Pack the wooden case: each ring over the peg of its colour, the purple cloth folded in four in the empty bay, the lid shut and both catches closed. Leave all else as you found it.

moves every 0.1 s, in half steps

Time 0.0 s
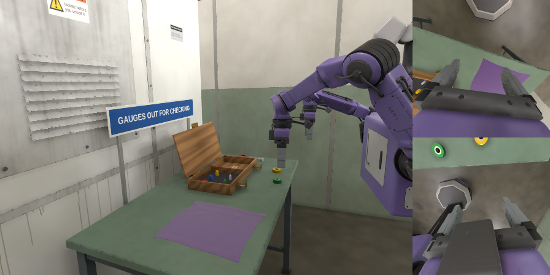C511 R626572583500600500530500595094e704547574 L562574483500600500469500405094e589493408

hold
B500500495
B500500483
B500500465
R504500501 B500500449
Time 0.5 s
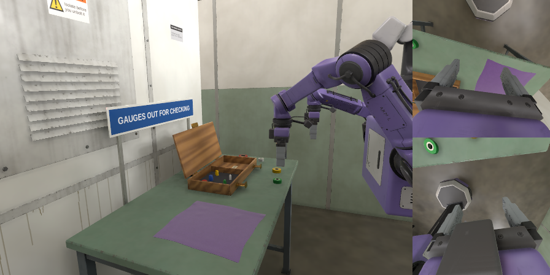C511 R635572585500600500537500593094e710547572 L564574489500600500463500407094e587493411

R505500503 L503500503 B500500438
L503500503 B500500433
R502500499 B500500432
B500500437
B500500445
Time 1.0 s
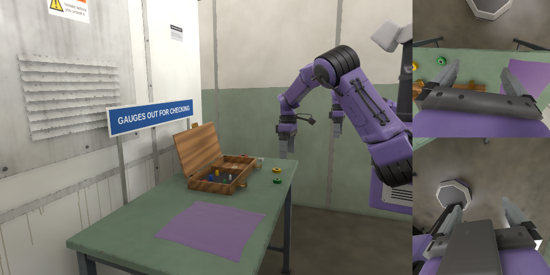C511 R669572588500600500558500582094e738547556 L577574512500600500442500419094e581493430

B500500458
B500500474
R496498499 L497500497 B501500489
B509500491
B521500481
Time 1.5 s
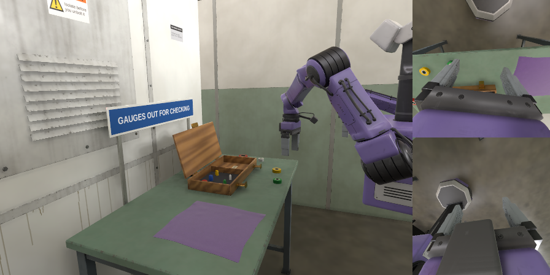C511 R679572588500600501564500577094e747547550 L581574519500600500436500423094e578493439

B534499466
R496506508 B545498453
R500504506 L499502509 B554497444
B560497439
B563496436
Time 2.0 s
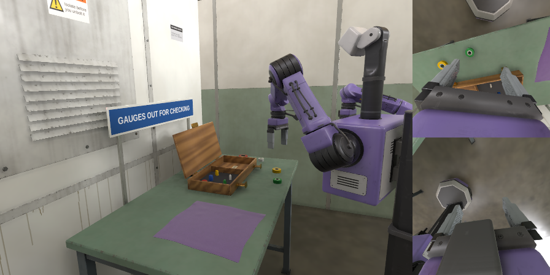C511 R686572602500600500578500563094e746547550 L577574553500600500422500437094e560493471

B564496435
B561496438
B556497445
B548498452
B538498462
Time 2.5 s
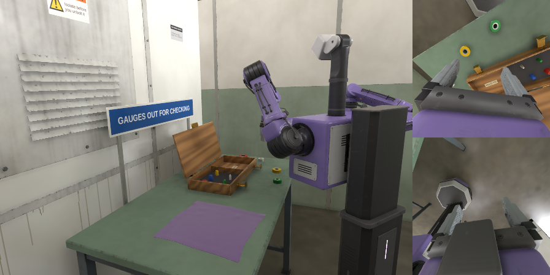C511 R696572615500600500589500545094e744547552 L579575591500600500411500455094e546493515

L500498494 B526499473
R501498496 B512499488
R499498496
hold
hold
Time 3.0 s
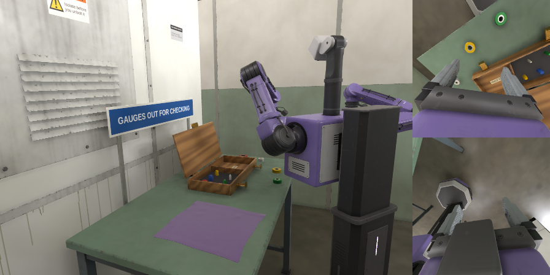C511 R698572616500600500591500542094e744547553 L581574595500600500409500458094e544493525

hold
hold
L498500501
hold
hold
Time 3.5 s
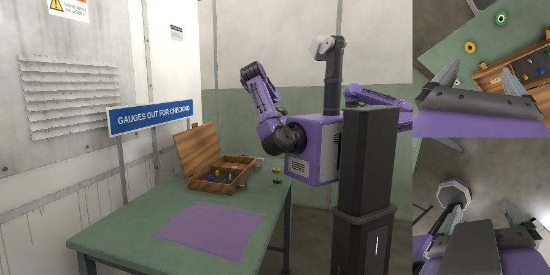C511 R698572616500600500591500542094e744547552 L581574596500600500409500458094e544493525

hold
hold
L506516504500502500480
L511536507
L519564513500504500500
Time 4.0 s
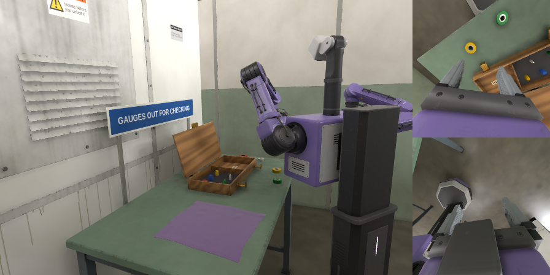C511 R698572616500600500591500542094e744547552 L581576596500600500409500459074e544494526

L525586517500506500500
L529600522500508500500
L530606521500508500500e522542560
L532606521500508500500e523548562
L530604521502508499500
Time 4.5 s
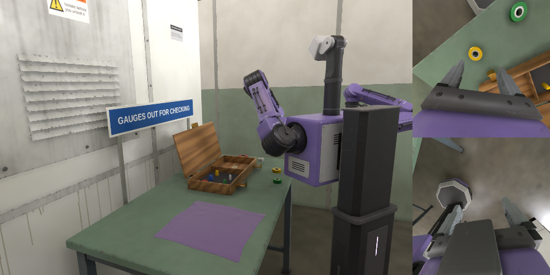C511 R698572616500600500591500542094e744547552 L588598601500600499407499464074e549501537

L525588519502506499500
L520568514502504499500
L513540508
hold
L503506501
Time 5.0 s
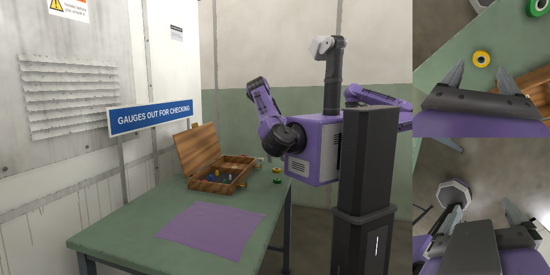C511 R698572616500600500591500542094e744547552 L591609603500600500406500466074e553507544

hold
hold
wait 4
L499518498
L501536496
L500552494
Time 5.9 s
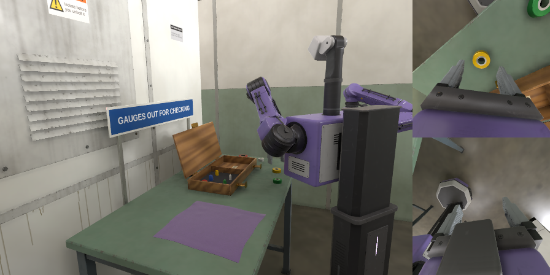C511 R698572616500600500591500542094e744547552 L591611603500600500406500466074e554508545

L501556496
L501554497
L501548497
L500532500
L500518500
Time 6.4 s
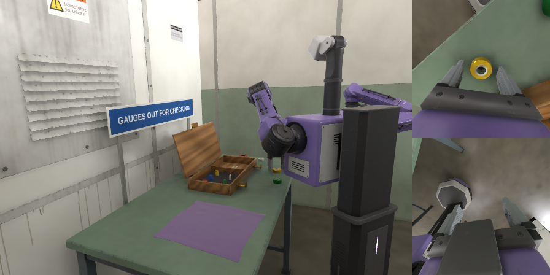C511 R698572616500600500591500542094e744547552 L591621602500600500406500466074e556513549

hold
hold
hold
L500500500500502500460
L500500500500502500460
L500498500500500500460
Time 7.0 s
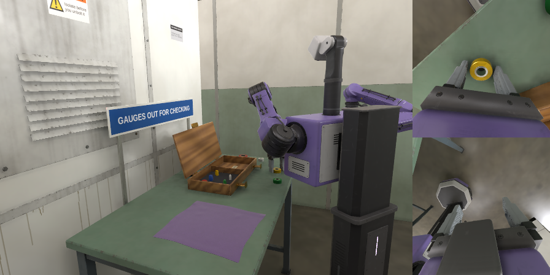C511 R698572616500600500591500542094e744547552 L591623602500600500406500466060e556513549

L499498498500500500460
L499498498500500500490
L500498500500500500490
L500498500500500500490
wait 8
L500474500e489490491
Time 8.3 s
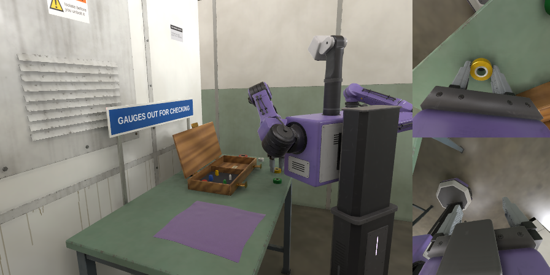C511 R698572616500600500591500542094e744547552 L591623602500600500406500466047e556513549

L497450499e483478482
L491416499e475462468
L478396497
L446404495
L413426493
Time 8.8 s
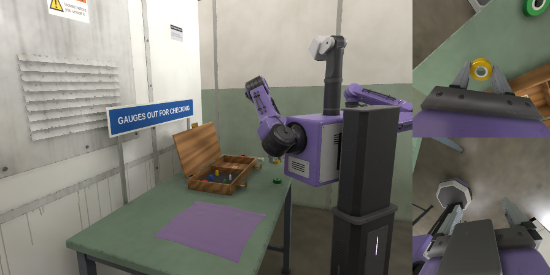C511 R698572616500600500591500542094e744547552 L589610602500600500406500466047e551506543

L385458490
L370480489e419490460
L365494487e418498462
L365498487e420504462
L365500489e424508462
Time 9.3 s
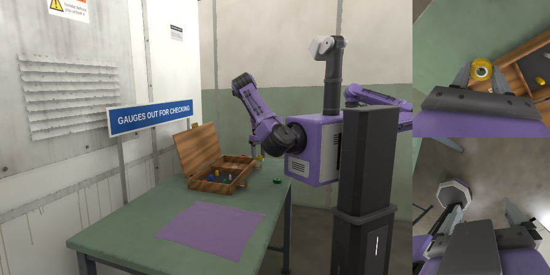C511 R698572616500600500591500542094e744547552 L562603600500600500406500466047e534503534

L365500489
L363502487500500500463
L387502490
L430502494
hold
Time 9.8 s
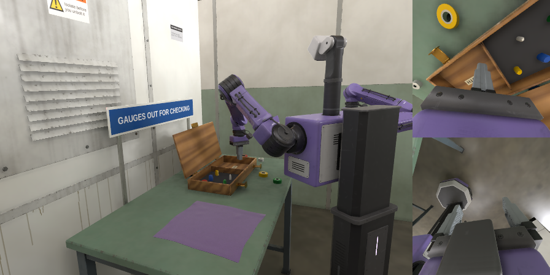C511 R698572616500600500591500542094e744547552 L538603598501600500406501466000e522506527

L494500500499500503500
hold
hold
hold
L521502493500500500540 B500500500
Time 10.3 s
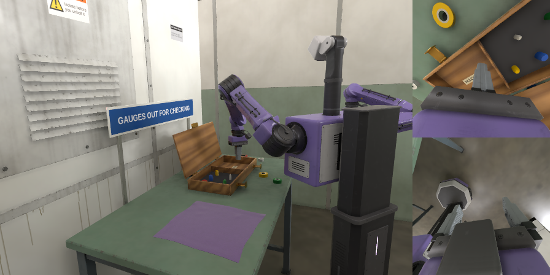C511 R698572616500600500591500542094e744547552 L537603598500600500406500466000e522506527

L545504485500500500540
L580506475500500500540
L605508467500500500534
L617510460
L621510459e554476509
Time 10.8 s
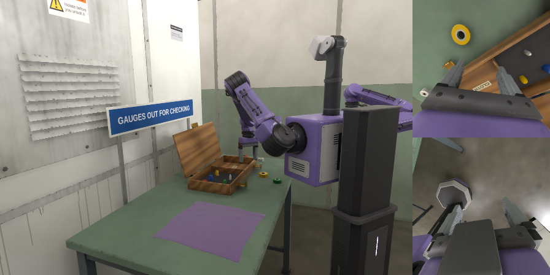C511 R698572616500600500591500542094e744547552 L553604593500600500406500466074e529501528

L606508464
L583508472
L551504483
L524502490
hold
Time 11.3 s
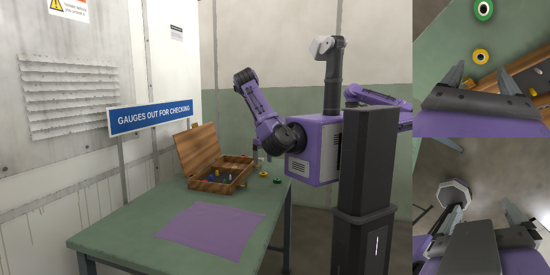C511 R698572616500600500591500542094e744547552 L568605588500600500406499466074e537499530

hold
L500500500
hold
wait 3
L502522499
L501546497
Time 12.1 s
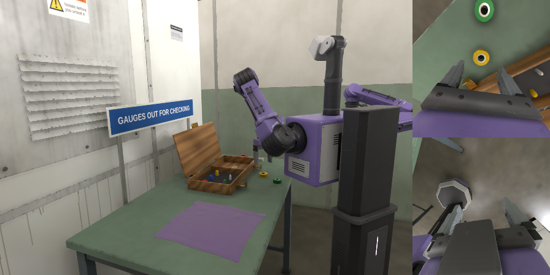C511 R698572616500600500591500542094e744547552 L569606588500600500406500466074e537499530

L503568497
L503576497
L501574497
L501562497e507528533
L499540498
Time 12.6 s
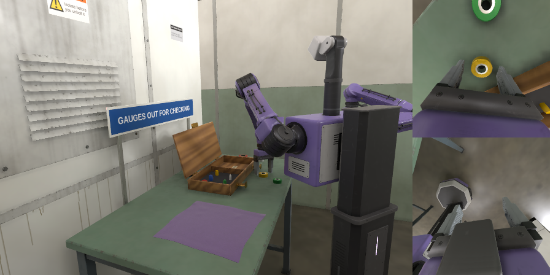C511 R698572616500600500591500542094e744547552 L569620587500600499406500466074e540504538

hold
L500506500
hold
L500500500
L500500500500500500460
L500500500500500500460
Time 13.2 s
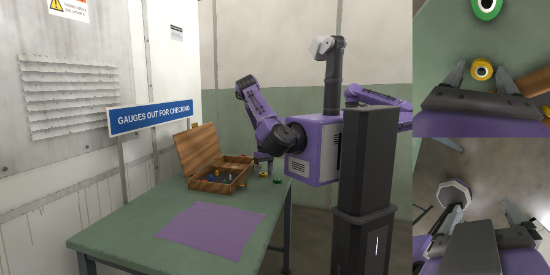C511 R698572616500600500591500542094e744547552 L569623587500600500406500466054e540505539

L500500500500500500460
L500500500500500500490
L500500500502500499490
L500500500502500499490
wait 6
L500502500
hold
hold
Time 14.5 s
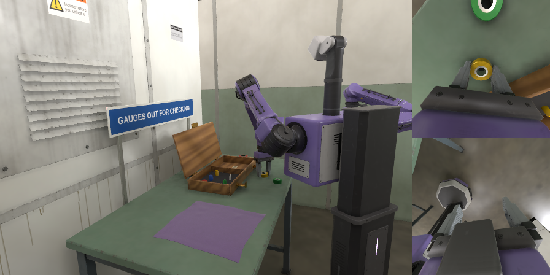C511 R698572616500600500591500542094e744547552 L569623587500600500406500466047e540505539

L500480500
L498454501
L490416501500500500500
L477394501
L445402506e452474438
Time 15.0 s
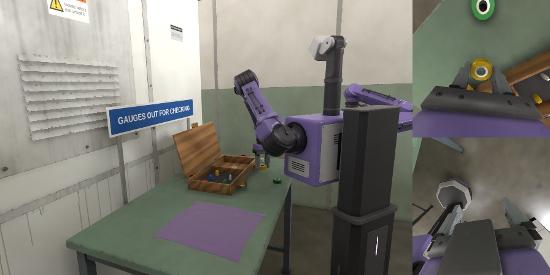C511 R698572616500600500591500542094e744547552 L567610587500600501406500466047e538501533

L413428510e438490447
L383460516e429508459
L369482517
L364494516
L364498516
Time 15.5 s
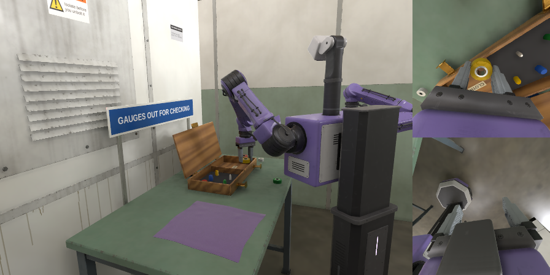C511 R698572616500600500591500542094e744547552 L543603590501600500406501466047e524501524

L364500516e442532479
L364500516e446536483
L364500516e449538486
L369498517e456536489
L384498514e464532493
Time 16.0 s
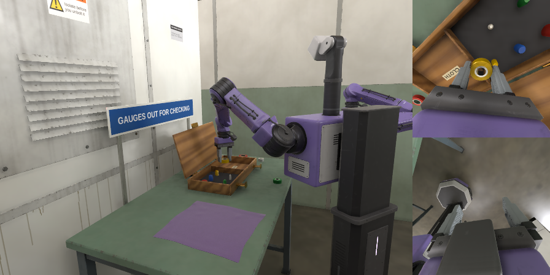C511 R698572616500600500591500542094e744547552 L515603594501600500406500466047e513508520

L409498512
L443500507
hold
hold
hold
hold
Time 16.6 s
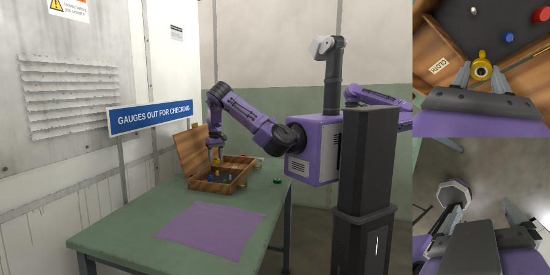C511 R698572616500600500591500542094e744547552 L506603595500600500406500466047e510512520

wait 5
L503518491
L506538481
L508554478
L505558484
L503552491
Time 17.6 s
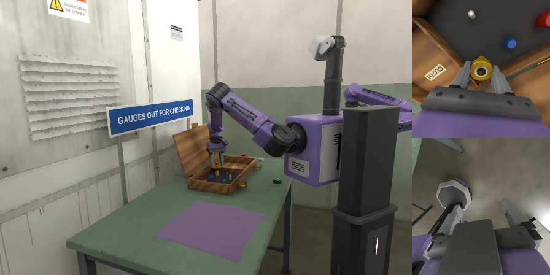C511 R698572616500600500591500542094e744547552 L507611593500600500406500466047e509513520

L501546496
L500542500e492522513
L500542500
L500532500
hold
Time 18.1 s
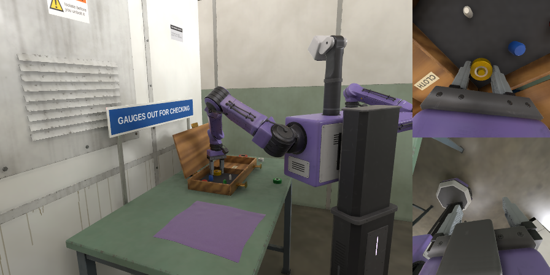C511 R698572616500600500591500542094e744547552 L507620592500600500406500466047e508517523

hold
hold
L502500499500500500510
hold
hold
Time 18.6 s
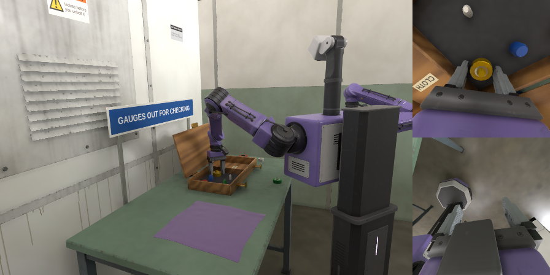C511 R698572616500600500591500542094e744547552 L507621592500600500406500466057e508518523

hold
L499496498
L499476498
L501450497
L513420496
L533408487500500500511
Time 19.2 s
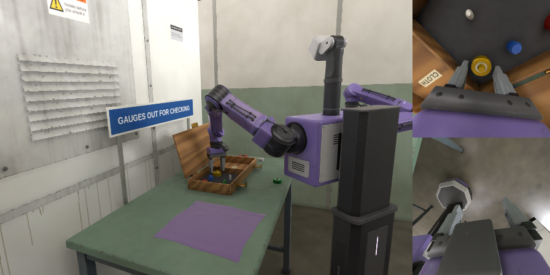C511 R698572616500600500591500542094e744547552 L507614592500600500406500466057e509514521

L567428473e521450463
L599460460e526452472
L619490453e533458485
L627502451e540458495
L631508450e547460501
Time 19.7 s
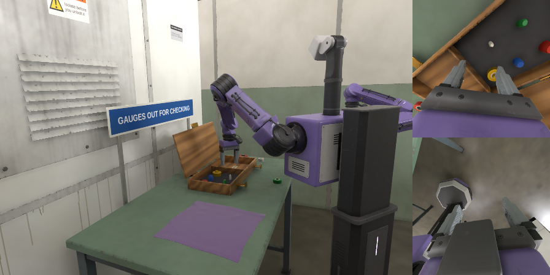C511 R698572616500600500591500542094e744547552 L524605586500600501406500466068e515504515

L632508447e551462506
L632508447e556464509
L630508448e560466514
L630510448e565470516
L631510450e568472519
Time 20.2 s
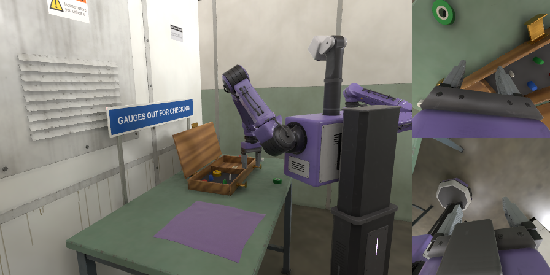C511 R698572616500600500591500542094e744547552 L553607574499600500406499466068e527496517

L631510450
L627508451
L612508456
L589506464
L556504477
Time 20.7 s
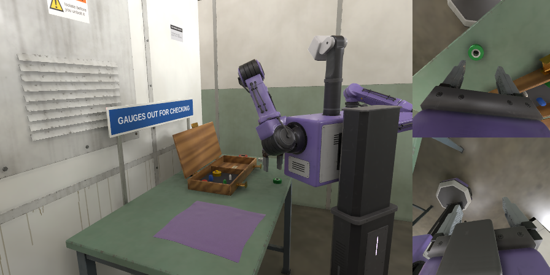C511 R698572616500600500591500542094e744547552 L577609565499600500406499466068e542491521

L528502489
hold
hold
L502500499
hold
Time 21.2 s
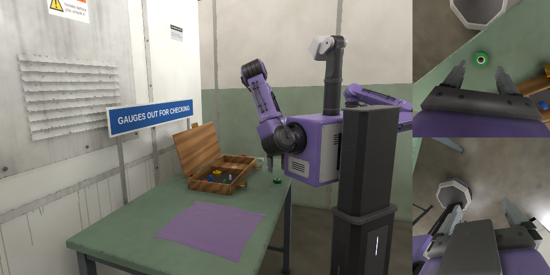C511 R698572616500600500591500542094e744547552 L581609563500600500406500466068e544491521

hold
hold
hold
L500518500
L501536497
L503552497
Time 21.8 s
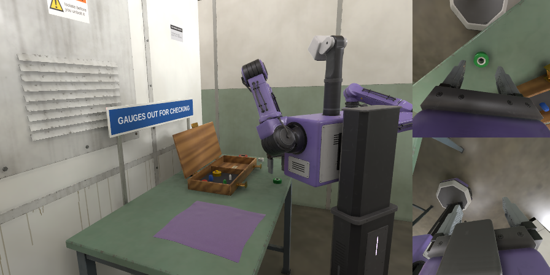C511 R698572616500600500591500542094e744547552 L581611563500600500406500466068e545492523

L503558497
L501556497e525522542
L501550497
L499534498
hold
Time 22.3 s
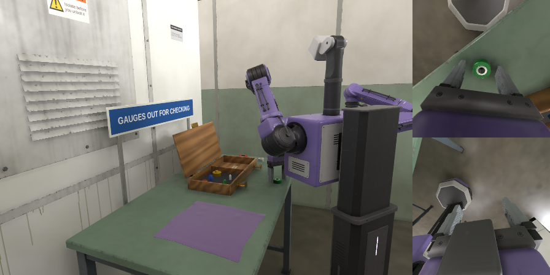C511 R698572616500600500591500542094e744547552 L582622563500600500406500466068e551496531

hold
hold
L500500500
L500500500500500500460
L500500500500500500460
L500500500500500500460
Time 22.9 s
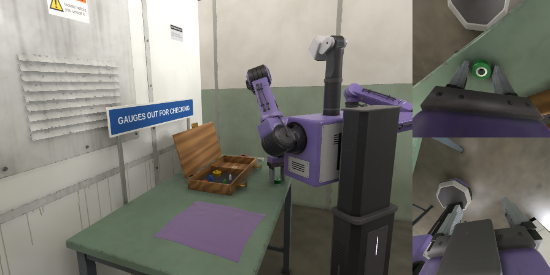C511 R698572616500600500591500542094e744547552 L581623563500600500406500466054e551496532

L500500500500500500460
hold
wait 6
L500474500
L498448501
L489412499
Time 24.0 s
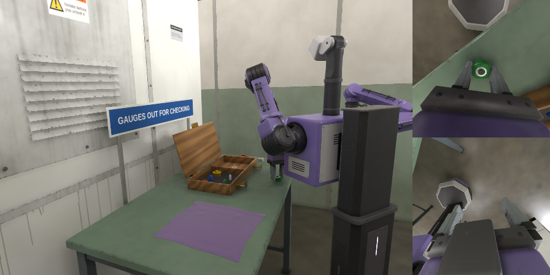C511 R698572617500600500591500542094e744547552 L581618563500600500406500466041e550494529

L472392497
L437404494e412478407
L401432493e405494412
L373466492e404508423
L360486492e412518426
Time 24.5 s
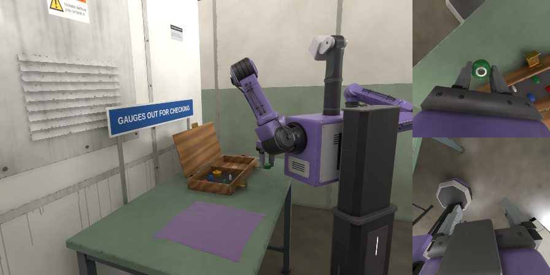C511 R698572616500600500591500542094e744547552 L568603562500600501406501466041e532491511

L357496489e419524430
L357500489e426528430
L355500490
L353500490
L353500489e445536438
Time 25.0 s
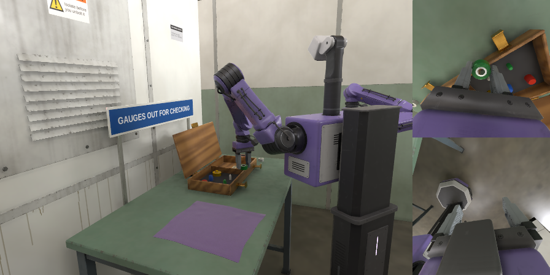C511 R698572616500600500591500542094e744547552 L539603560501600501406501466041e517497497

L357500489e451538443
L376502489e459534455
L400502492e472528467
L437500494
hold
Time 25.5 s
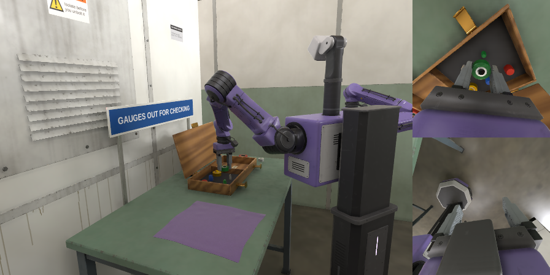C511 R698572616500600500591500542094e744547552 L514603558500600500406501466041e509503487

L487498500
hold
hold
hold
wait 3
L504514492
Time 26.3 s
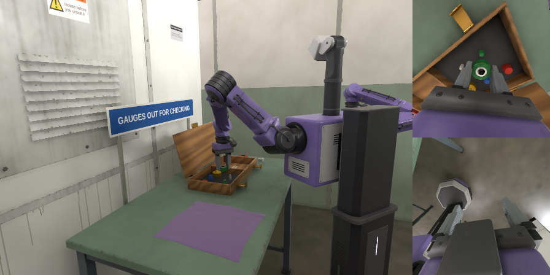C511 R698572616500600500591500542094e744547552 L513603559500600500406500466041e508503487

L508530485
L509546478
L508552480
L506550485e487514517
L502544493
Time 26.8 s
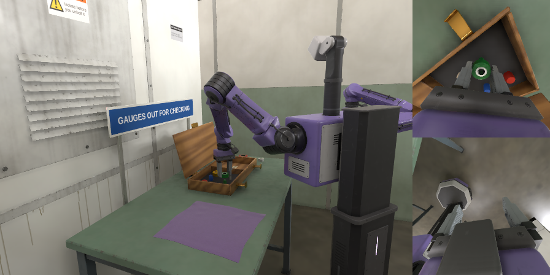C511 R698572616500600500591500542094e744547552 L515611555500600500406500466041e507505490

L501538497
L500534500
L500534500
L500534500
L500526500
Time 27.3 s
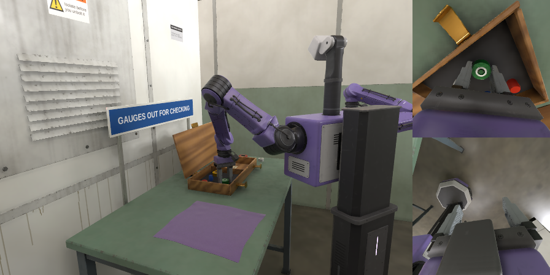C511 R698572616500600500591500542094e744547552 L515619555500600500406500466041e505507494

hold
hold
hold
hold
L500500500500500500510
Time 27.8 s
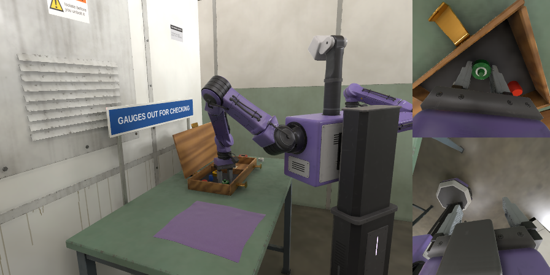C511 R698572616500600500591500542094e744547552 L515621555500600500406500466041e505507496

hold
hold
hold
L500496500
L500476500
L500448500e509488463
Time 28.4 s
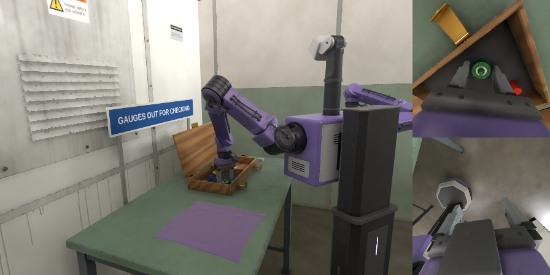C511 R698572616500600500591500542094e744547552 L515619555500600500406500466051e505507495

L496414506501504502500e514482447
L492394515501514504540
L482396529504536513540
L475408544506558523540
L468422555504574530513e507494496
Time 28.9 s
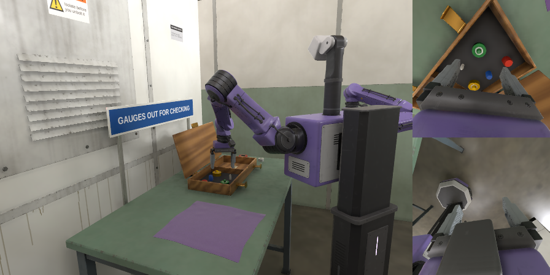C511 R698572616500600500591500542094e744547552 L513601559494600503402495482091e509503486

L466428562503580535500e502498506
L463432565500582536500e500500513
L463432565496582539500e502498518
L463432565493580542500e503496522
L463432565489580544500
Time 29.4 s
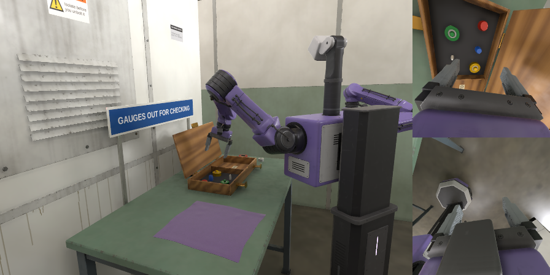C511 R698572616500600500591500542094e744547552 L504585573470595513416467544093e509503488

L465432565488578544500
L463430565484576546500
L465430565480574547500
L465430565476572548500e506498532
L465430565473570551500e505500532
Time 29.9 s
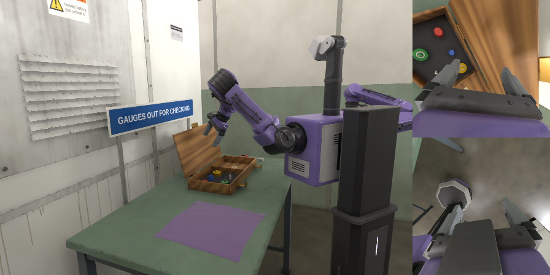C511 R698572616500600500591500542094e744547552 L497571587450584523465457583093e511501494

L465428565471568552500
L465428565467566553500
L465428565464562555500
L464428563462560555500
L468430561462556555500e510500535
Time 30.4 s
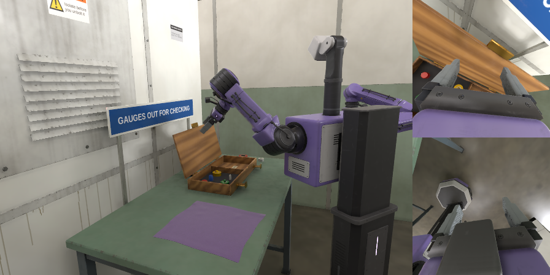C511 R698572616500600500591500542094e744547552 L490556600433568530520477595093e513501502

L472438554464546550500e506502532
L477450544472536541500
L486468526481522525500
hold
hold
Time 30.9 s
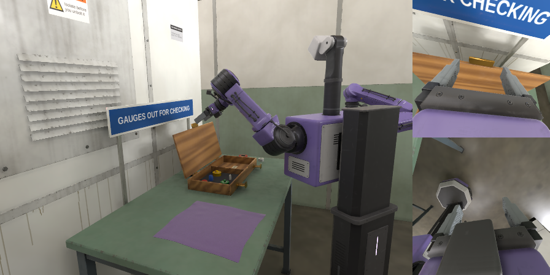C511 R698572616500600500591500542094e744547552 L486548607426558534542500591093e514501507

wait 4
L500500500
hold
hold
L487510506
L477518512
L466528518
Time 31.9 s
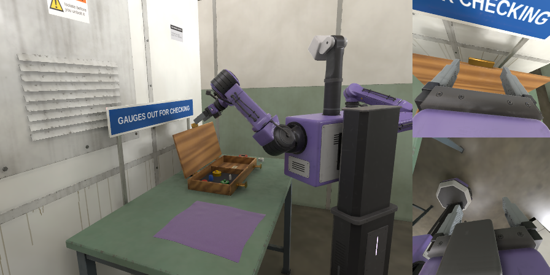C511 R698572616500600500591500542094e744547552 L485549608426558534542500591093e513502508

L460530520
L460530520
L463526517
L476518510
L487510506
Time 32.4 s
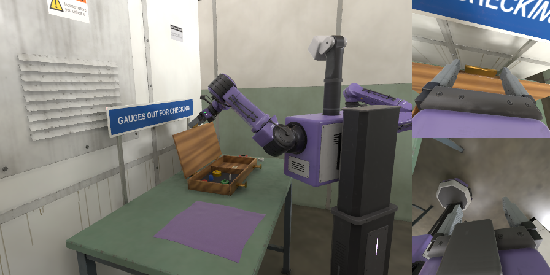C511 R698572616500600500591500542094e744547552 L477555612426558534542500591093e511505511

hold
hold
hold
L500502500500500500469
hold
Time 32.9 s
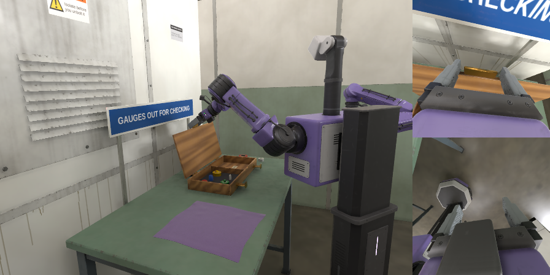C511 R698572616500600500591500542094e744547552 L477555612426557534542500591089e511505511

hold
hold
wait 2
L522496490
L544492479499500496500e505488484
L578488463497500492500e514478474
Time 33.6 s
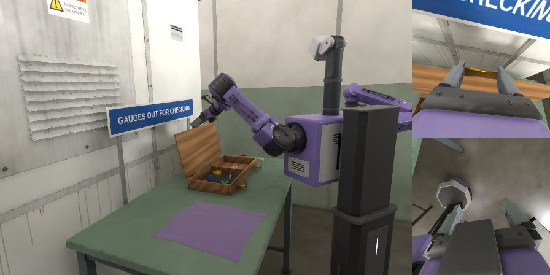C511 R698572616500600500591500542094e744547552 L480554610425557534542500591070e512504511

L604490452496500489500e521470470
L621500445496500489500e530464469
L626512443494500489500e533464474
L624526443494500489500
L622538444494500487500
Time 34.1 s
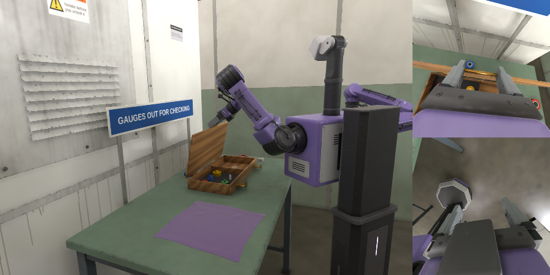C511 R698572616500600500591500542094e744547552 L502554600428561533542500591070e518497505

L619550445494500487500
L616562448494500487500e526484508
L608572451494500489500e513496521
L602582453494500489500e515500533
L595592457494500489500e525498542
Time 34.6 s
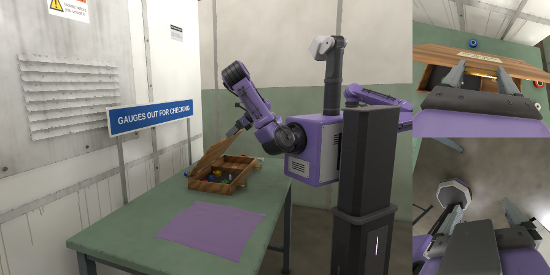C511 R698572616500600500591500542094e744547552 L525566589433567531542500591070e524494506

L590602461494500489500e534498552
L581610464494500489500e538504563
L572616469494500489500e537510572
L559620474494500489500e533520580
L549622477494500489500e530532583
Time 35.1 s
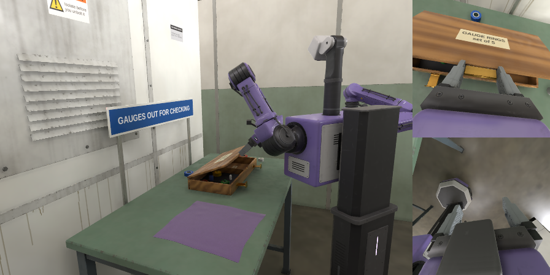C511 R698572616500600500591500542094e744547552 L542591582438573529542500591070e532495520

L537612483497500491500e531532574
L525596487497500491500e529530562
L516578490e521528550
L511564494497500492500
L507542496
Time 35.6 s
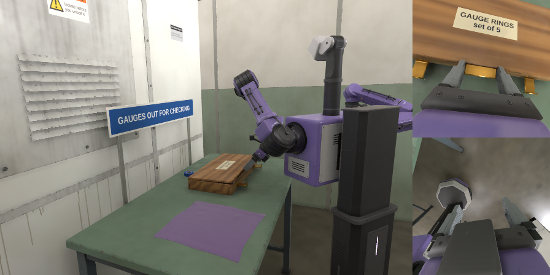C511 R698572616500600500591500542094e744547552 L546610580440575528542500591070e538501533

hold
hold
hold
hold
L503508497499500496524
hold
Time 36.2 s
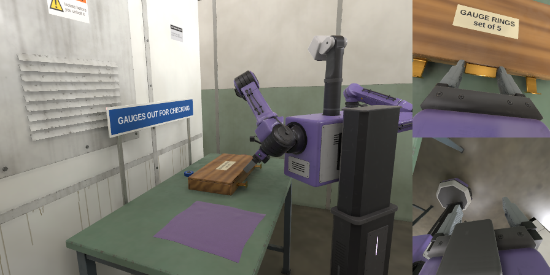C511 R698572616500600500591500542094e744547552 L547611579441576527542500591089e539502534

hold
hold
L504492499
L515476493
L508458493499500496500
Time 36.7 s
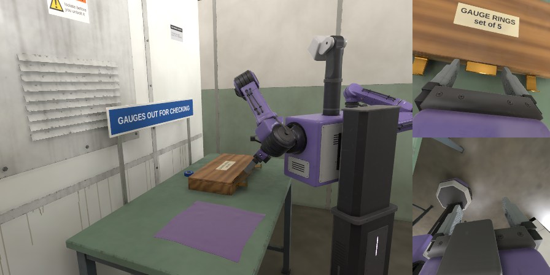C511 R698572616500600500591500542094e744547552 L548609579441576527542500591094e539501534

L487446498495500491500
L451448510492500484486
L417462522490500478500e381516424
L392476530489500474500e373538423
L381484534487500475500e380550425
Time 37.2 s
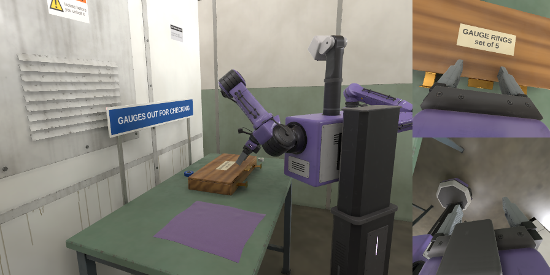C511 R698572616500600500591500542094e744547552 L535600582452585522542500591080e522501520

L379490535487500475500e397558431
L380492532487500475500e413560443
L380498532487500475500e428560455
L379504535487500475500
L379512535489500474500
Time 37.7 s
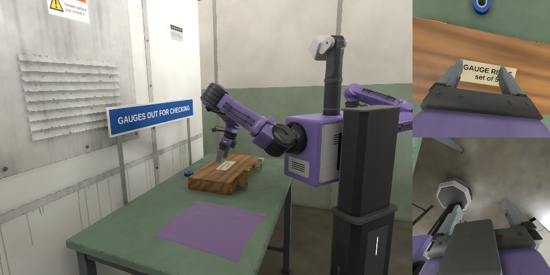C511 R698572616500600500591500542094e744547552 L510600589469594514542501591080e504513509

L379520535489502474500
L381524534489502474500
L382528533489502474500
L385530535489500474500
L385532535489500474500
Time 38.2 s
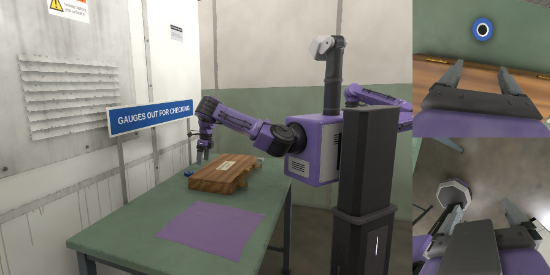C511 R698572616500600500591500542094e744547552 L486605596488599505542500591080e498525512

L395530533490500476500
L414526527491500480500
L441518518494500487500
L470508510
L489502506499502498500
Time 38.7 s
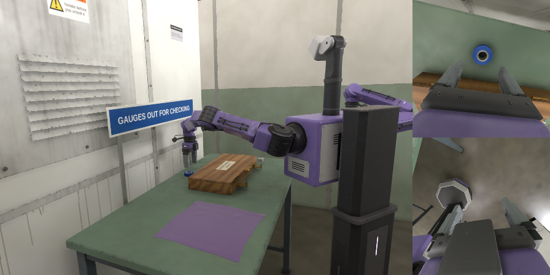C511 R698572616500600500591500542094e744547552 L471609601500600500542500591080e499535524

hold
hold
hold
hold
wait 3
L492516503
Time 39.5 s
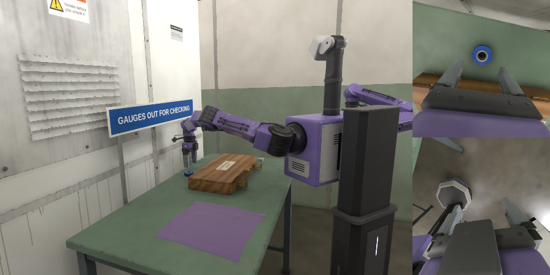C511 R698572616500600500591500542094e744547552 L471609601500600500543500590080e499536524

L485534505
L481552506
L481560506
L487558504e503536514
L494550502e499532511
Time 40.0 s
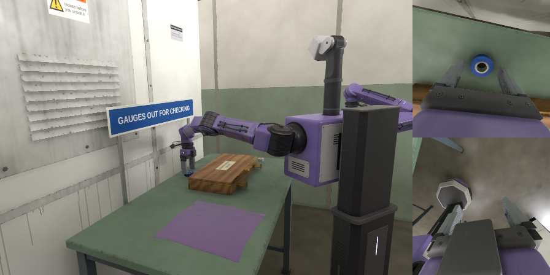C511 R698572616500600500591500542094e744547552 L468620602500600500543500590080e500542528

L498532501e499520504
L500516500e499510503
hold
hold
L500500500
L500500500500500500460
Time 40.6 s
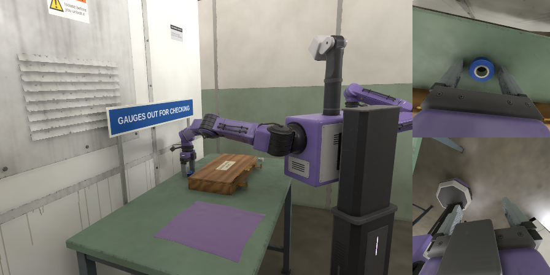C511 R698572616500600500591500542094e744547552 L468623602500600500543500590080e500544528

L500500500500500500460
L500500500500500500460
L500500500500500500490
L500500500500500500490
L500500500500500500490
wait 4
R476502498503500501500 L500480500
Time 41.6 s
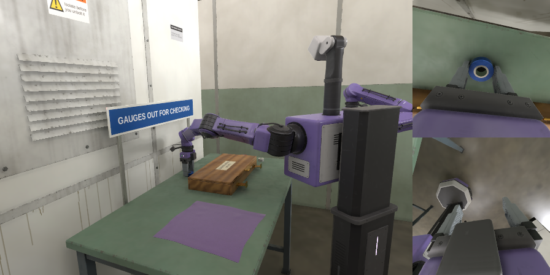C511 R698572616500600500591500542094e744547552 L468623602500600500543500590053e500544528

R449506494505498503500 L502456499
R414510489508498504500 L509422497
R387514483511496507500 L521400489
R371516480513496508500 L544400475
R363518481513496508500 L564416459
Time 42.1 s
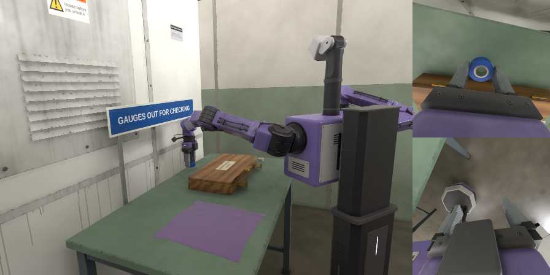C511 R678575614497600507590500544094e742548560 L472607600500600501543500590053e499536524

R361522482513496508500 L585444444e479448420
R361526482513496508500 L598468435
R363534481513496508500 L605484429
R365540480514496510500 L608488427
R367546482514496510500 L610488427
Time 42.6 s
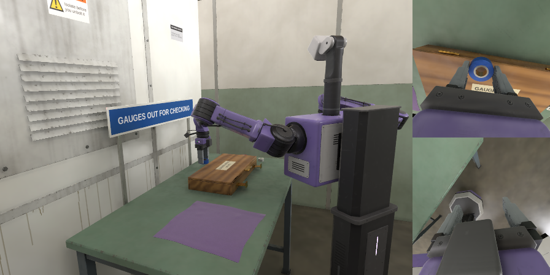C511 R650581610492598516589500546094e734552580 L492601587499600501543500590053e496526506

R370552483514496510500 L610490427
R372558482513496508500e408540596 L608490427e495490441
R372562482513496508500e398548591 L603492431
R372562482513496508500e391552583 L590492440
R376562483513496508500e393550570 L571494453
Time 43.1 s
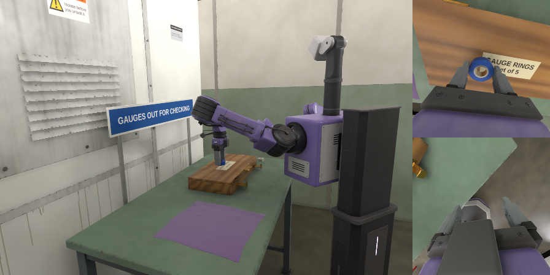C511 R624593607487596525588500548094e715559599 L512599573500600501543500590053e495524494

R394554485513496508500e403544552 L545496470
R416544488e419534536
R447526493506498504500e448522520
R472514497
R491504499
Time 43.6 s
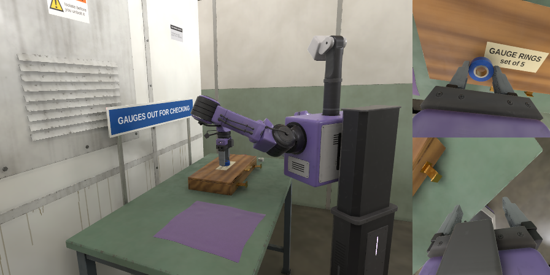C511 R610600605483594529587500550094e700565607 L516599571500600500543500590053e495523492

hold
hold
hold
R500500500 B500500503
B500500512
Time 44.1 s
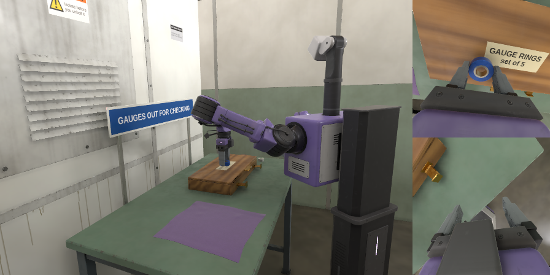C511 R610600605483594529587500550094e699566607 L516599570500600500543500591053e495524492

B500500526
L499498496 B500500540
R497500499 L499498496500498500500 B500500552
L499498496 B500500562
R497500499 B500500569
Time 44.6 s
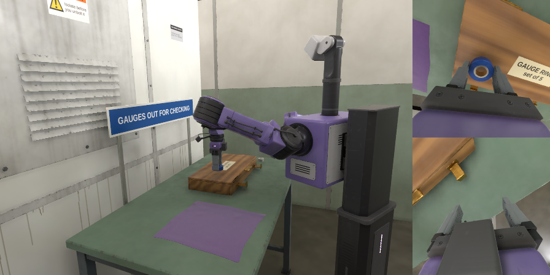C511 R591601601478594526576500565094e682566618 L505599549500600500525500597053e497523472

B500500573
L499498498 B500500576
B500500576
B500500573
B500500567
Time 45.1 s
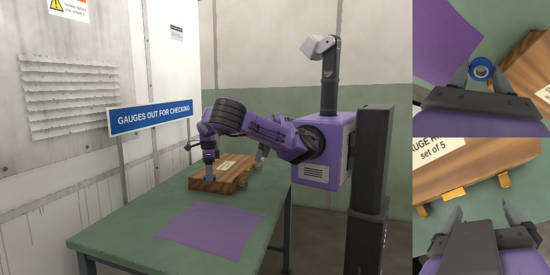C511 R564601588472594519556500583094e646566629 L495599515500600500498500600053e510524438

B500500559
B500500549
B500500537
R503500501 L503498503 B500500524
B500500510
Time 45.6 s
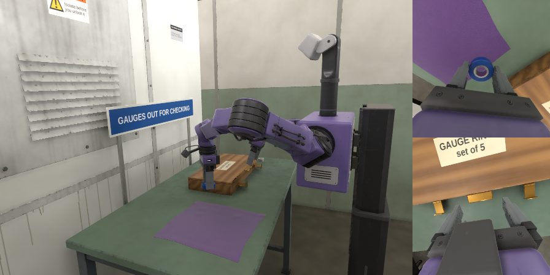C511 R552600578470594515543500590094e625566631 L495599496500600500483500599053e521524420

R503500503 L502498506
hold
hold
hold
hold
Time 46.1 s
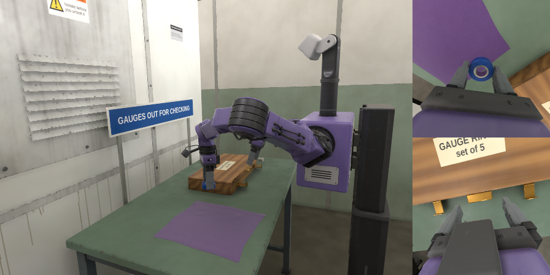C511 R552601579470594514543500590094e625566631 L495599497500600500483500599053e521523420

hold
hold
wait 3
R496514501
R491528503
R484542503
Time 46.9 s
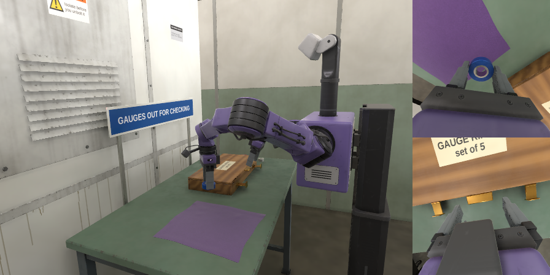C511 R551603579470594514543500590094e625567631 L495599497500600500483500599053e521523420

R480548505500498500500
R480548505e497536491
R484544503e499532492
R490530501
hold
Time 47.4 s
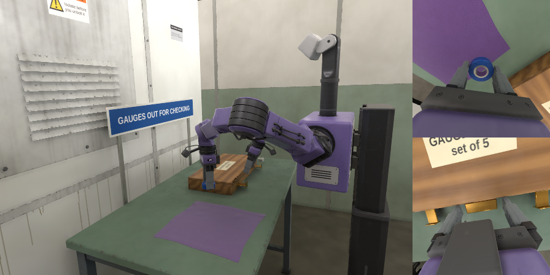C511 R548612579469594514542500591094e624572629 L495599497500600500483500599053e521523420

R498506501500500500469
hold
hold
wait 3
R496478501501500504500
R493452504503500508500
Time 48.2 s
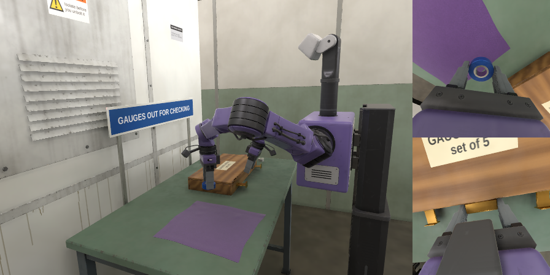C511 R548612579470594514542500591070e624573629 L495599497500600500483500599053e521523420

R485414507506500513500e490464508
R477388512508500516500e483452506
R463372517508500518500e476448504
R453370522509500520500e473446501
R442372528510500522500e469450496
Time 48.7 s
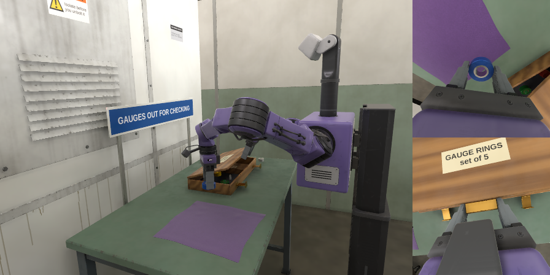C511 R543591582462591518542500591070e620563630 L495599497500600500483500599053e521523420

R432378531510500522500e466456493
R422384537510500522500e460464488
R414392540509500520500e458472487
R405402545509500520500e451482481
R400412547509500520500e451486479
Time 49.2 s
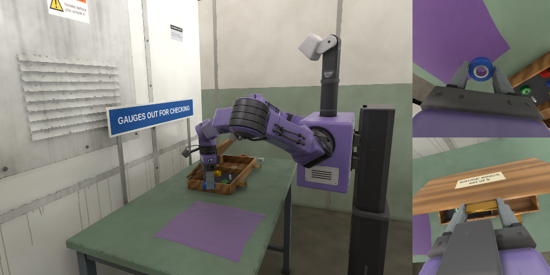C511 R527568589451584523542500591070e612556628 L495599497500600500483500599053e521524420

R395424550509500520500e447494474
R389436552509500520500e446500472
R383448554509500520500e445508468
R380460557509500520500e444508464
R378474558509500520500e445510462
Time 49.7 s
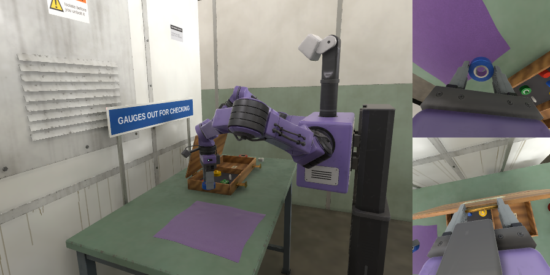C511 R504556599441576527542500591070e600555621 L495599497500600500483500599053e522524420

R382486557509500520500e449512462
R395498550508500518500e457510466
R409506543508500516500e467512471
R427512535506502513500
R440514529504500511500
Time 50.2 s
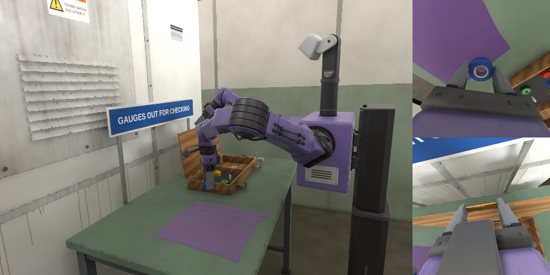C511 R484554609434568531542500591070e591556614 L495599497500600500483500599053e521523420

R462512519503500508500
hold
hold
R499504503
hold
hold
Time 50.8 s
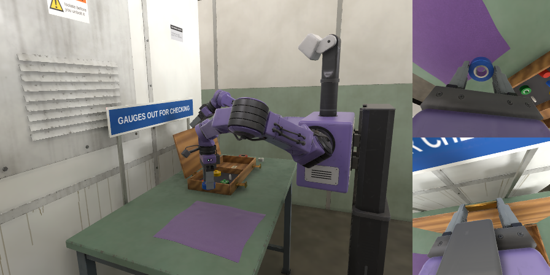C511 R479555611432566531542500591070e589556613 L495599497500600500483500599053e521523420

R501504502501500502524 L501498523500496500500
R504500501 L504500549500492500500
R517488494 L508502586500486500500
R537474490 L511504613500484500500
R569482498496500495500e534500531 L512504629500480500500
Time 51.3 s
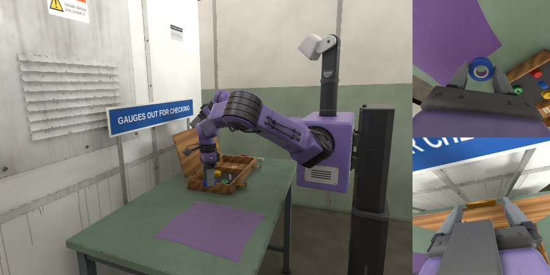C511 R481554611431565532542500591094e591556614 L495600508500600499477501597053e518518432

R596502514494500487468e556502547 L514504635501478502500
R611532534491500480500e575514555 L515504638503478501500
R614554550490500476500e582516555 L515504638503478501500e492498632
R614568556487500473500e584520550 L513504639502478499500
R613574559486502471500e587518545 L513506639502478499500
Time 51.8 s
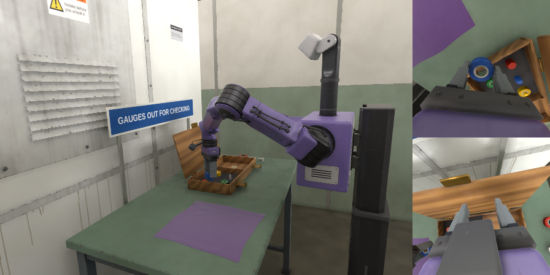C511 R499558616438573529542500591062e605558624 L497601533500600499464501593053e516516460

R613574559486500471500e592508541 L513504639502478499500
R615572558486500471500e601498538 L513504639503478501500
R615574558486500471500 L513504637501478502500
R615574558486500471500 L513504633501480502500
R615574558487500473500 L509502615503482501500
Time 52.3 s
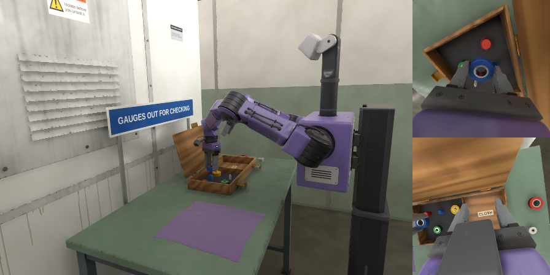C511 R524574629455587521542500591062e625559632 L500602564500600499448501586053e520522487

R615572558487500473500e590508512 L508502592503486501500
R615572558487500473500e587506507 L504500556503490501500
R614570556486500471500e581504502 L503498527
R615570558488500470500e580502498
R614570556488502470500e577500495
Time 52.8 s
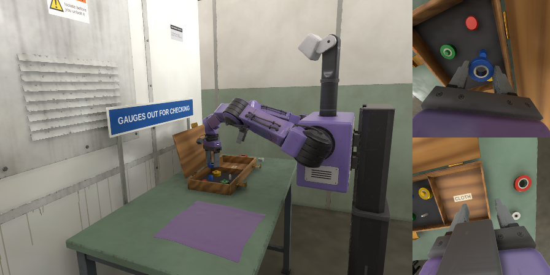C511 R548589642473595512542501591062e643560633 L501603576500600500443500582053e525528498

R615570558489502472500e571498493
R615568558487502473500 L500498500
R615568558487500473500
R610566556487500473500
R596556548490500476500
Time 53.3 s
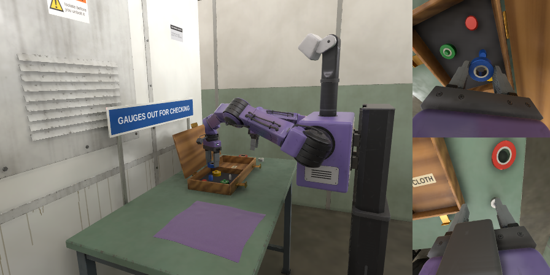C511 R571603654492600503543501590062e656559632 L501603576500600500443500582053e525528498

R576546538492500482500
R548528524496500489500
hold
hold
hold
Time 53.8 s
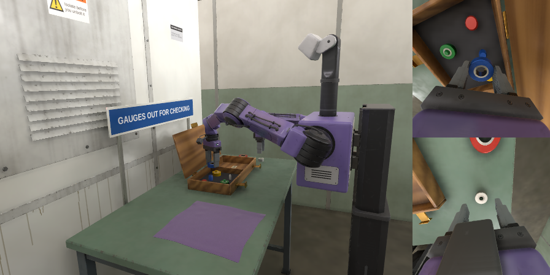C511 R581609659500600500543500590062e660559631 L501603576500600500443500582053e525528498

hold
L492512496
L487528494
L482546491
L482552491
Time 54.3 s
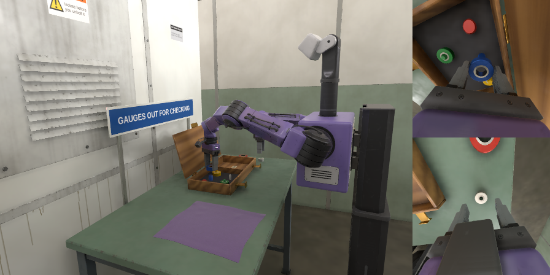C511 R581609659500600500543500590062e660559631 L499607575500600500443500582053e524530498

L489548493
L494540496
L499536498
L500532500
L500534500
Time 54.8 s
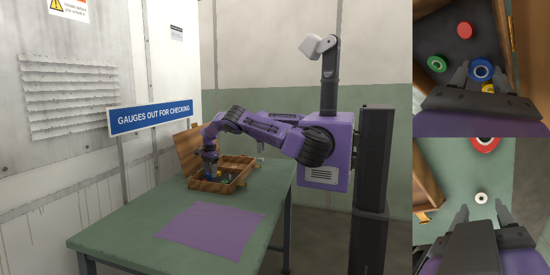C511 R581609659500600500543500590062e660559631 L498616575500600500443500582053e523535499

L500534500
L499524498
hold
hold
hold
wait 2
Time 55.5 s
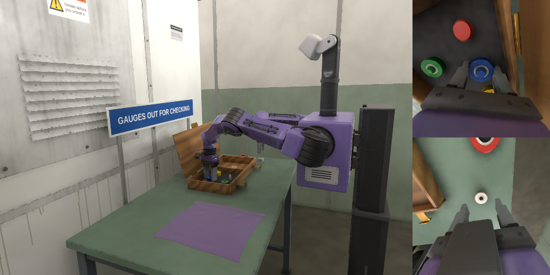C511 R581609659500600500543500590062e660559631 L498621575500600500443500582053e523537500

R501516497 L500500500500500500510
R503534497 L500496500
R503552497 L500478500
R504558499 L501452497
R502556499 L499422485e495456474
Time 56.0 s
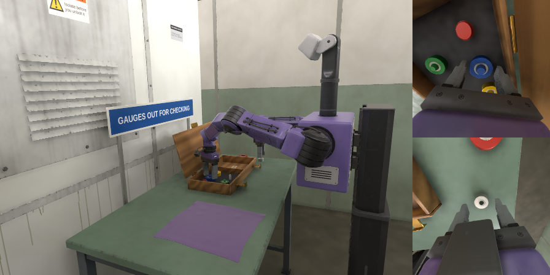C511 R581617659500600500543500590062e660559630 L498616574500600500443500582063e523535499

R502548499 L500404468e492440456
R501532497 L498418433e481430426
R499514498500500500460 L497444398e474428403
R499504498500500500460 L498470374
R499500498500500500460 L496484362
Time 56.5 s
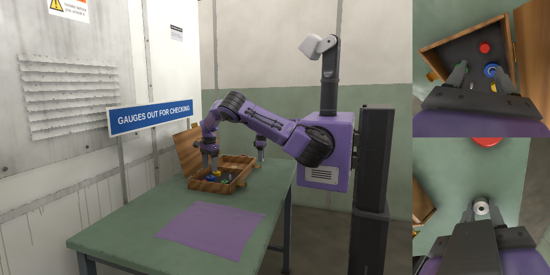C511 R582623658500600500543500590035e660560630 L497603560499600500443499582063e519521484

R500500500500500500490 L497490360
R500500500500500500490 L497492360
R500500500500500500490 L497492360e495474373
L497492360e501484371
L495492360e506492369
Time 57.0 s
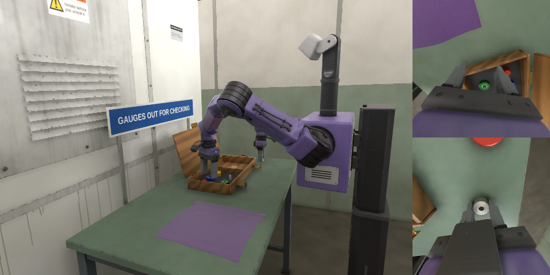C511 R582623658500600500543500590035e660560630 L496601529499600501443499582063e517513457

L495492360497500499500e515498368
L495492360
L496492364
L498494382
L500496407
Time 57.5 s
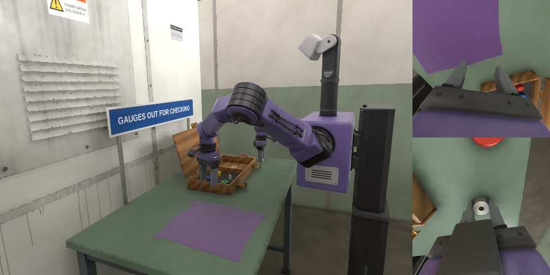C511 R582623658500600500543500590035e660560630 L495599502499600501442499582063e522514430

L502498442
L501500470
hold
hold
hold
R500476500
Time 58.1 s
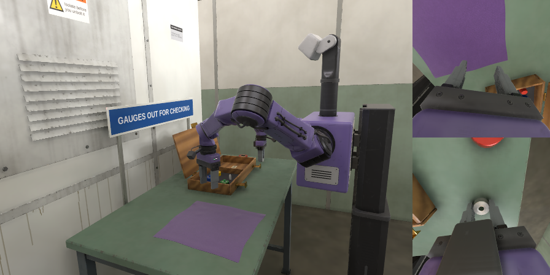C511 R581623658500600500543500590035e660560630 L495599497500600500443500582063e524516423

R500448500
R493410492
R483390476e488494502
R461404448e471502508
R442434421e457506510
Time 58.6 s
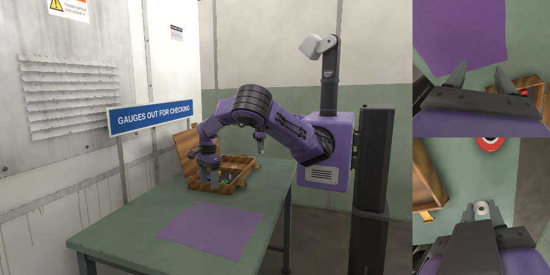C511 R579607655500600500543500590035e659559631 L495599497500600500443500582063e524516423

R424466401e441512512
R419484390 Le497506499
R417494385
R416498383
R414498383
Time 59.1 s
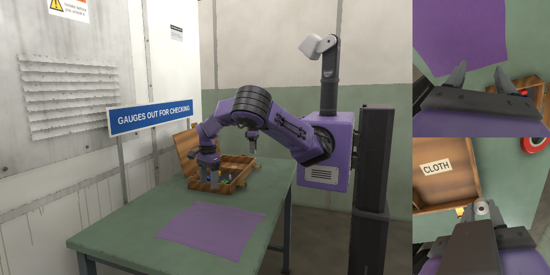C511 R565603636501600500543500590035e645562633 L495599497500600500443500582063e524516423

R417498385
R417498385e403510493
R417498385e394508485
R417500385e394510479
R415500385e394502473
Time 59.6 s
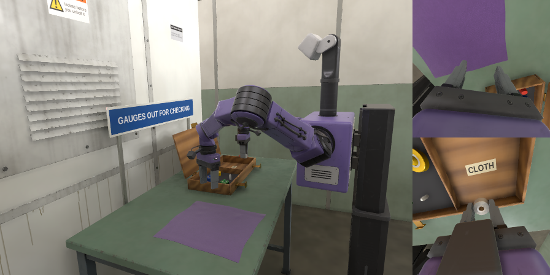C511 R545603609501600500543500590035e624563631 L495599497500600500443500582063e524516423

R415498385e389496464
R416498383e390494457
R417498385e392496448
R418498388e395496440
R429498402e411498442
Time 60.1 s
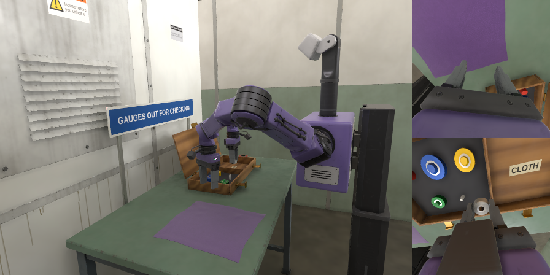C511 R528603586501600500543500590035e602562622 L495599497500600500443500582063e524516423

R442498422 L500500500
R464500451
hold
hold
R500498500
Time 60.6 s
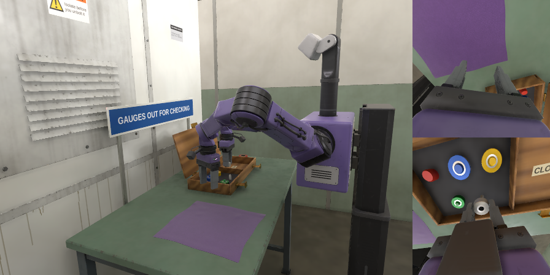C511 R520603575500600500543500590035e593562615 L495599497500600500443500582063e524516423

hold
hold
hold
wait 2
R508514497
R515530495
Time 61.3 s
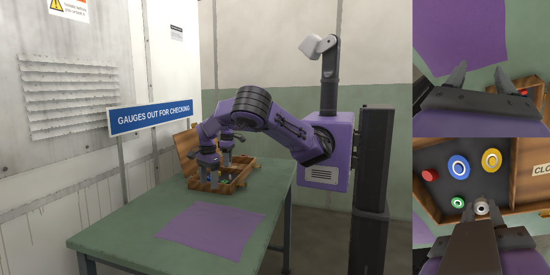C511 R520603575500600500543500590035e593562616 L495599497500600500443500582063e524516423

R519548494e515530508
R519554494e514540504
R513550496
R508542497
R502536499
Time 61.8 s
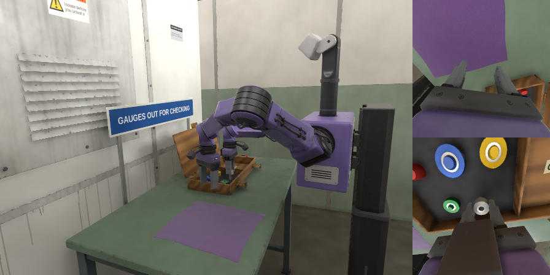C511 R524614574500600500543500590035e595568616 L495599497500600500443500582063e524516423

R502534499
R500536500
R500536500
R500526500
hold
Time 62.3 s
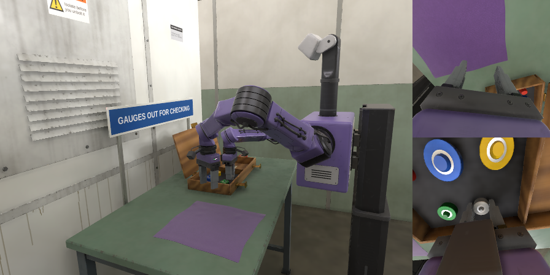C511 R524621574500600500543500590035e596572616 L495599497500600500443500582063e524516423

hold
hold
R502500499500500500510
hold
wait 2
R500496500
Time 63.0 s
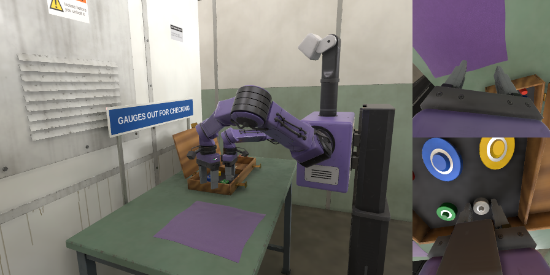C511 R524621574500600500543500590045e596572616 L495599497500600500443500582063e524516423

R500476500e498494501
R501452502e497480503
R503422514e499460511
R508404529500500500540e509442520
R517414564500500500540e527450531
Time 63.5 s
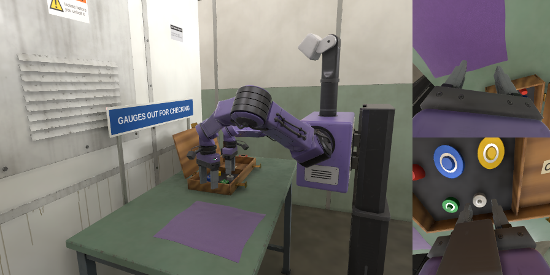C511 R524612575500600500543500590046e596567618 L495599497500600500443500582063e524517423

R528440594500500500527e549472538
R536466619e565488543
R539478628e568496540
R540484630e567492536
R540484630e568494532
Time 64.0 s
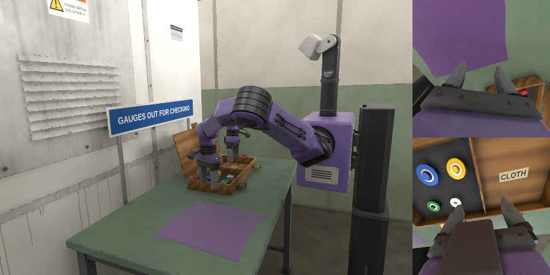C511 R531601598500600499543501590086e608563626 L495599497500600500443500582063e524517423

R540488630e564496527
R540490632e556500521
R540496632e550502517
R540500632e547504514
R540506630e544506511
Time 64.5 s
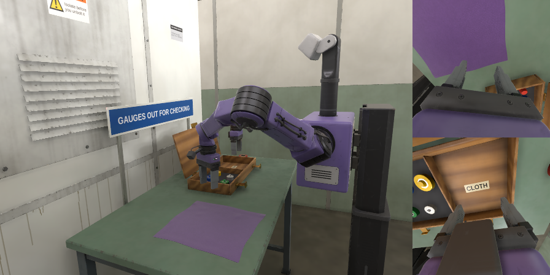C511 R538600623500600499542501591086e621563630 L495599497500600500443500582063e524516423

R540512630e534510507
R538518631
R540524630
R540526630
R539528628e502510499
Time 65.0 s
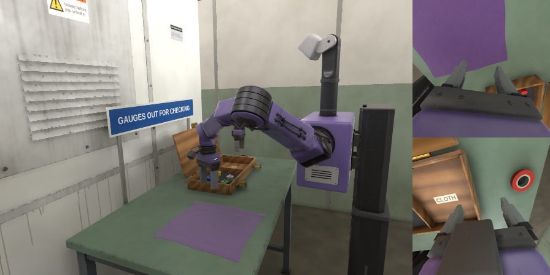C511 R547603653500600499543501591086e626564632 L495599497500600500443500582063e524517423

R537528629e491510497
R537528623e480508496
R532524607e475502496
R524518585e475500494
R516510554
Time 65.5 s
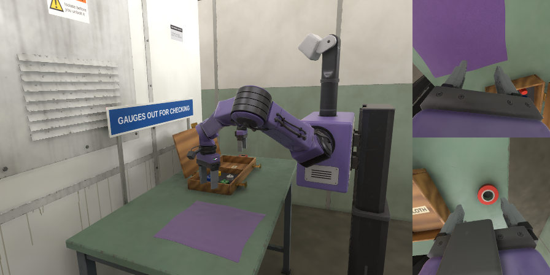C511 R554609677500600499543501590086e623565631 L495599497500600500443500582063e524517423

hold
hold
hold
hold
hold
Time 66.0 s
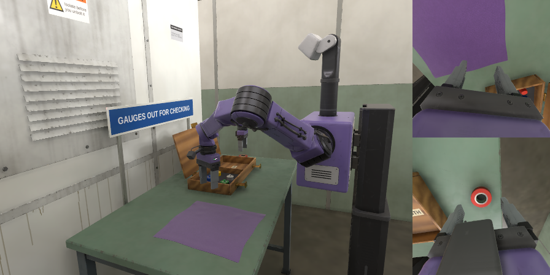C511 R555609680500600500543500590086e622565630 L495599497500600500443500582063e524516423

hold
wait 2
R501518497
R503536497
R503552497
R504556499
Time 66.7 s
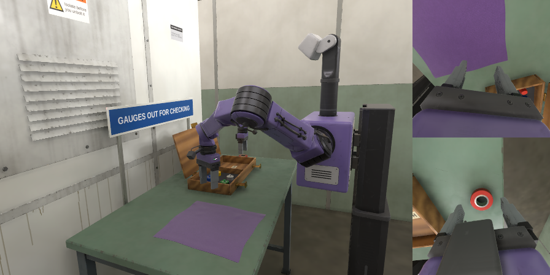C511 R555614679500600500543500591086e623567630 L495599497500600500443500582063e524516423

R504556499
R502548499
R502534499
hold
hold
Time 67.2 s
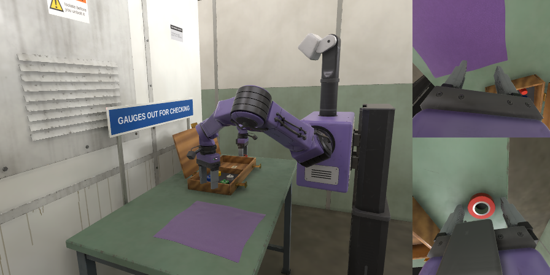C511 R556623679500600500543500590086e623569630 L495599497500600500443500582063e524516423

hold
hold
R500500500500500500460
R500500500500500500460
R500500500500500500460
R500500500500500500490
R500500500500500500490
R500500500500500500490
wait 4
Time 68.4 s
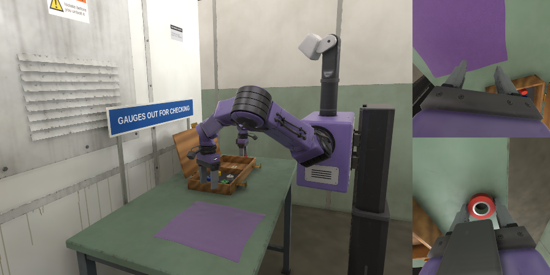C511 R556623679500600500543500590060e623569630 L495599497500600500443500582063e524516423

R500480500
R499456498e499490503
R501422496e502478506
R504400486e509472508
R512400460500498500500
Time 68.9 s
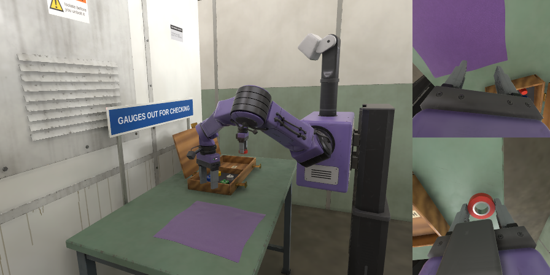C511 R556611678500600500543500590060e624567631 L495599497500600500443500582063e524516423

R519418430500496500500
R529448406500492500500
R534474389499490498500
R537490380497490499500e580494505
R536498376497490499500e572496501
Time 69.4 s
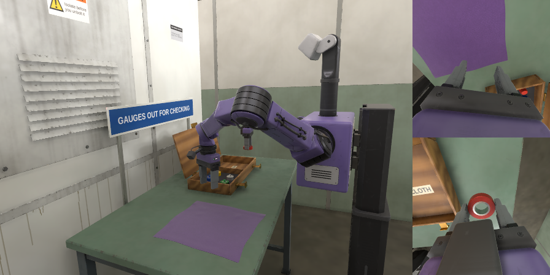C511 R561602661500600501538499592060e639563633 L495599497500600500443500582063e524516423

R536498376497490499500e567492498
R536500380497490499500e554492497
R532498396497492499500
R525500418497494499500
R515500451
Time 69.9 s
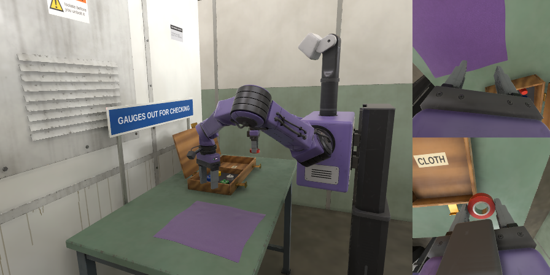C511 R568602637500600500532500595060e650562632 L495599497500600500443500582063e524516423

R508500474
hold
hold
hold
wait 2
B500500503
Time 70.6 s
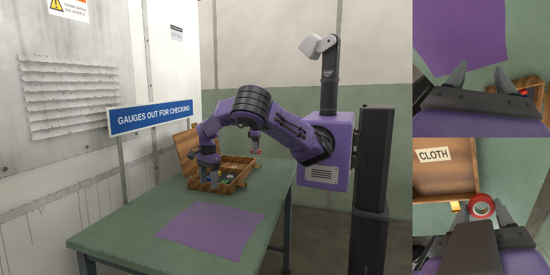C511 R568603635500600499532500595060e651561632 L495599497500600500443500582063e524516423

B500500510
B500500522
B500500534
R497496497 L499500496 B500500545
B500500554
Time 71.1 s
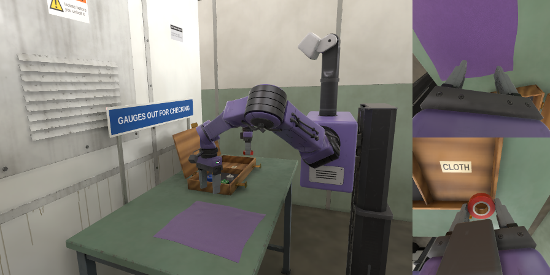C511 R553603628500600499521500598060e639561634 L496599482500600500434500575063e531516414

R497498497 L501500496 B500500562
B500500569
B500500574
L501500497 B500500578
R499496498500498500500 B500500579
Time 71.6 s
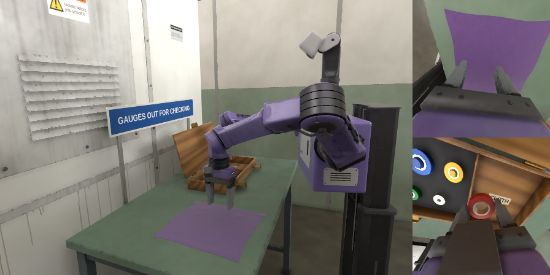C511 R521603605501600500494500600060e603561633 L505599449500600500416500554063e556516393

B500500579
B500500577
B500500574
B500500569
R503498501 B500500562
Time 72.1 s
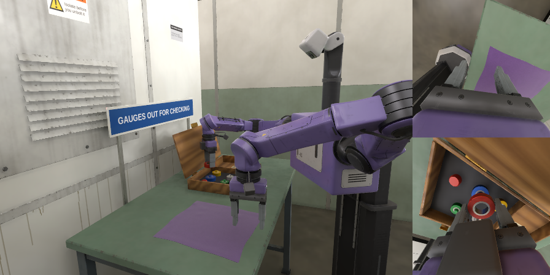C511 R498603576501600500469500595060e566561622 L521599421500600500405500532063e589516378

B500500554
B500500544
B500500534
R501498502 L499500503 B500500522
R501498504 B500500511
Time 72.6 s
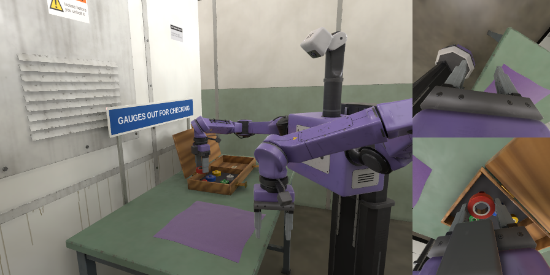C511 R488603555501600500454500589060e548561612 L535599406500600500401500517063e607516374

R501498504500502500500
L499498503
hold
hold
hold
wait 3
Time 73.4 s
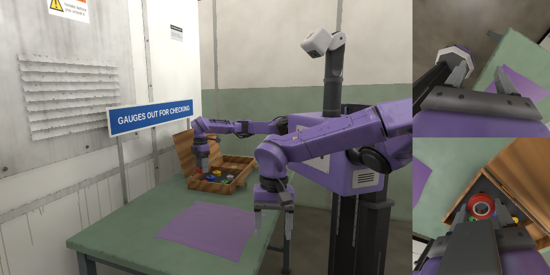C511 R488603555501600500455500589060e548561612 L535599406500600500401500517063e607516374

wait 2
R507514502
R513530506
R515546508
R513552508
R510550505
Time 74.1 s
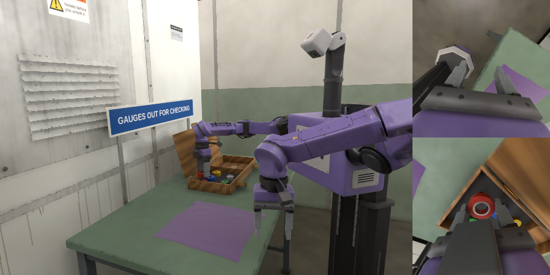C511 R489608556501600500455500589060e550562613 L535599406500600500401500517063e607516374

R505542503
R503536501
R502532499
R502532499
R502534499
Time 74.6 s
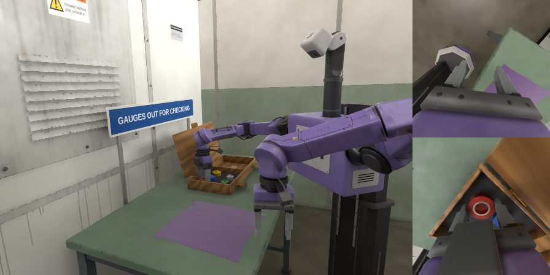C511 R490618557501600500455500589060e551563614 L535599406500600500401500517063e607516374

R502524499
hold
hold
hold
R503500501500500500510 L498506518500486500487
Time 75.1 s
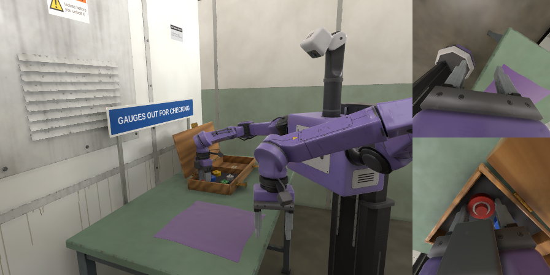C511 R490621557501600500455500589060e551564614 L535599406500600500401500516063e607516374

R503496501 L494510538500470500500
R501478502 L489518567500448500500
R497454499e497496499 L485524587500430500500
R494424487500502500500e487494492 L483530601500420500500
R489410468500508500480e470498479 L483530605500416500500
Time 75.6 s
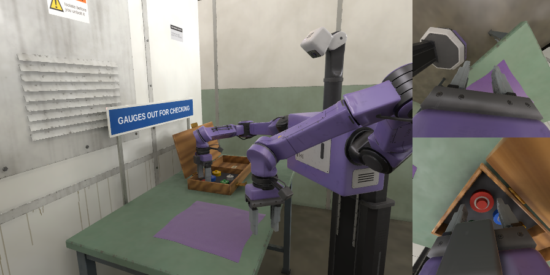C511 R490613556501600500456500590070e551563614 L532603421501600499403500475050e597509384

R478428436500522500500e446500459 L483530607501414502500
R465462404500534500500e425512435 L481530608501414502500
R458492383500544500500e415516417 L481532608501414502500
R455508374500548500500e416514406 L481530606503416501500
R455512372500550500500e422512400 L485526592503426501500
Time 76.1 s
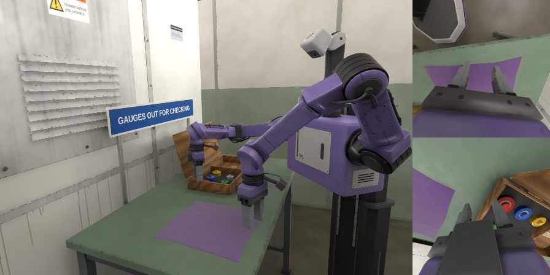C511 R483606538501600500477500597050e537565601 L529609441500600499431499428050e582501405

R456512371500552500500e428506393 L489520573503442501500
R456512371501552502500e438506390 L494512544501464502500
R456512369501552502500e444502384 L497506522
R456514369501550502500e453500381
R454514370499550503500e460496374 L499500503502498499500
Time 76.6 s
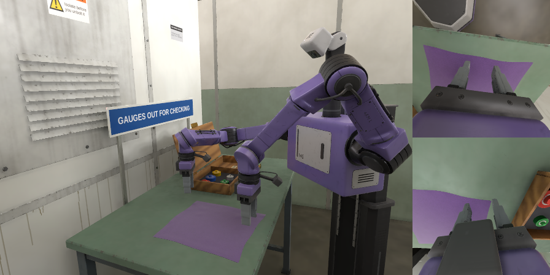C511 R473609509502600501517499599050e523566578 L527612450500600499452499412050e578500415

R455514372499550503500e468490369
R456514376499548503500e481492367
R464512392499542503500
R471510415501534502500
R482506447501522502500
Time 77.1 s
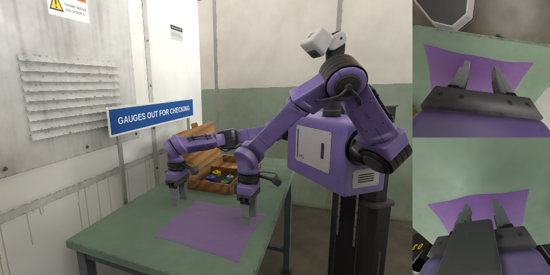C511 R466611488501600501544499590050e519563552 L527612450500600500453500412050e577500415

hold
hold
hold
R498502501498500501500
hold
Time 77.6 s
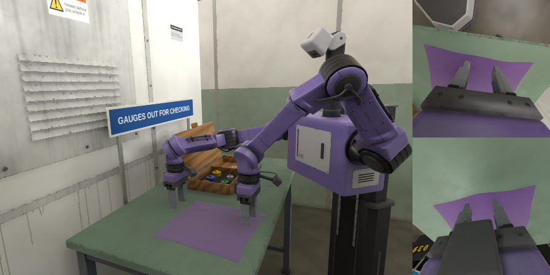C511 R465612485501600500548499588050e519563547 L527612450500600500453500412050e577500415

hold
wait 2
R500520500 L501518497
R500540500 L501538497
R500556500e503526497 L503554497
R498558501e505530496 L501558496
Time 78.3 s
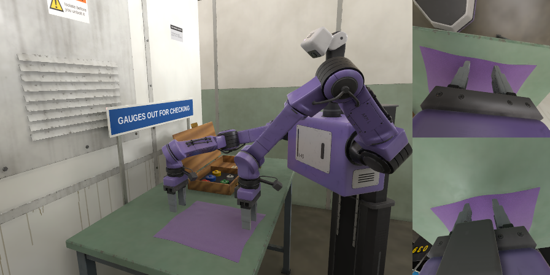C511 R465617485501600500548500588050e520565547 L527617450500600500453500412050e575502416

R498550501e505526496 L501550497
R500538500e503518497 L501538497
R502522499e501510497 L502524499
Re502508499
R500504500
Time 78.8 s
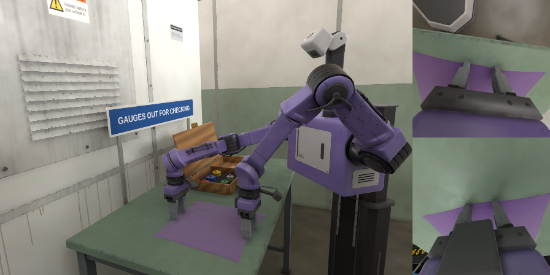C511 R464624485501600500548500588050e520568547 L527624450500600500453500412050e571505417

R500504500
hold
hold
hold
R500504500500500500490 L500504500500500500490
hold
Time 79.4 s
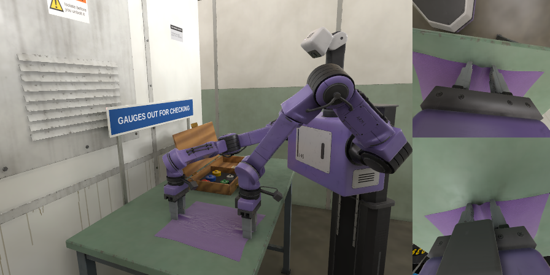C511 R465624485500600500548500588040e520569547 L527624450500600500453500412040e571505417

R502504499500500500490 L502504499500500500490
R500504500
R500504500500500500490 L500504500499500498490
hold
R500504500500500500490 L502504499499500498490
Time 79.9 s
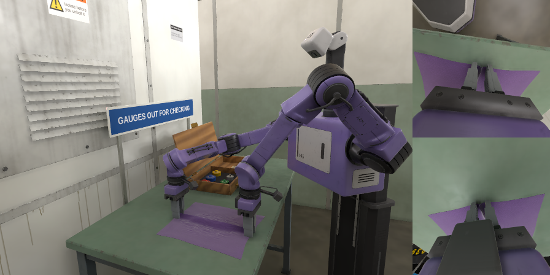C511 R465624485500600500548500588010e520569547 L527624450500600500453500412011e571505417

L500504500
R498504501501500497495 L500504500500500500495
R498504501501500497495 L499504498500500500495
R500504500 L501504497500500500495
R500504500500500500500
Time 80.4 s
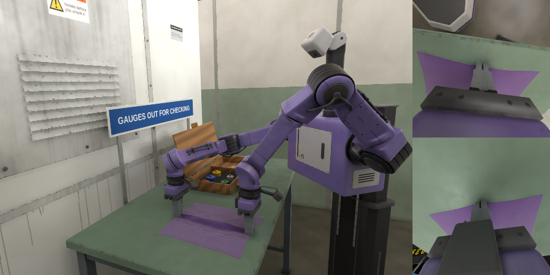C511 R465624485501600500548499588002e520569547 L527624450500600500453500412002e571505417

hold
R500500500 L500500500
R498496501 L500496500
hold
L500496500
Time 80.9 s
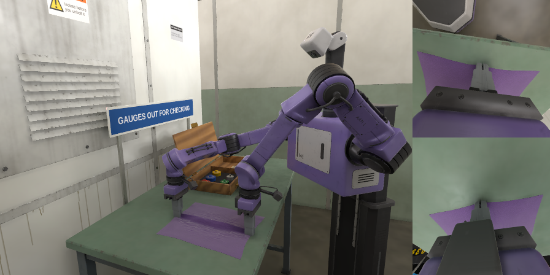C511 R464624485501600500548500588002e520568547 L527624450500600500453500412002e572505417

hold
L500498500
hold
hold
Le497510480
Le496526451
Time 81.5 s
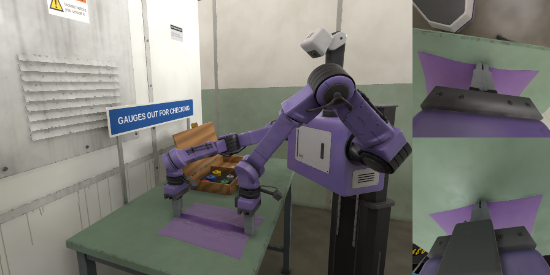C511 R464623485501600500548500588002e520568547 L527623450500600500453500412002e572505417

Le494544426
Le494558413
Le495568411
L500500500e498578412
Le500586418
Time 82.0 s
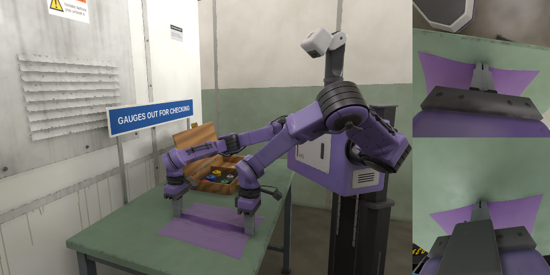C511 R464623485501600500548500588002e520568547 L527623450500600500452500412002e571516400

Le502590425
Le504598431
Le507602439
R500494500 L499494498e509594451
R499474498 L498474494e514552466
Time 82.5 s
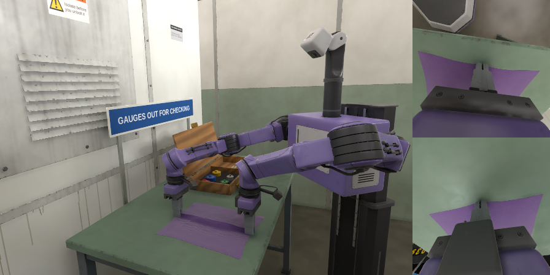C511 R464623485501600500548500588002e520568547 L527623450500600500453500412002e572536386

R496446495 L496448493e515510482
R495418491498500501500 L494418489498500501500e518472492
R490398484494500502500 L492398484494500502500e522452497
R483382470487500506500 L484384472485502507500e524438502
R475376458479500513500 L478378461479502511500e526430508
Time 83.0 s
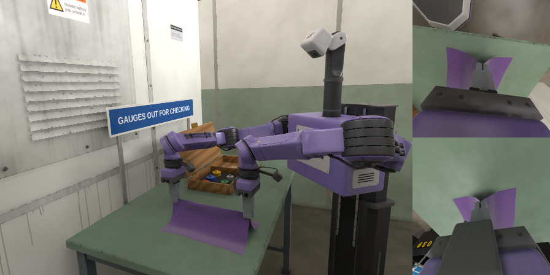C511 R462605481499600496548504588002e519561545 L525605446497600496452495412002e576532383

R471374451473502515500 L473374452473500513500e526428514
R469374447472500516500 L471372446469500515500e529428516
R469376447470500517500 L471374446469500515500e530432519
R473392452472500516500 L473390452472500516500e525442519
R483444470477500514500 L484444472477500512500e511466515
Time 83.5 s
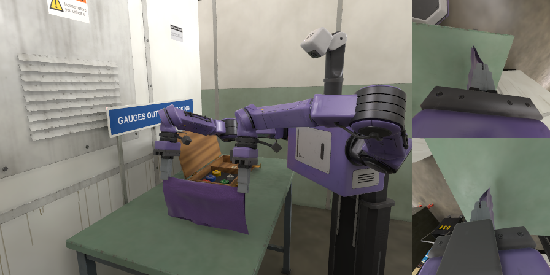C511 R456580471488596476547527584002e520551542 L520580436487596476454473415002e582518386

R496500493484500510500 L498502494484500510500
R509544520 L511544520489500506500
R520558540494500502500 L519558538
R529554556496500501500 L529554556496500501500
R538544568e504546600 L537544566e468496536
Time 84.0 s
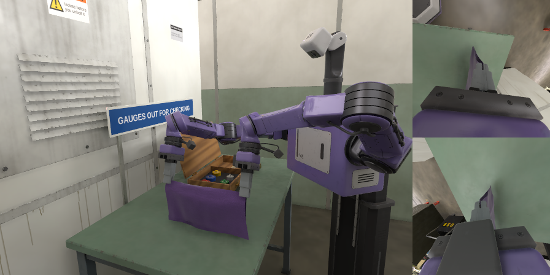C511 R459587476484594470545534582002e518556554 L522587441484594470455466418002e579516390

R544536574496500501500e512542604 L542534574496500501500e467490545
R546530580494500502500e519538607 L543530578494500502500
R547526583493500504500e528530613 L546526581493500504500
R548526585491500505500e536530612 L547526583491500505500
R546534581491500505500e542530604 L546534580493500504500
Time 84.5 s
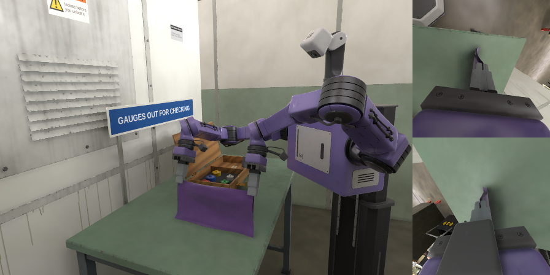C511 R468593492481592466544539581002e523564576 L531594458481592465456461419002e572513402

R545546576492500503500e547530596 L542546574493500504500
R540560569494500502500e550530586 L538558568495500504500
R536568564496500501500e552526579 L536568562494500502500
R536572562496500501500e555524574 L535572560496500501500
R535572560496500501500e555518568 L535574560496500501500
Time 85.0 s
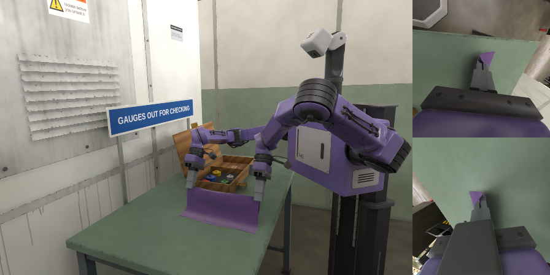C511 R476606506479590462544543579002e533570594 L539606472480590461457456421002e564514420

R535572560494500502500e558514567 L535574560497500503500
R534572558 L532572559497500503500
R533566554496500501500 L531566553497502503500e472544573
R528556545496500501500 L525554544497502503500e478542560
R517536530 L518536528
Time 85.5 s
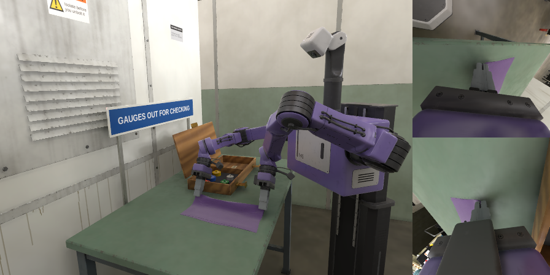C511 R483620517478589459543546577002e544571606 L545620483478588459458453423002e557521436

R509518514
hold
hold
L500500500
R500500500500500500528 L500500500500500500528
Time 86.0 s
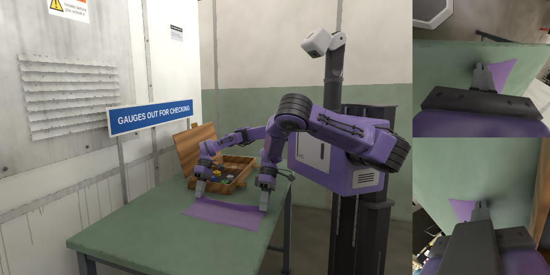C511 R483621518478588459543547577002e546571608 L546621484477588459458453423002e557523439

hold
hold
L500500500
hold
R504488505 L504488505
R508472512 L507470515
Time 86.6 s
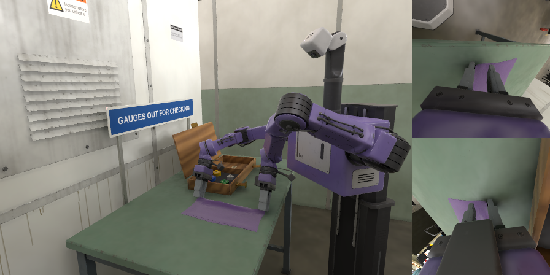C511 R483621518478588459543547577030e546571608 L546621484477588459458453423030e557523439

R512450517501498502500 L506448519501502497500
R517434518503496501508 L499434517500508494526e513472483
R525440504508480506500 L479442505505522484500e500498451
R533462485517460513500 L451466491509544472500e486534414
R542486469523440520500 L428488480513562464500e477566389
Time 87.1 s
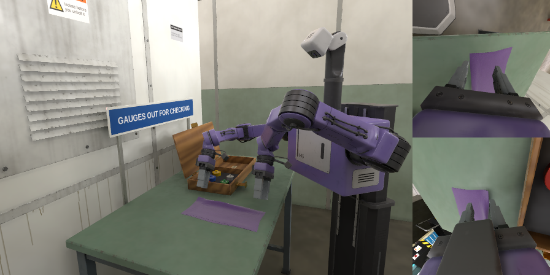C511 R488610520479590461530544585038e547567611 L542610486481592465442461429056e558520433

R547498459529430522500 L415502474516572461500e480586384
R552502459529424522500 L412504471519576462500e488594394
R554502459528424520500 L412506471520578466500e496596406
R554502461527424518500 L412504471523580469500e502594419
R554502459527422518500e468516462 L412504471525582473500e508590436
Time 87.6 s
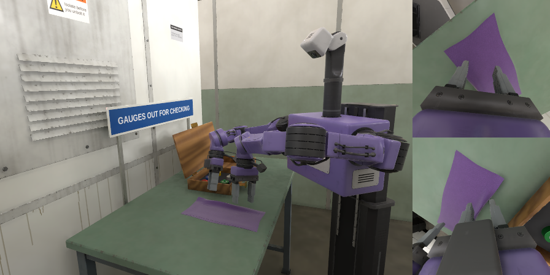C511 R499610511484594469475526593038e542569605 L524611481493599486406489469056e555539411

R552502459527422516500e468516460 L412504471526582476500e509584453
R552502459524422515500e467514458 L413504473529582480500e506580468
R552500461523422513500e466512456 L413502473530582483500e505574484
R552500461523422511500e468510454 L413500474534582488500e500568494
R547500465520428510500e470510455 L422500476532574494500e499556504
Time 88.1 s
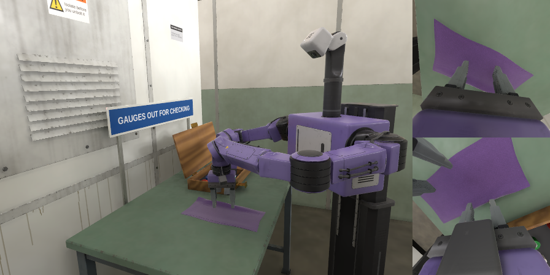C511 R510610503489597478427507568038e535572597 L506611475506599509403503525056e556555405

R540502469515440508500 L434500480528562497500e498544511
R526502478510458505500 L456502488520544497500
R515500489 L477500495
L491498499504510501500
L498498501
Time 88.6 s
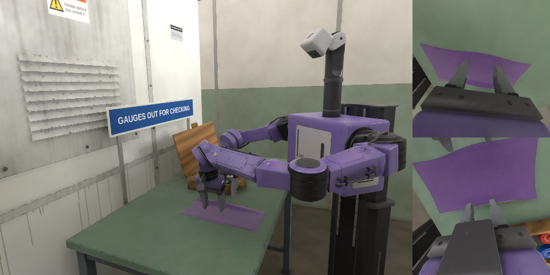C511 R514611500491598482413501549038e532573591 L499611472511598518412501548056e556561407

hold
hold
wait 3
R497520499500498500500 L503518503
R497540499 L508538504500498500500
R497558497 L510556505
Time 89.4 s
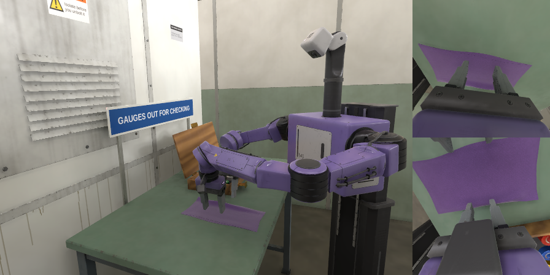C511 R514613500491598482412501548038e532574591 L499614473510598518412500548056e556562407

R495560497500498500500e512534498 L508558506500496500500
R497552497 L506550504
R497540499 L505540503e504524501
R500524500 L503524501e504520501
hold
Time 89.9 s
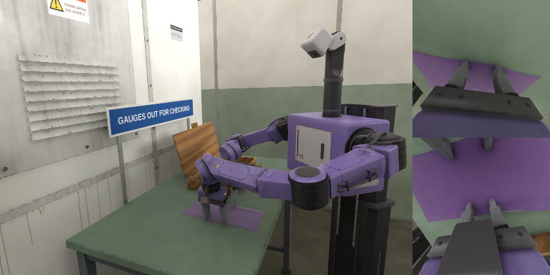C511 R513623499491598481412501547038e534579591 L501623474510598518411500546056e557567407

hold
hold
hold
L500504500
R500504500500500500493 L500506500500500500490
R501504502 L499506498
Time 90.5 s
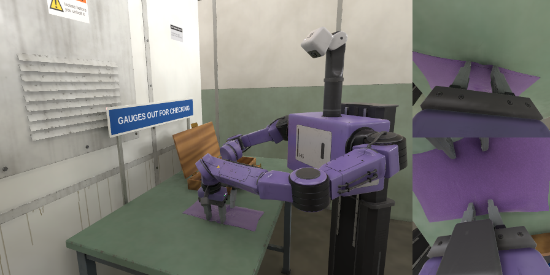C511 R513623499490598481412500547032e534579591 L501623474509598518411500546046e557568407

R501504502500500500494 L499506498500500500490
hold
R500504500501500497493 L500506500500500500490
L499506498500500500490
R500504500499500498493 L499506498500500500492
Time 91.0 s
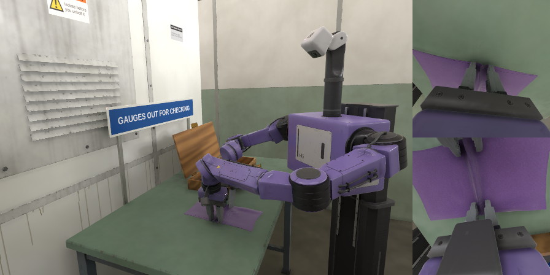C511 R513623499491598482412501547012e534579591 L501623474509598518411500546026e557568407

R500504500500500500500
R500504500500500500496 L500506500500500500490
hold
R500504500500500500495 L497506499499500498495
L498506501499500498495
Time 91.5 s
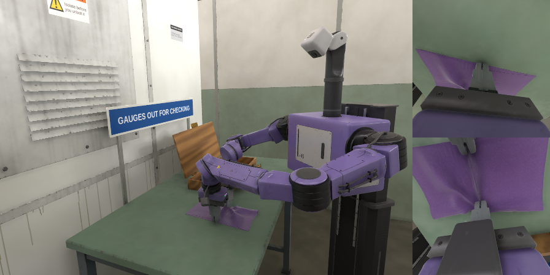C511 R513623499491598482412500547002e534579591 L501623474509598518411500546003e557568407

R498504501
L500506500500500500500
R498500501 L500504500
R498488501 L500490500500500500490
R498472501 L500474500
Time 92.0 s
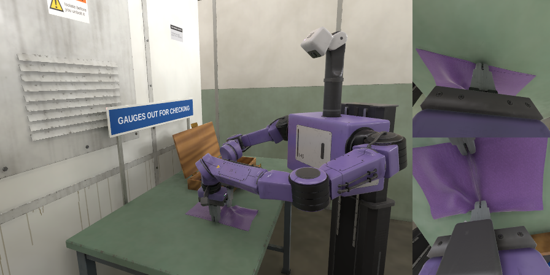C511 R513622499491598481412500547002e534579591 L501623474510598518411500546003e557568407

R500458500 L500458500
R500454500 L500452500
R502466499 L503464501
L500480500
hold
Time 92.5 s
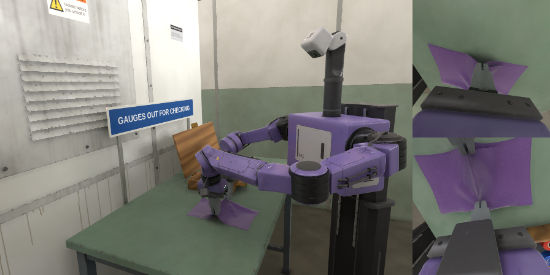C511 R513616499490598482412500547002e532575591 L501616474510598518411500546003e556563406

hold
hold
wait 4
R500476500e497496497 L500476500e500494500
R498450501500498500500e490482495 L502450499500498500500e501480497
R492422503500484500500e487470494 L508422497500486500500e502462487
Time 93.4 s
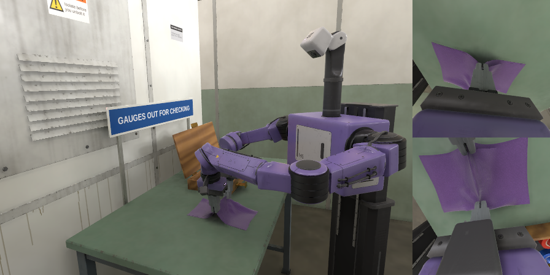C511 R513612499491598481412500547002e532574591 L501613474510598518411500546003e556562406

R487406504500470500500e485460494 L515406495500470500500e506446475
R481396506500458500500e485456492 L519396494500458500500e511436471
R477392508500454500500e484454489 L523392494500452500500e517430469
R475392506500452500500e482454483 L524390496500452500500e518430473
R477392506500450500500e482452483 L525390500502452499500
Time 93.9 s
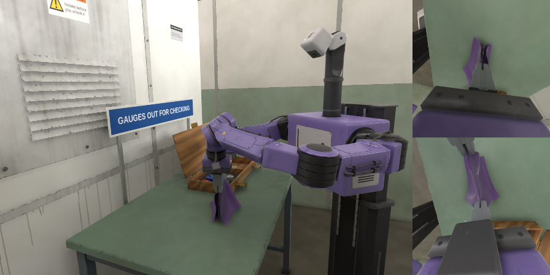C511 R509592501496598480402500522002e529565589 L504592473504598520402499521003e559549401

R480392511500450500500e483452482 L530392507501450497500
R486396520500450500500 L536396519499450498500
R496408539500450500500 L546410543499450498500
R509428558500450500500 L556428566500452500500
R519454576500450500500e530470551 L567456585500452500500
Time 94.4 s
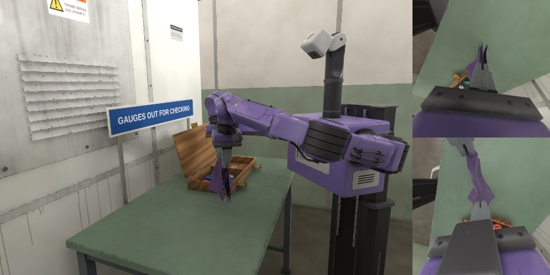C511 R507572506503598479401500486002e528555589 L512572478497598520401500486003e562533400

R524474585500452500500e540478562 L571474598500450500500e501440540
R527488586500452500500e548480568 L573490604500450500500e496446552
R528496583499452498500e550486566 L571498605500452500500e497448560
R525500574501458497500 L562500591502458499500e499452559
R522502558502466499500 L550502574502466499500e501460552
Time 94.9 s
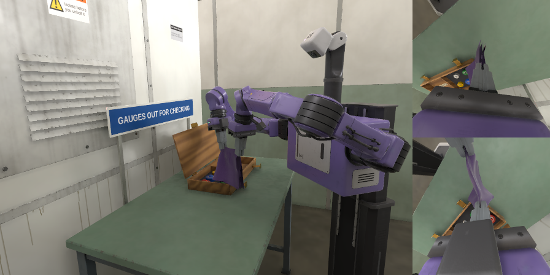C511 R512568523510598481411500454002e537552602 L526569499490598517412499453003e562521411

R514500535502478499500 L531502547502478499500e501476534
L516500522
R501500504
hold
hold
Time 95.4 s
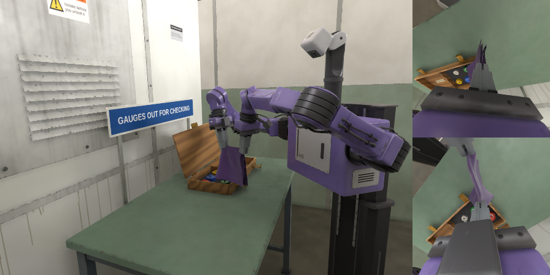C511 R514568527512598483416501445002e539552605 L530569505489598517417500445003e562518415

L500500500
hold
hold
B500500493
B500500479
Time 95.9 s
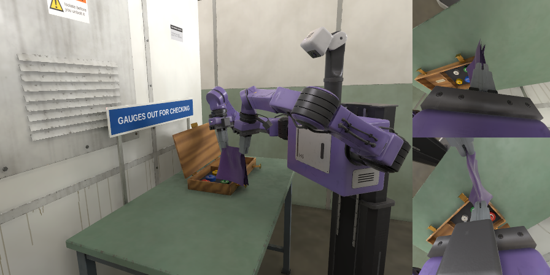C511 R514568528512598483416501445002e540552605 L530569505489598517416500445003e562518416

R501500502 B500500462
B500500448
R502500506 L502500506 B500500437
B500500431
B500500429
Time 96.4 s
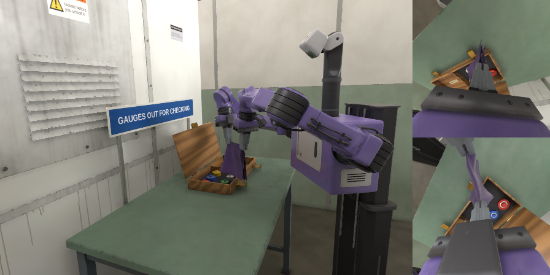C511 R522569549509598481407501463002e562552620 L533569523492598519407500463003e547518429

B500500431
R500500500500502500500 B500500436
B500500446
B500500459
R499498498500500500500 B500500474
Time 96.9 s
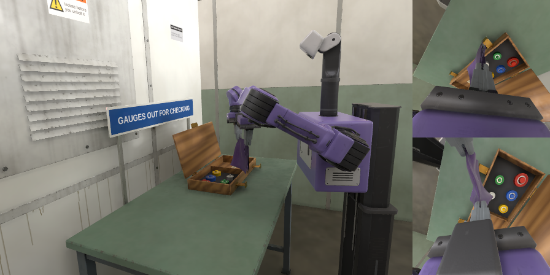C511 R534569569504598479401501484002e590552630 L541569542496598520402500482003e533518448

R499498496 L497500497 B500500489
R498498494 L496500495 B501500491
B503500481
R500500500 L500500500 B505500466
B507500453
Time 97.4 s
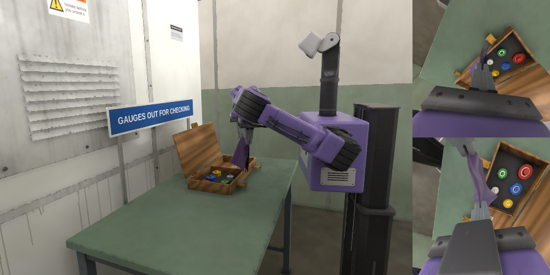C511 R539568576503598479400501492002e599552633 L543569548498598521400500491003e529518454

B508500442
B509499433
B510499428
R503500501 B511499425
B511499424
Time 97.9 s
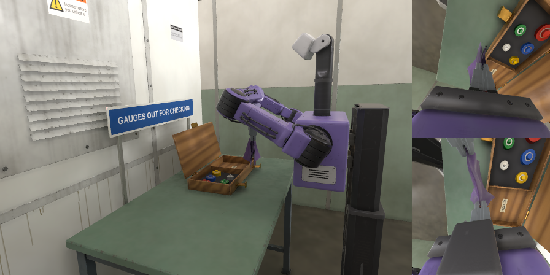C511 R556568596497598479401501517002e628552636 L553569568503598520401500515003e516518481

L503500501 B510499425
B510499430
L502498499 B509499438
B507499447
R497500497 B505500458
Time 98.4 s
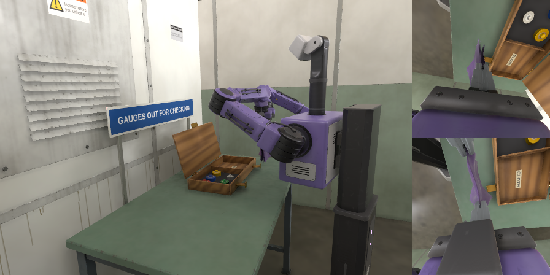C511 R578569612492598480409501540002e657552632 L568569585508598519408500539003e511518510

B504500470
L499500496 B503500484
R496498499 L497500497
hold
hold
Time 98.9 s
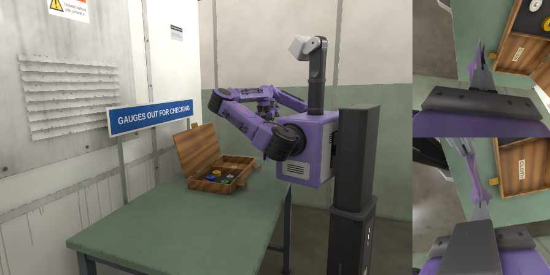C511 R583568614491598481411501546002e663552631 L571569588509598518410500545003e510518516

R499500498
hold
hold
hold
hold
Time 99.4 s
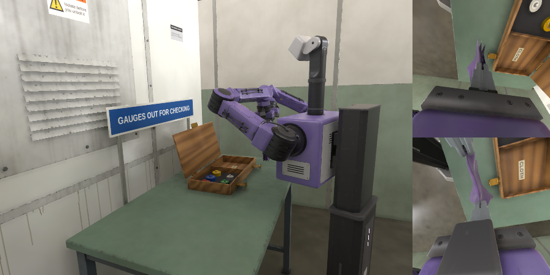C511 R583569614491598481411501546002e663552631 L571569588509598518410500544003e510518516

hold
hold
hold
hold
hold
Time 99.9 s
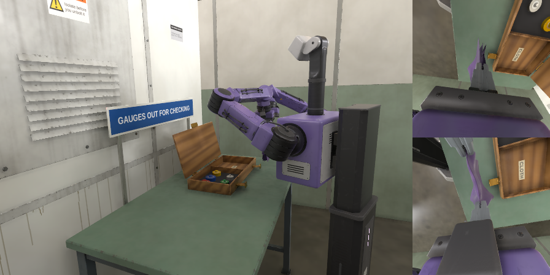C511 R583569614491598481411501546002e663552631 L571569588509598518410500544003e510518516

hold
R497522497 L497522497
R492546496 L494546496
R491574497 L491574497e481536506
R490588501 L489590499e480544509
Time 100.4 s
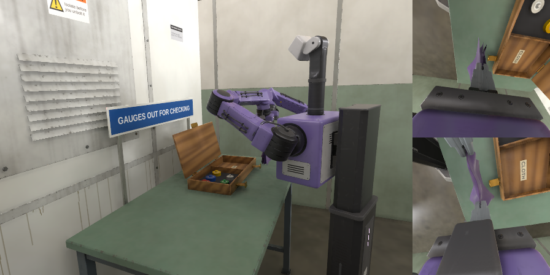C511 R582575614491598481411501546002e663554631 L570575588509598518410500544003e508520516

R479592507 L479592507e478550510
R465586516 L465586514e479548505
R443562526 L441562526e476544498
R423540534 L421540535e473538490
R410522541 L408522540e475534487
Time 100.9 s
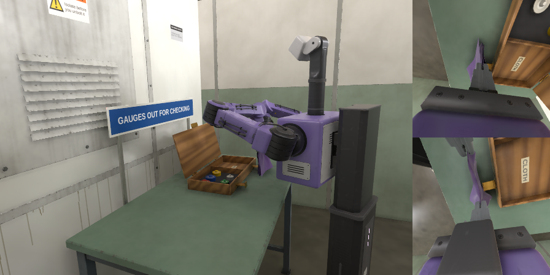C511 R574590617491598480411501545002e658562631 L562590592509598518410500545003e504530517

R405514543 L406514540e479530488
R407512544 L406512540e482530491
R409510543 L408510541e487524494
R409510543 L410510541e488528496
R410512541 L410512541
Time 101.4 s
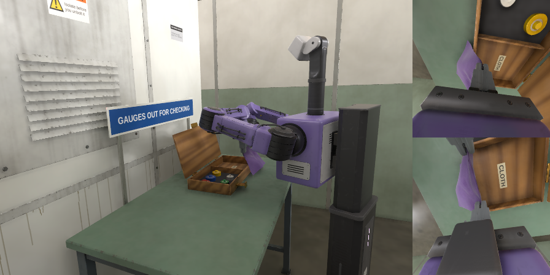C511 R555593626492598480411502545002e639565632 L543593600509598518411500545003e500536515

R414520540e413512485 L415522537
R421530535500500500500e415518480 L421532535499500498500
R432546531499500498500 L432546529
R442556528499500496500 L441556526499498496500
R449562524 L449562524499500496500
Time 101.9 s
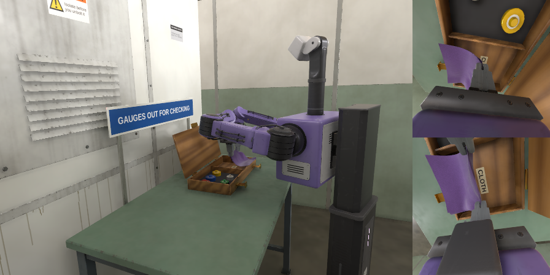C511 R539601633493598479411503545002e622568628 L527600607511598517410502544003e499543517

R453562522499500496500 L452564520499500496500
R455560522 L454562520e504548513
R455558522 L456560519499500498500e507546515
R456554521 L458554519
R461546517502500499500 L461548517499500498500
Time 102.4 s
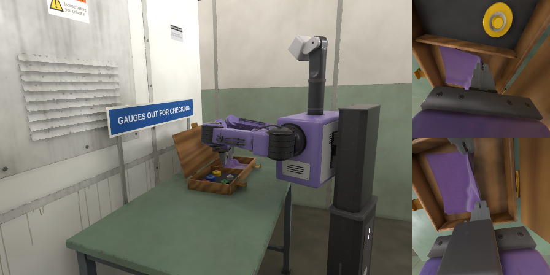C511 R529613638495597478411506545002e611571622 L517613612513598516411505545003e501552520

R475530513 L474532511
R485514507
hold
R500500500500502500500
hold
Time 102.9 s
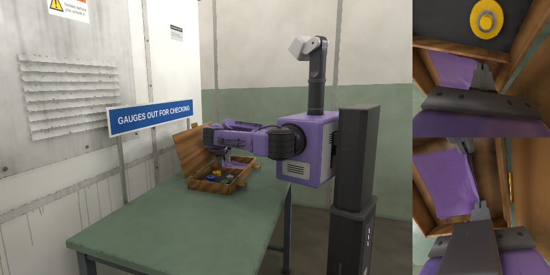C511 R526617639495598479411506545002e606571620 L514617613514598516411505544003e502554521

R500500500
hold
hold
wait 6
R500500500500500500524 L500500500500500500523
hold
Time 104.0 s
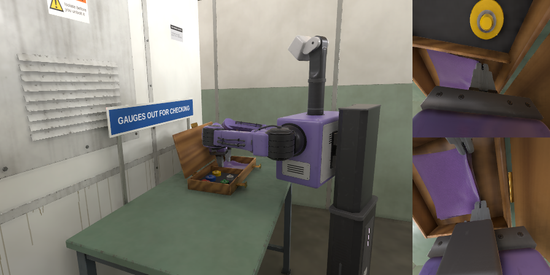C511 R526617639495598478411506545002e606571620 L514617613514598516411505544010e502554521

hold
hold
hold
hold
hold
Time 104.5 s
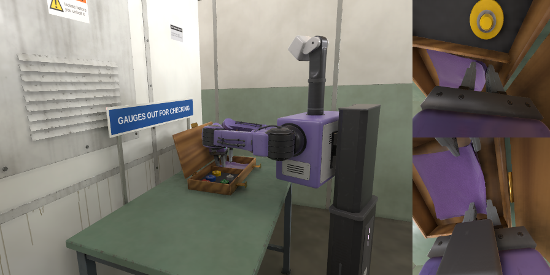C511 R526617639496598478411506545026e606571620 L514617613514598516411505544026e502554521

hold
R501490502 L499490498
R502468506e494492500 L497472497
R502446512 L494450494
R501428515 L491432492
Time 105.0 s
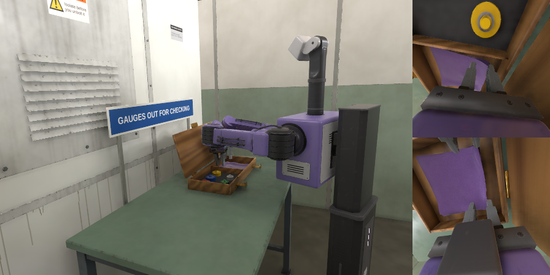C511 R526612641495598478411506545026e606569620 L514612612514598516411505544026e501552520

R510424509501506497500 L491418492501504504500e494460489
R525428492503520495500 L494408494504512511500e496456489
R548446473503538491474 L493402498508526523540e499452490
R573470452505560484500 L494400502510540537540e502450493
R591492440506574481500 L493402504510552547540
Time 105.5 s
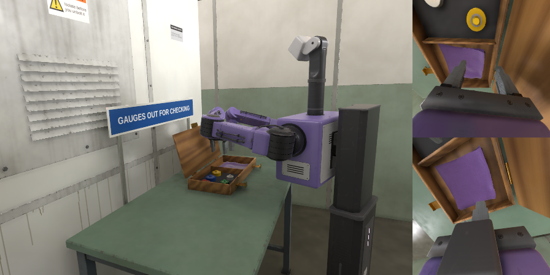C511 R534600637496598482425509565000e613565625 L512593612502598519419491558080e500543518

R601506430506584479500e609494541 L491404503508558554528
R602512427506586479500e608488533 L488404502505562558500
R602514426506588481500e601482525 L488404502502562561500
R602512426508588480500e595474519 L488402502498560562500
R602510427509588482500e589472512 L488402502493558561500
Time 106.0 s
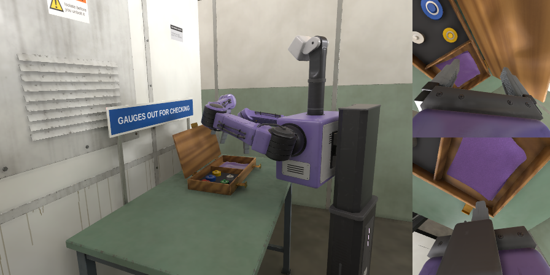C511 R554602623500599490477510597000e635562632 L509573612472592527461464585094e503533517

R602510427509588484500e585472507 L481402500489556563500
R602510427510588486500 L472404499483554563500
R593510433511582488500 L458410495479550564500
R580508443509570490500 L442418490476548565500e502478487
R560506459506552494500 L428432486474546566500e491490480
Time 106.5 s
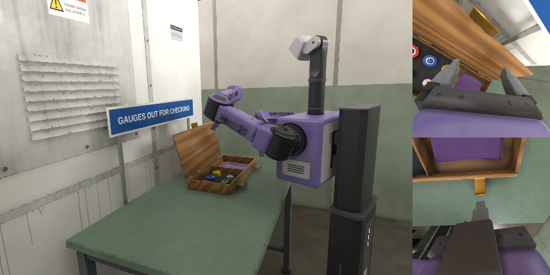C511 R573604609504600497534502594000e651556633 L502554612444577532512470595094e505524516

R533506474 L414448483469544565500e481500475
R514504487501514497500 L414464483470538561500e478504472
L423478484471530552500e479506475
R502500499499502498500 L445488487479520539500e483506482
L468494492
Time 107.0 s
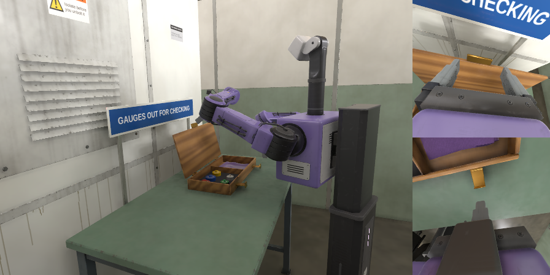C511 R576604607505600497543500590000e654555632 L487548608426559534541498591094e501525511

L489498498495504510500
R500500500
hold
hold
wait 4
L489508504
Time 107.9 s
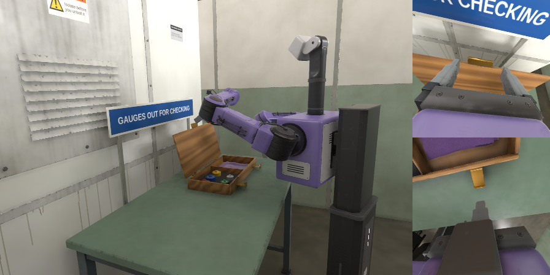C511 R576604607505600497543500590000e654555632 L486548608425557534541500591094e501525510

L476518510
L465526514
L460530518
L460530518
L463528515e494524506
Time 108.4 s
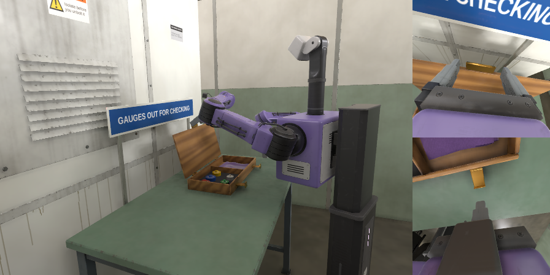C511 R576604607505600497543500590000e654555633 L479553611425557534541500591094e500528511

L476518510
hold
L496502501
hold
hold
L500500500500500500469
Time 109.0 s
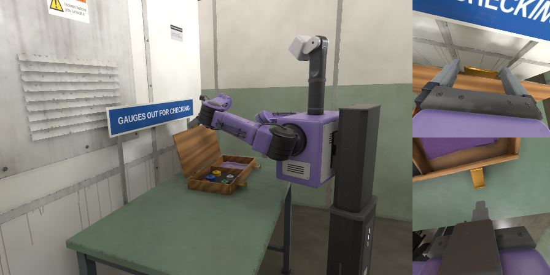C511 R576604607505600497543500590000e654555633 L476555612425557534541500591094e500530512

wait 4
L500500500500500500493
hold
hold
L522496490499500498500
L544490481499500496500
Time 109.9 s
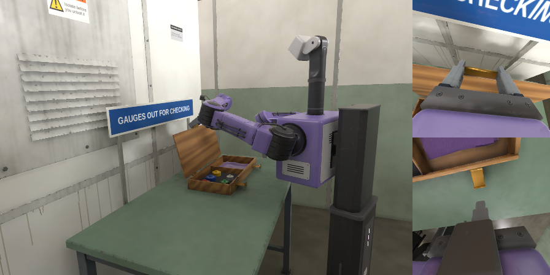C511 R576604607506600497543500590000e654555633 L477555612425557534541500591070e500530512

L579488465497500492500e502476487
L604490452495500491500e506470485
L621500446494500489500e508468487
L627512444494500487500e514464491
L625526445494502487500e517462494
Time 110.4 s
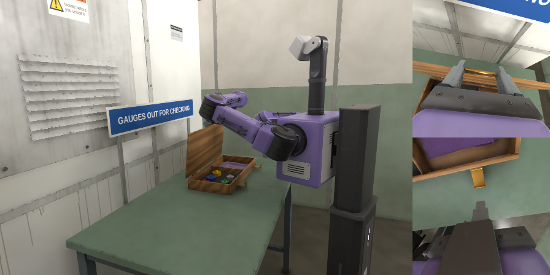C511 R577604607505600497543500590000e654555632 L496553603427560533541500591070e501524509

L623538446494502487500e521462499
L619550447494500487500e525466504
L616562448494500489500e527472512
L610572450494500489500e527480518
L605582454494500489500e528486526
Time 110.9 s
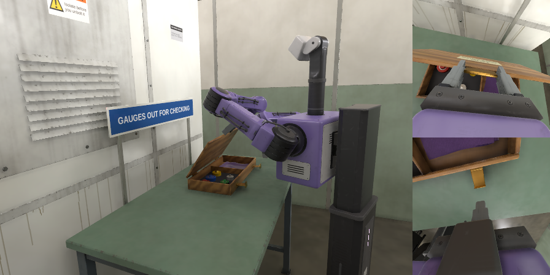C511 R576604607505600497543500590000e654555632 L523564591432566531542500591070e506517510

L595592457494500489500e528496533
L588602460494500489500e528506539
L579610465494500489500e525518544
L569618468494500489500e522530547
L559622474494500489500e519542551
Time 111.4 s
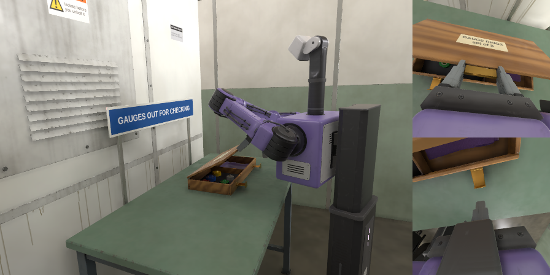C511 R576604607505600497543500590000e654555633 L539586583437572529542500591070e511518518

L549624477494500489500e517552549
L535612484495500491500e510552541
L523596488496500493500e507550533
L515578493496500493500e502546525
L511564494e498540518
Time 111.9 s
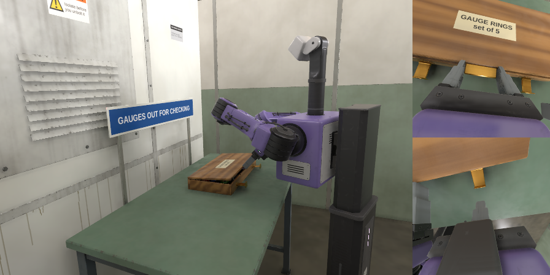C511 R576604607505600497543500590000e654555633 L546607581440575527542500591070e514528526

L505542496496500495500
L503522497
hold
hold
hold
R497520503
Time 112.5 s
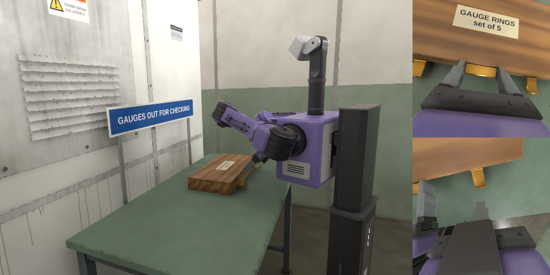C511 R576604607505600497543500590000e654555633 L546610581440576527542500591070e514531528

R496540506
R492556509
R489558510e496532499
R483542512
R479524511
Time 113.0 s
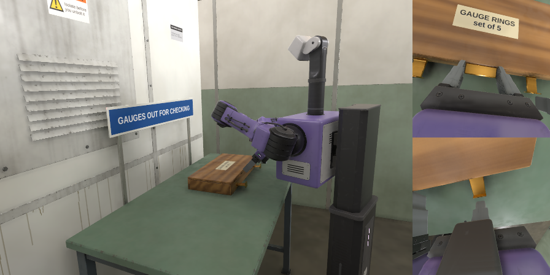C511 R575613609506600497543501590000e652559632 L546610581440576527542500591070e514531528

R477498512
R477482512
R469472515
R464472518
R458480520
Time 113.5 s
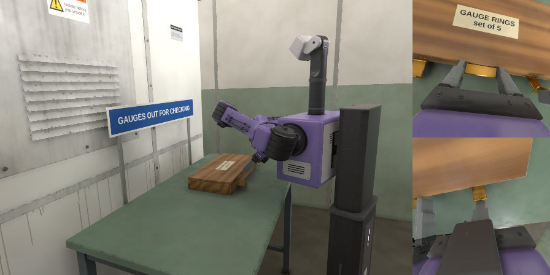C511 R571611610506600496542501591000e648558633 L546610581440575527542500591070e514531528

R457488523
R459498522e468506500
R460506520
R472514516
R480522511
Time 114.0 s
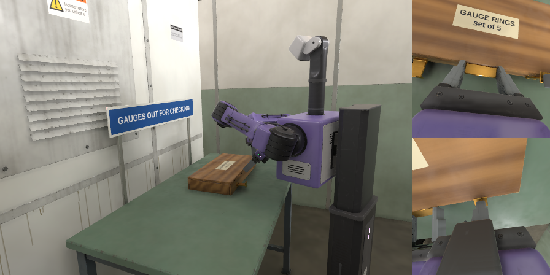C511 R563607614506600497542501591000e641557633 L546610581440575527542500591070e514531528

R484526510
R486528509
R482528510
R480528511
hold
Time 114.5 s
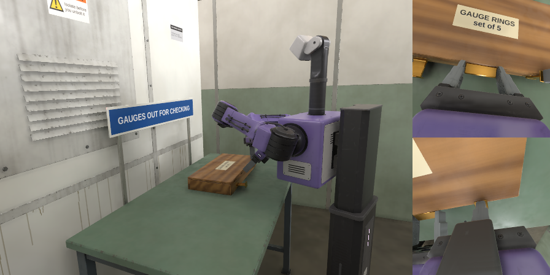C511 R561607615505600497543500590000e639557633 L546610580440575527542500591070e514532528

hold
hold
hold
hold
hold
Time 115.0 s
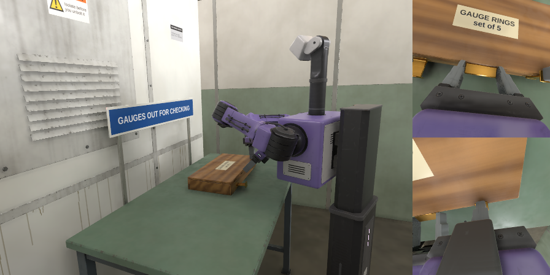C511 R560607615505600498543500590000e638557633 L546610580440575527542500591070e514532528

hold
hold
R497522503 L501506497497500497524
R501520502 L503502497
R501518502 L511486494
L521466487499500496500
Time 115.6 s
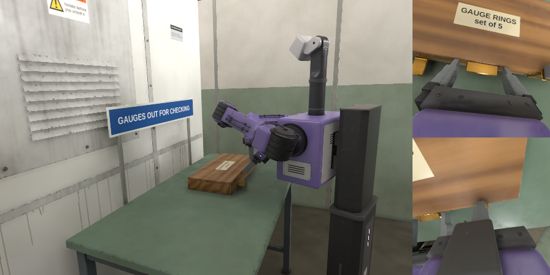C511 R559608615505600498542500591000e639557633 L547610580441576527542501591094e514531528

L523458456492500484500
L516460423485500467460e440482436
L498478393476500449460e393514395
L483494375469498434460e370546360
L474504367467498427460e373568332
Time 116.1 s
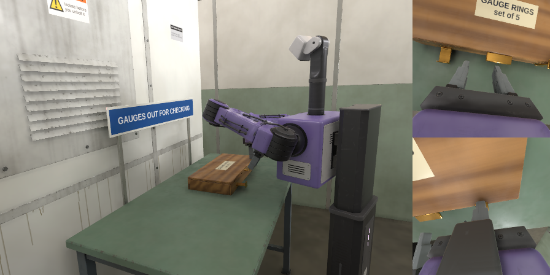C511 R559608615505600497542500591000e639557633 L550603566457588520542500591054e501529513

L474508365465498427460e392578317
L477506383470500436482
L483504406476500449500
L491504442485500467500
hold
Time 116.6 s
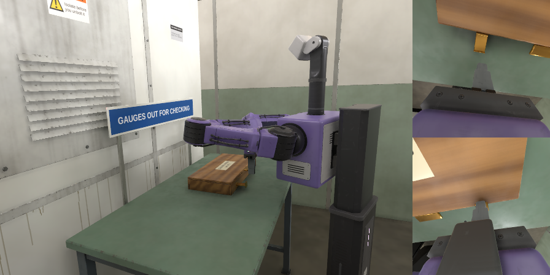C511 R559608615505600498542500591000e639557633 L545604542500600501541499591000e486542482

L497502492
hold
L499502503497500499500
hold
hold
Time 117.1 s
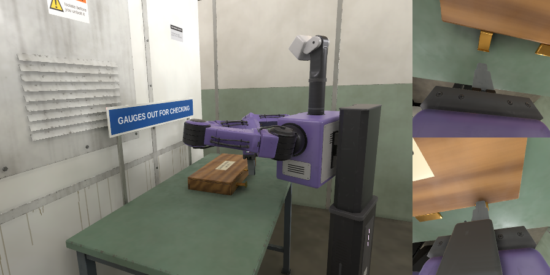C511 R559608615505600498542500591000e639557633 L545604540504600498541500591000e485543480

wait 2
L497500503
L497504503
L495522504
L491542505
L487554504e498538501
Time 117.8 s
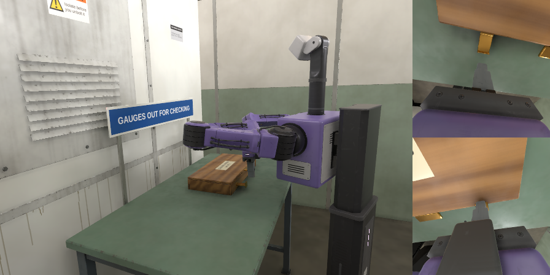C511 R559608615505600498542500591000e639557633 L545608540505600498541500591000e485544480

L484554508
L478542510
L475524513
L473500513
L472482516
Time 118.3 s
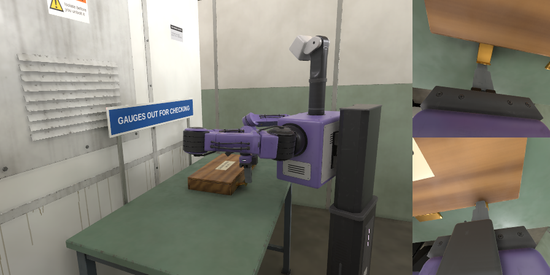C511 R559608615504600498542500591000e639557633 L541614541505600497542500591000e485549479

L466472518
L463472521
L456478521
L455486522
L455496522
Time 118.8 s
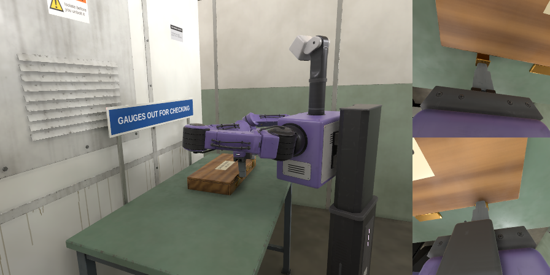C511 R559608616504600498542500591000e639557633 L535608544505600498541500591000e485546477

L458506520e497512492
R503518501e502514499 L467514515
Re502514499 L477522512
L480526511
L480528509
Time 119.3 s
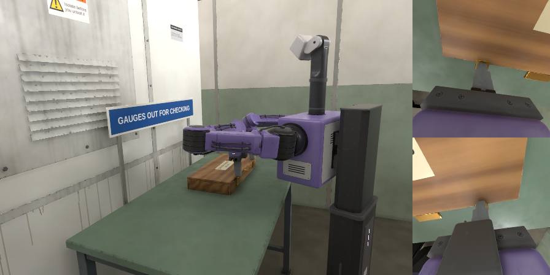C511 R559608615504600498542500591000e639558633 L530607546505600498541500591000e485547476

L478528510
L473528513
hold
hold
hold
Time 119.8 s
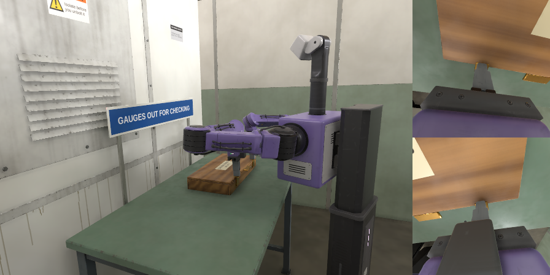C511 R560608615503600498542500591000e639558633 L529607547505600498541500591000e485548476

R501502502 L489510506
R503482501496500495540 L494488502
R504454501497500497540 L502462499
R508424497499500498540 L515430495500500500540
R513400494500500500540e502448499 L530400488501500502540
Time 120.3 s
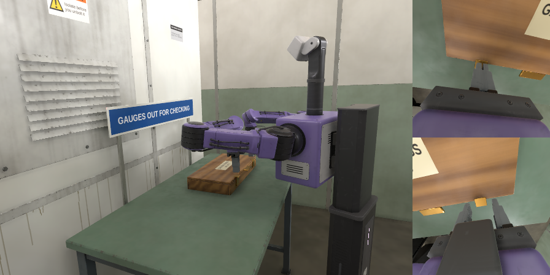C511 R560600616505600497543501590063e640554633 L529601547505600497541500591018e485544476

R516392492500500500540e504446499 L533390487501500502540e511440501
R513404496500500500516 L528400489500500500540
R508424497 L522420490499500498540
R504452499 L515448493499500498522
hold
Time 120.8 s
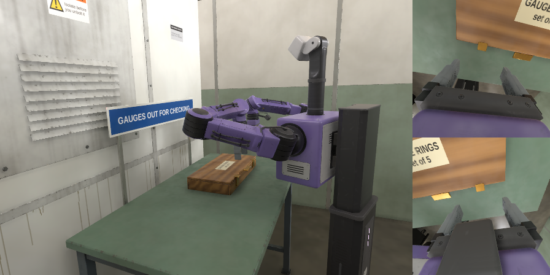C511 R562583615505600497542500591094e641544632 L534583545505600498541500591093e487533475

hold
hold
hold
hold
L500500500
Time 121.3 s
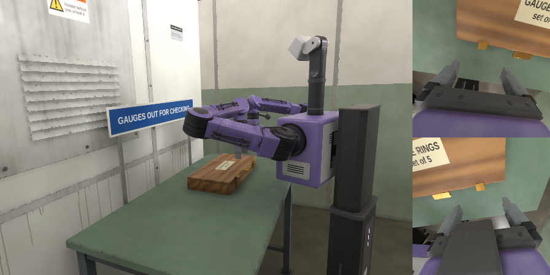C511 R562583615505600497542500591094e640543632 L534583545505600498541500591093e487533475

hold
hold
hold
hold
hold
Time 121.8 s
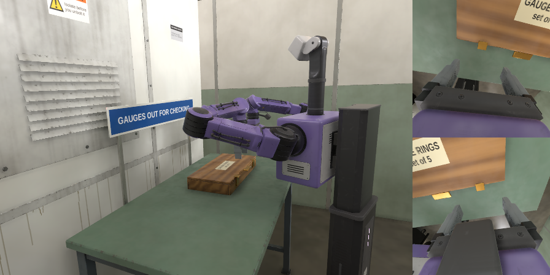C511 R562583615505600497543500591094e640544632 L534583545505600498541500591093e487533475

done
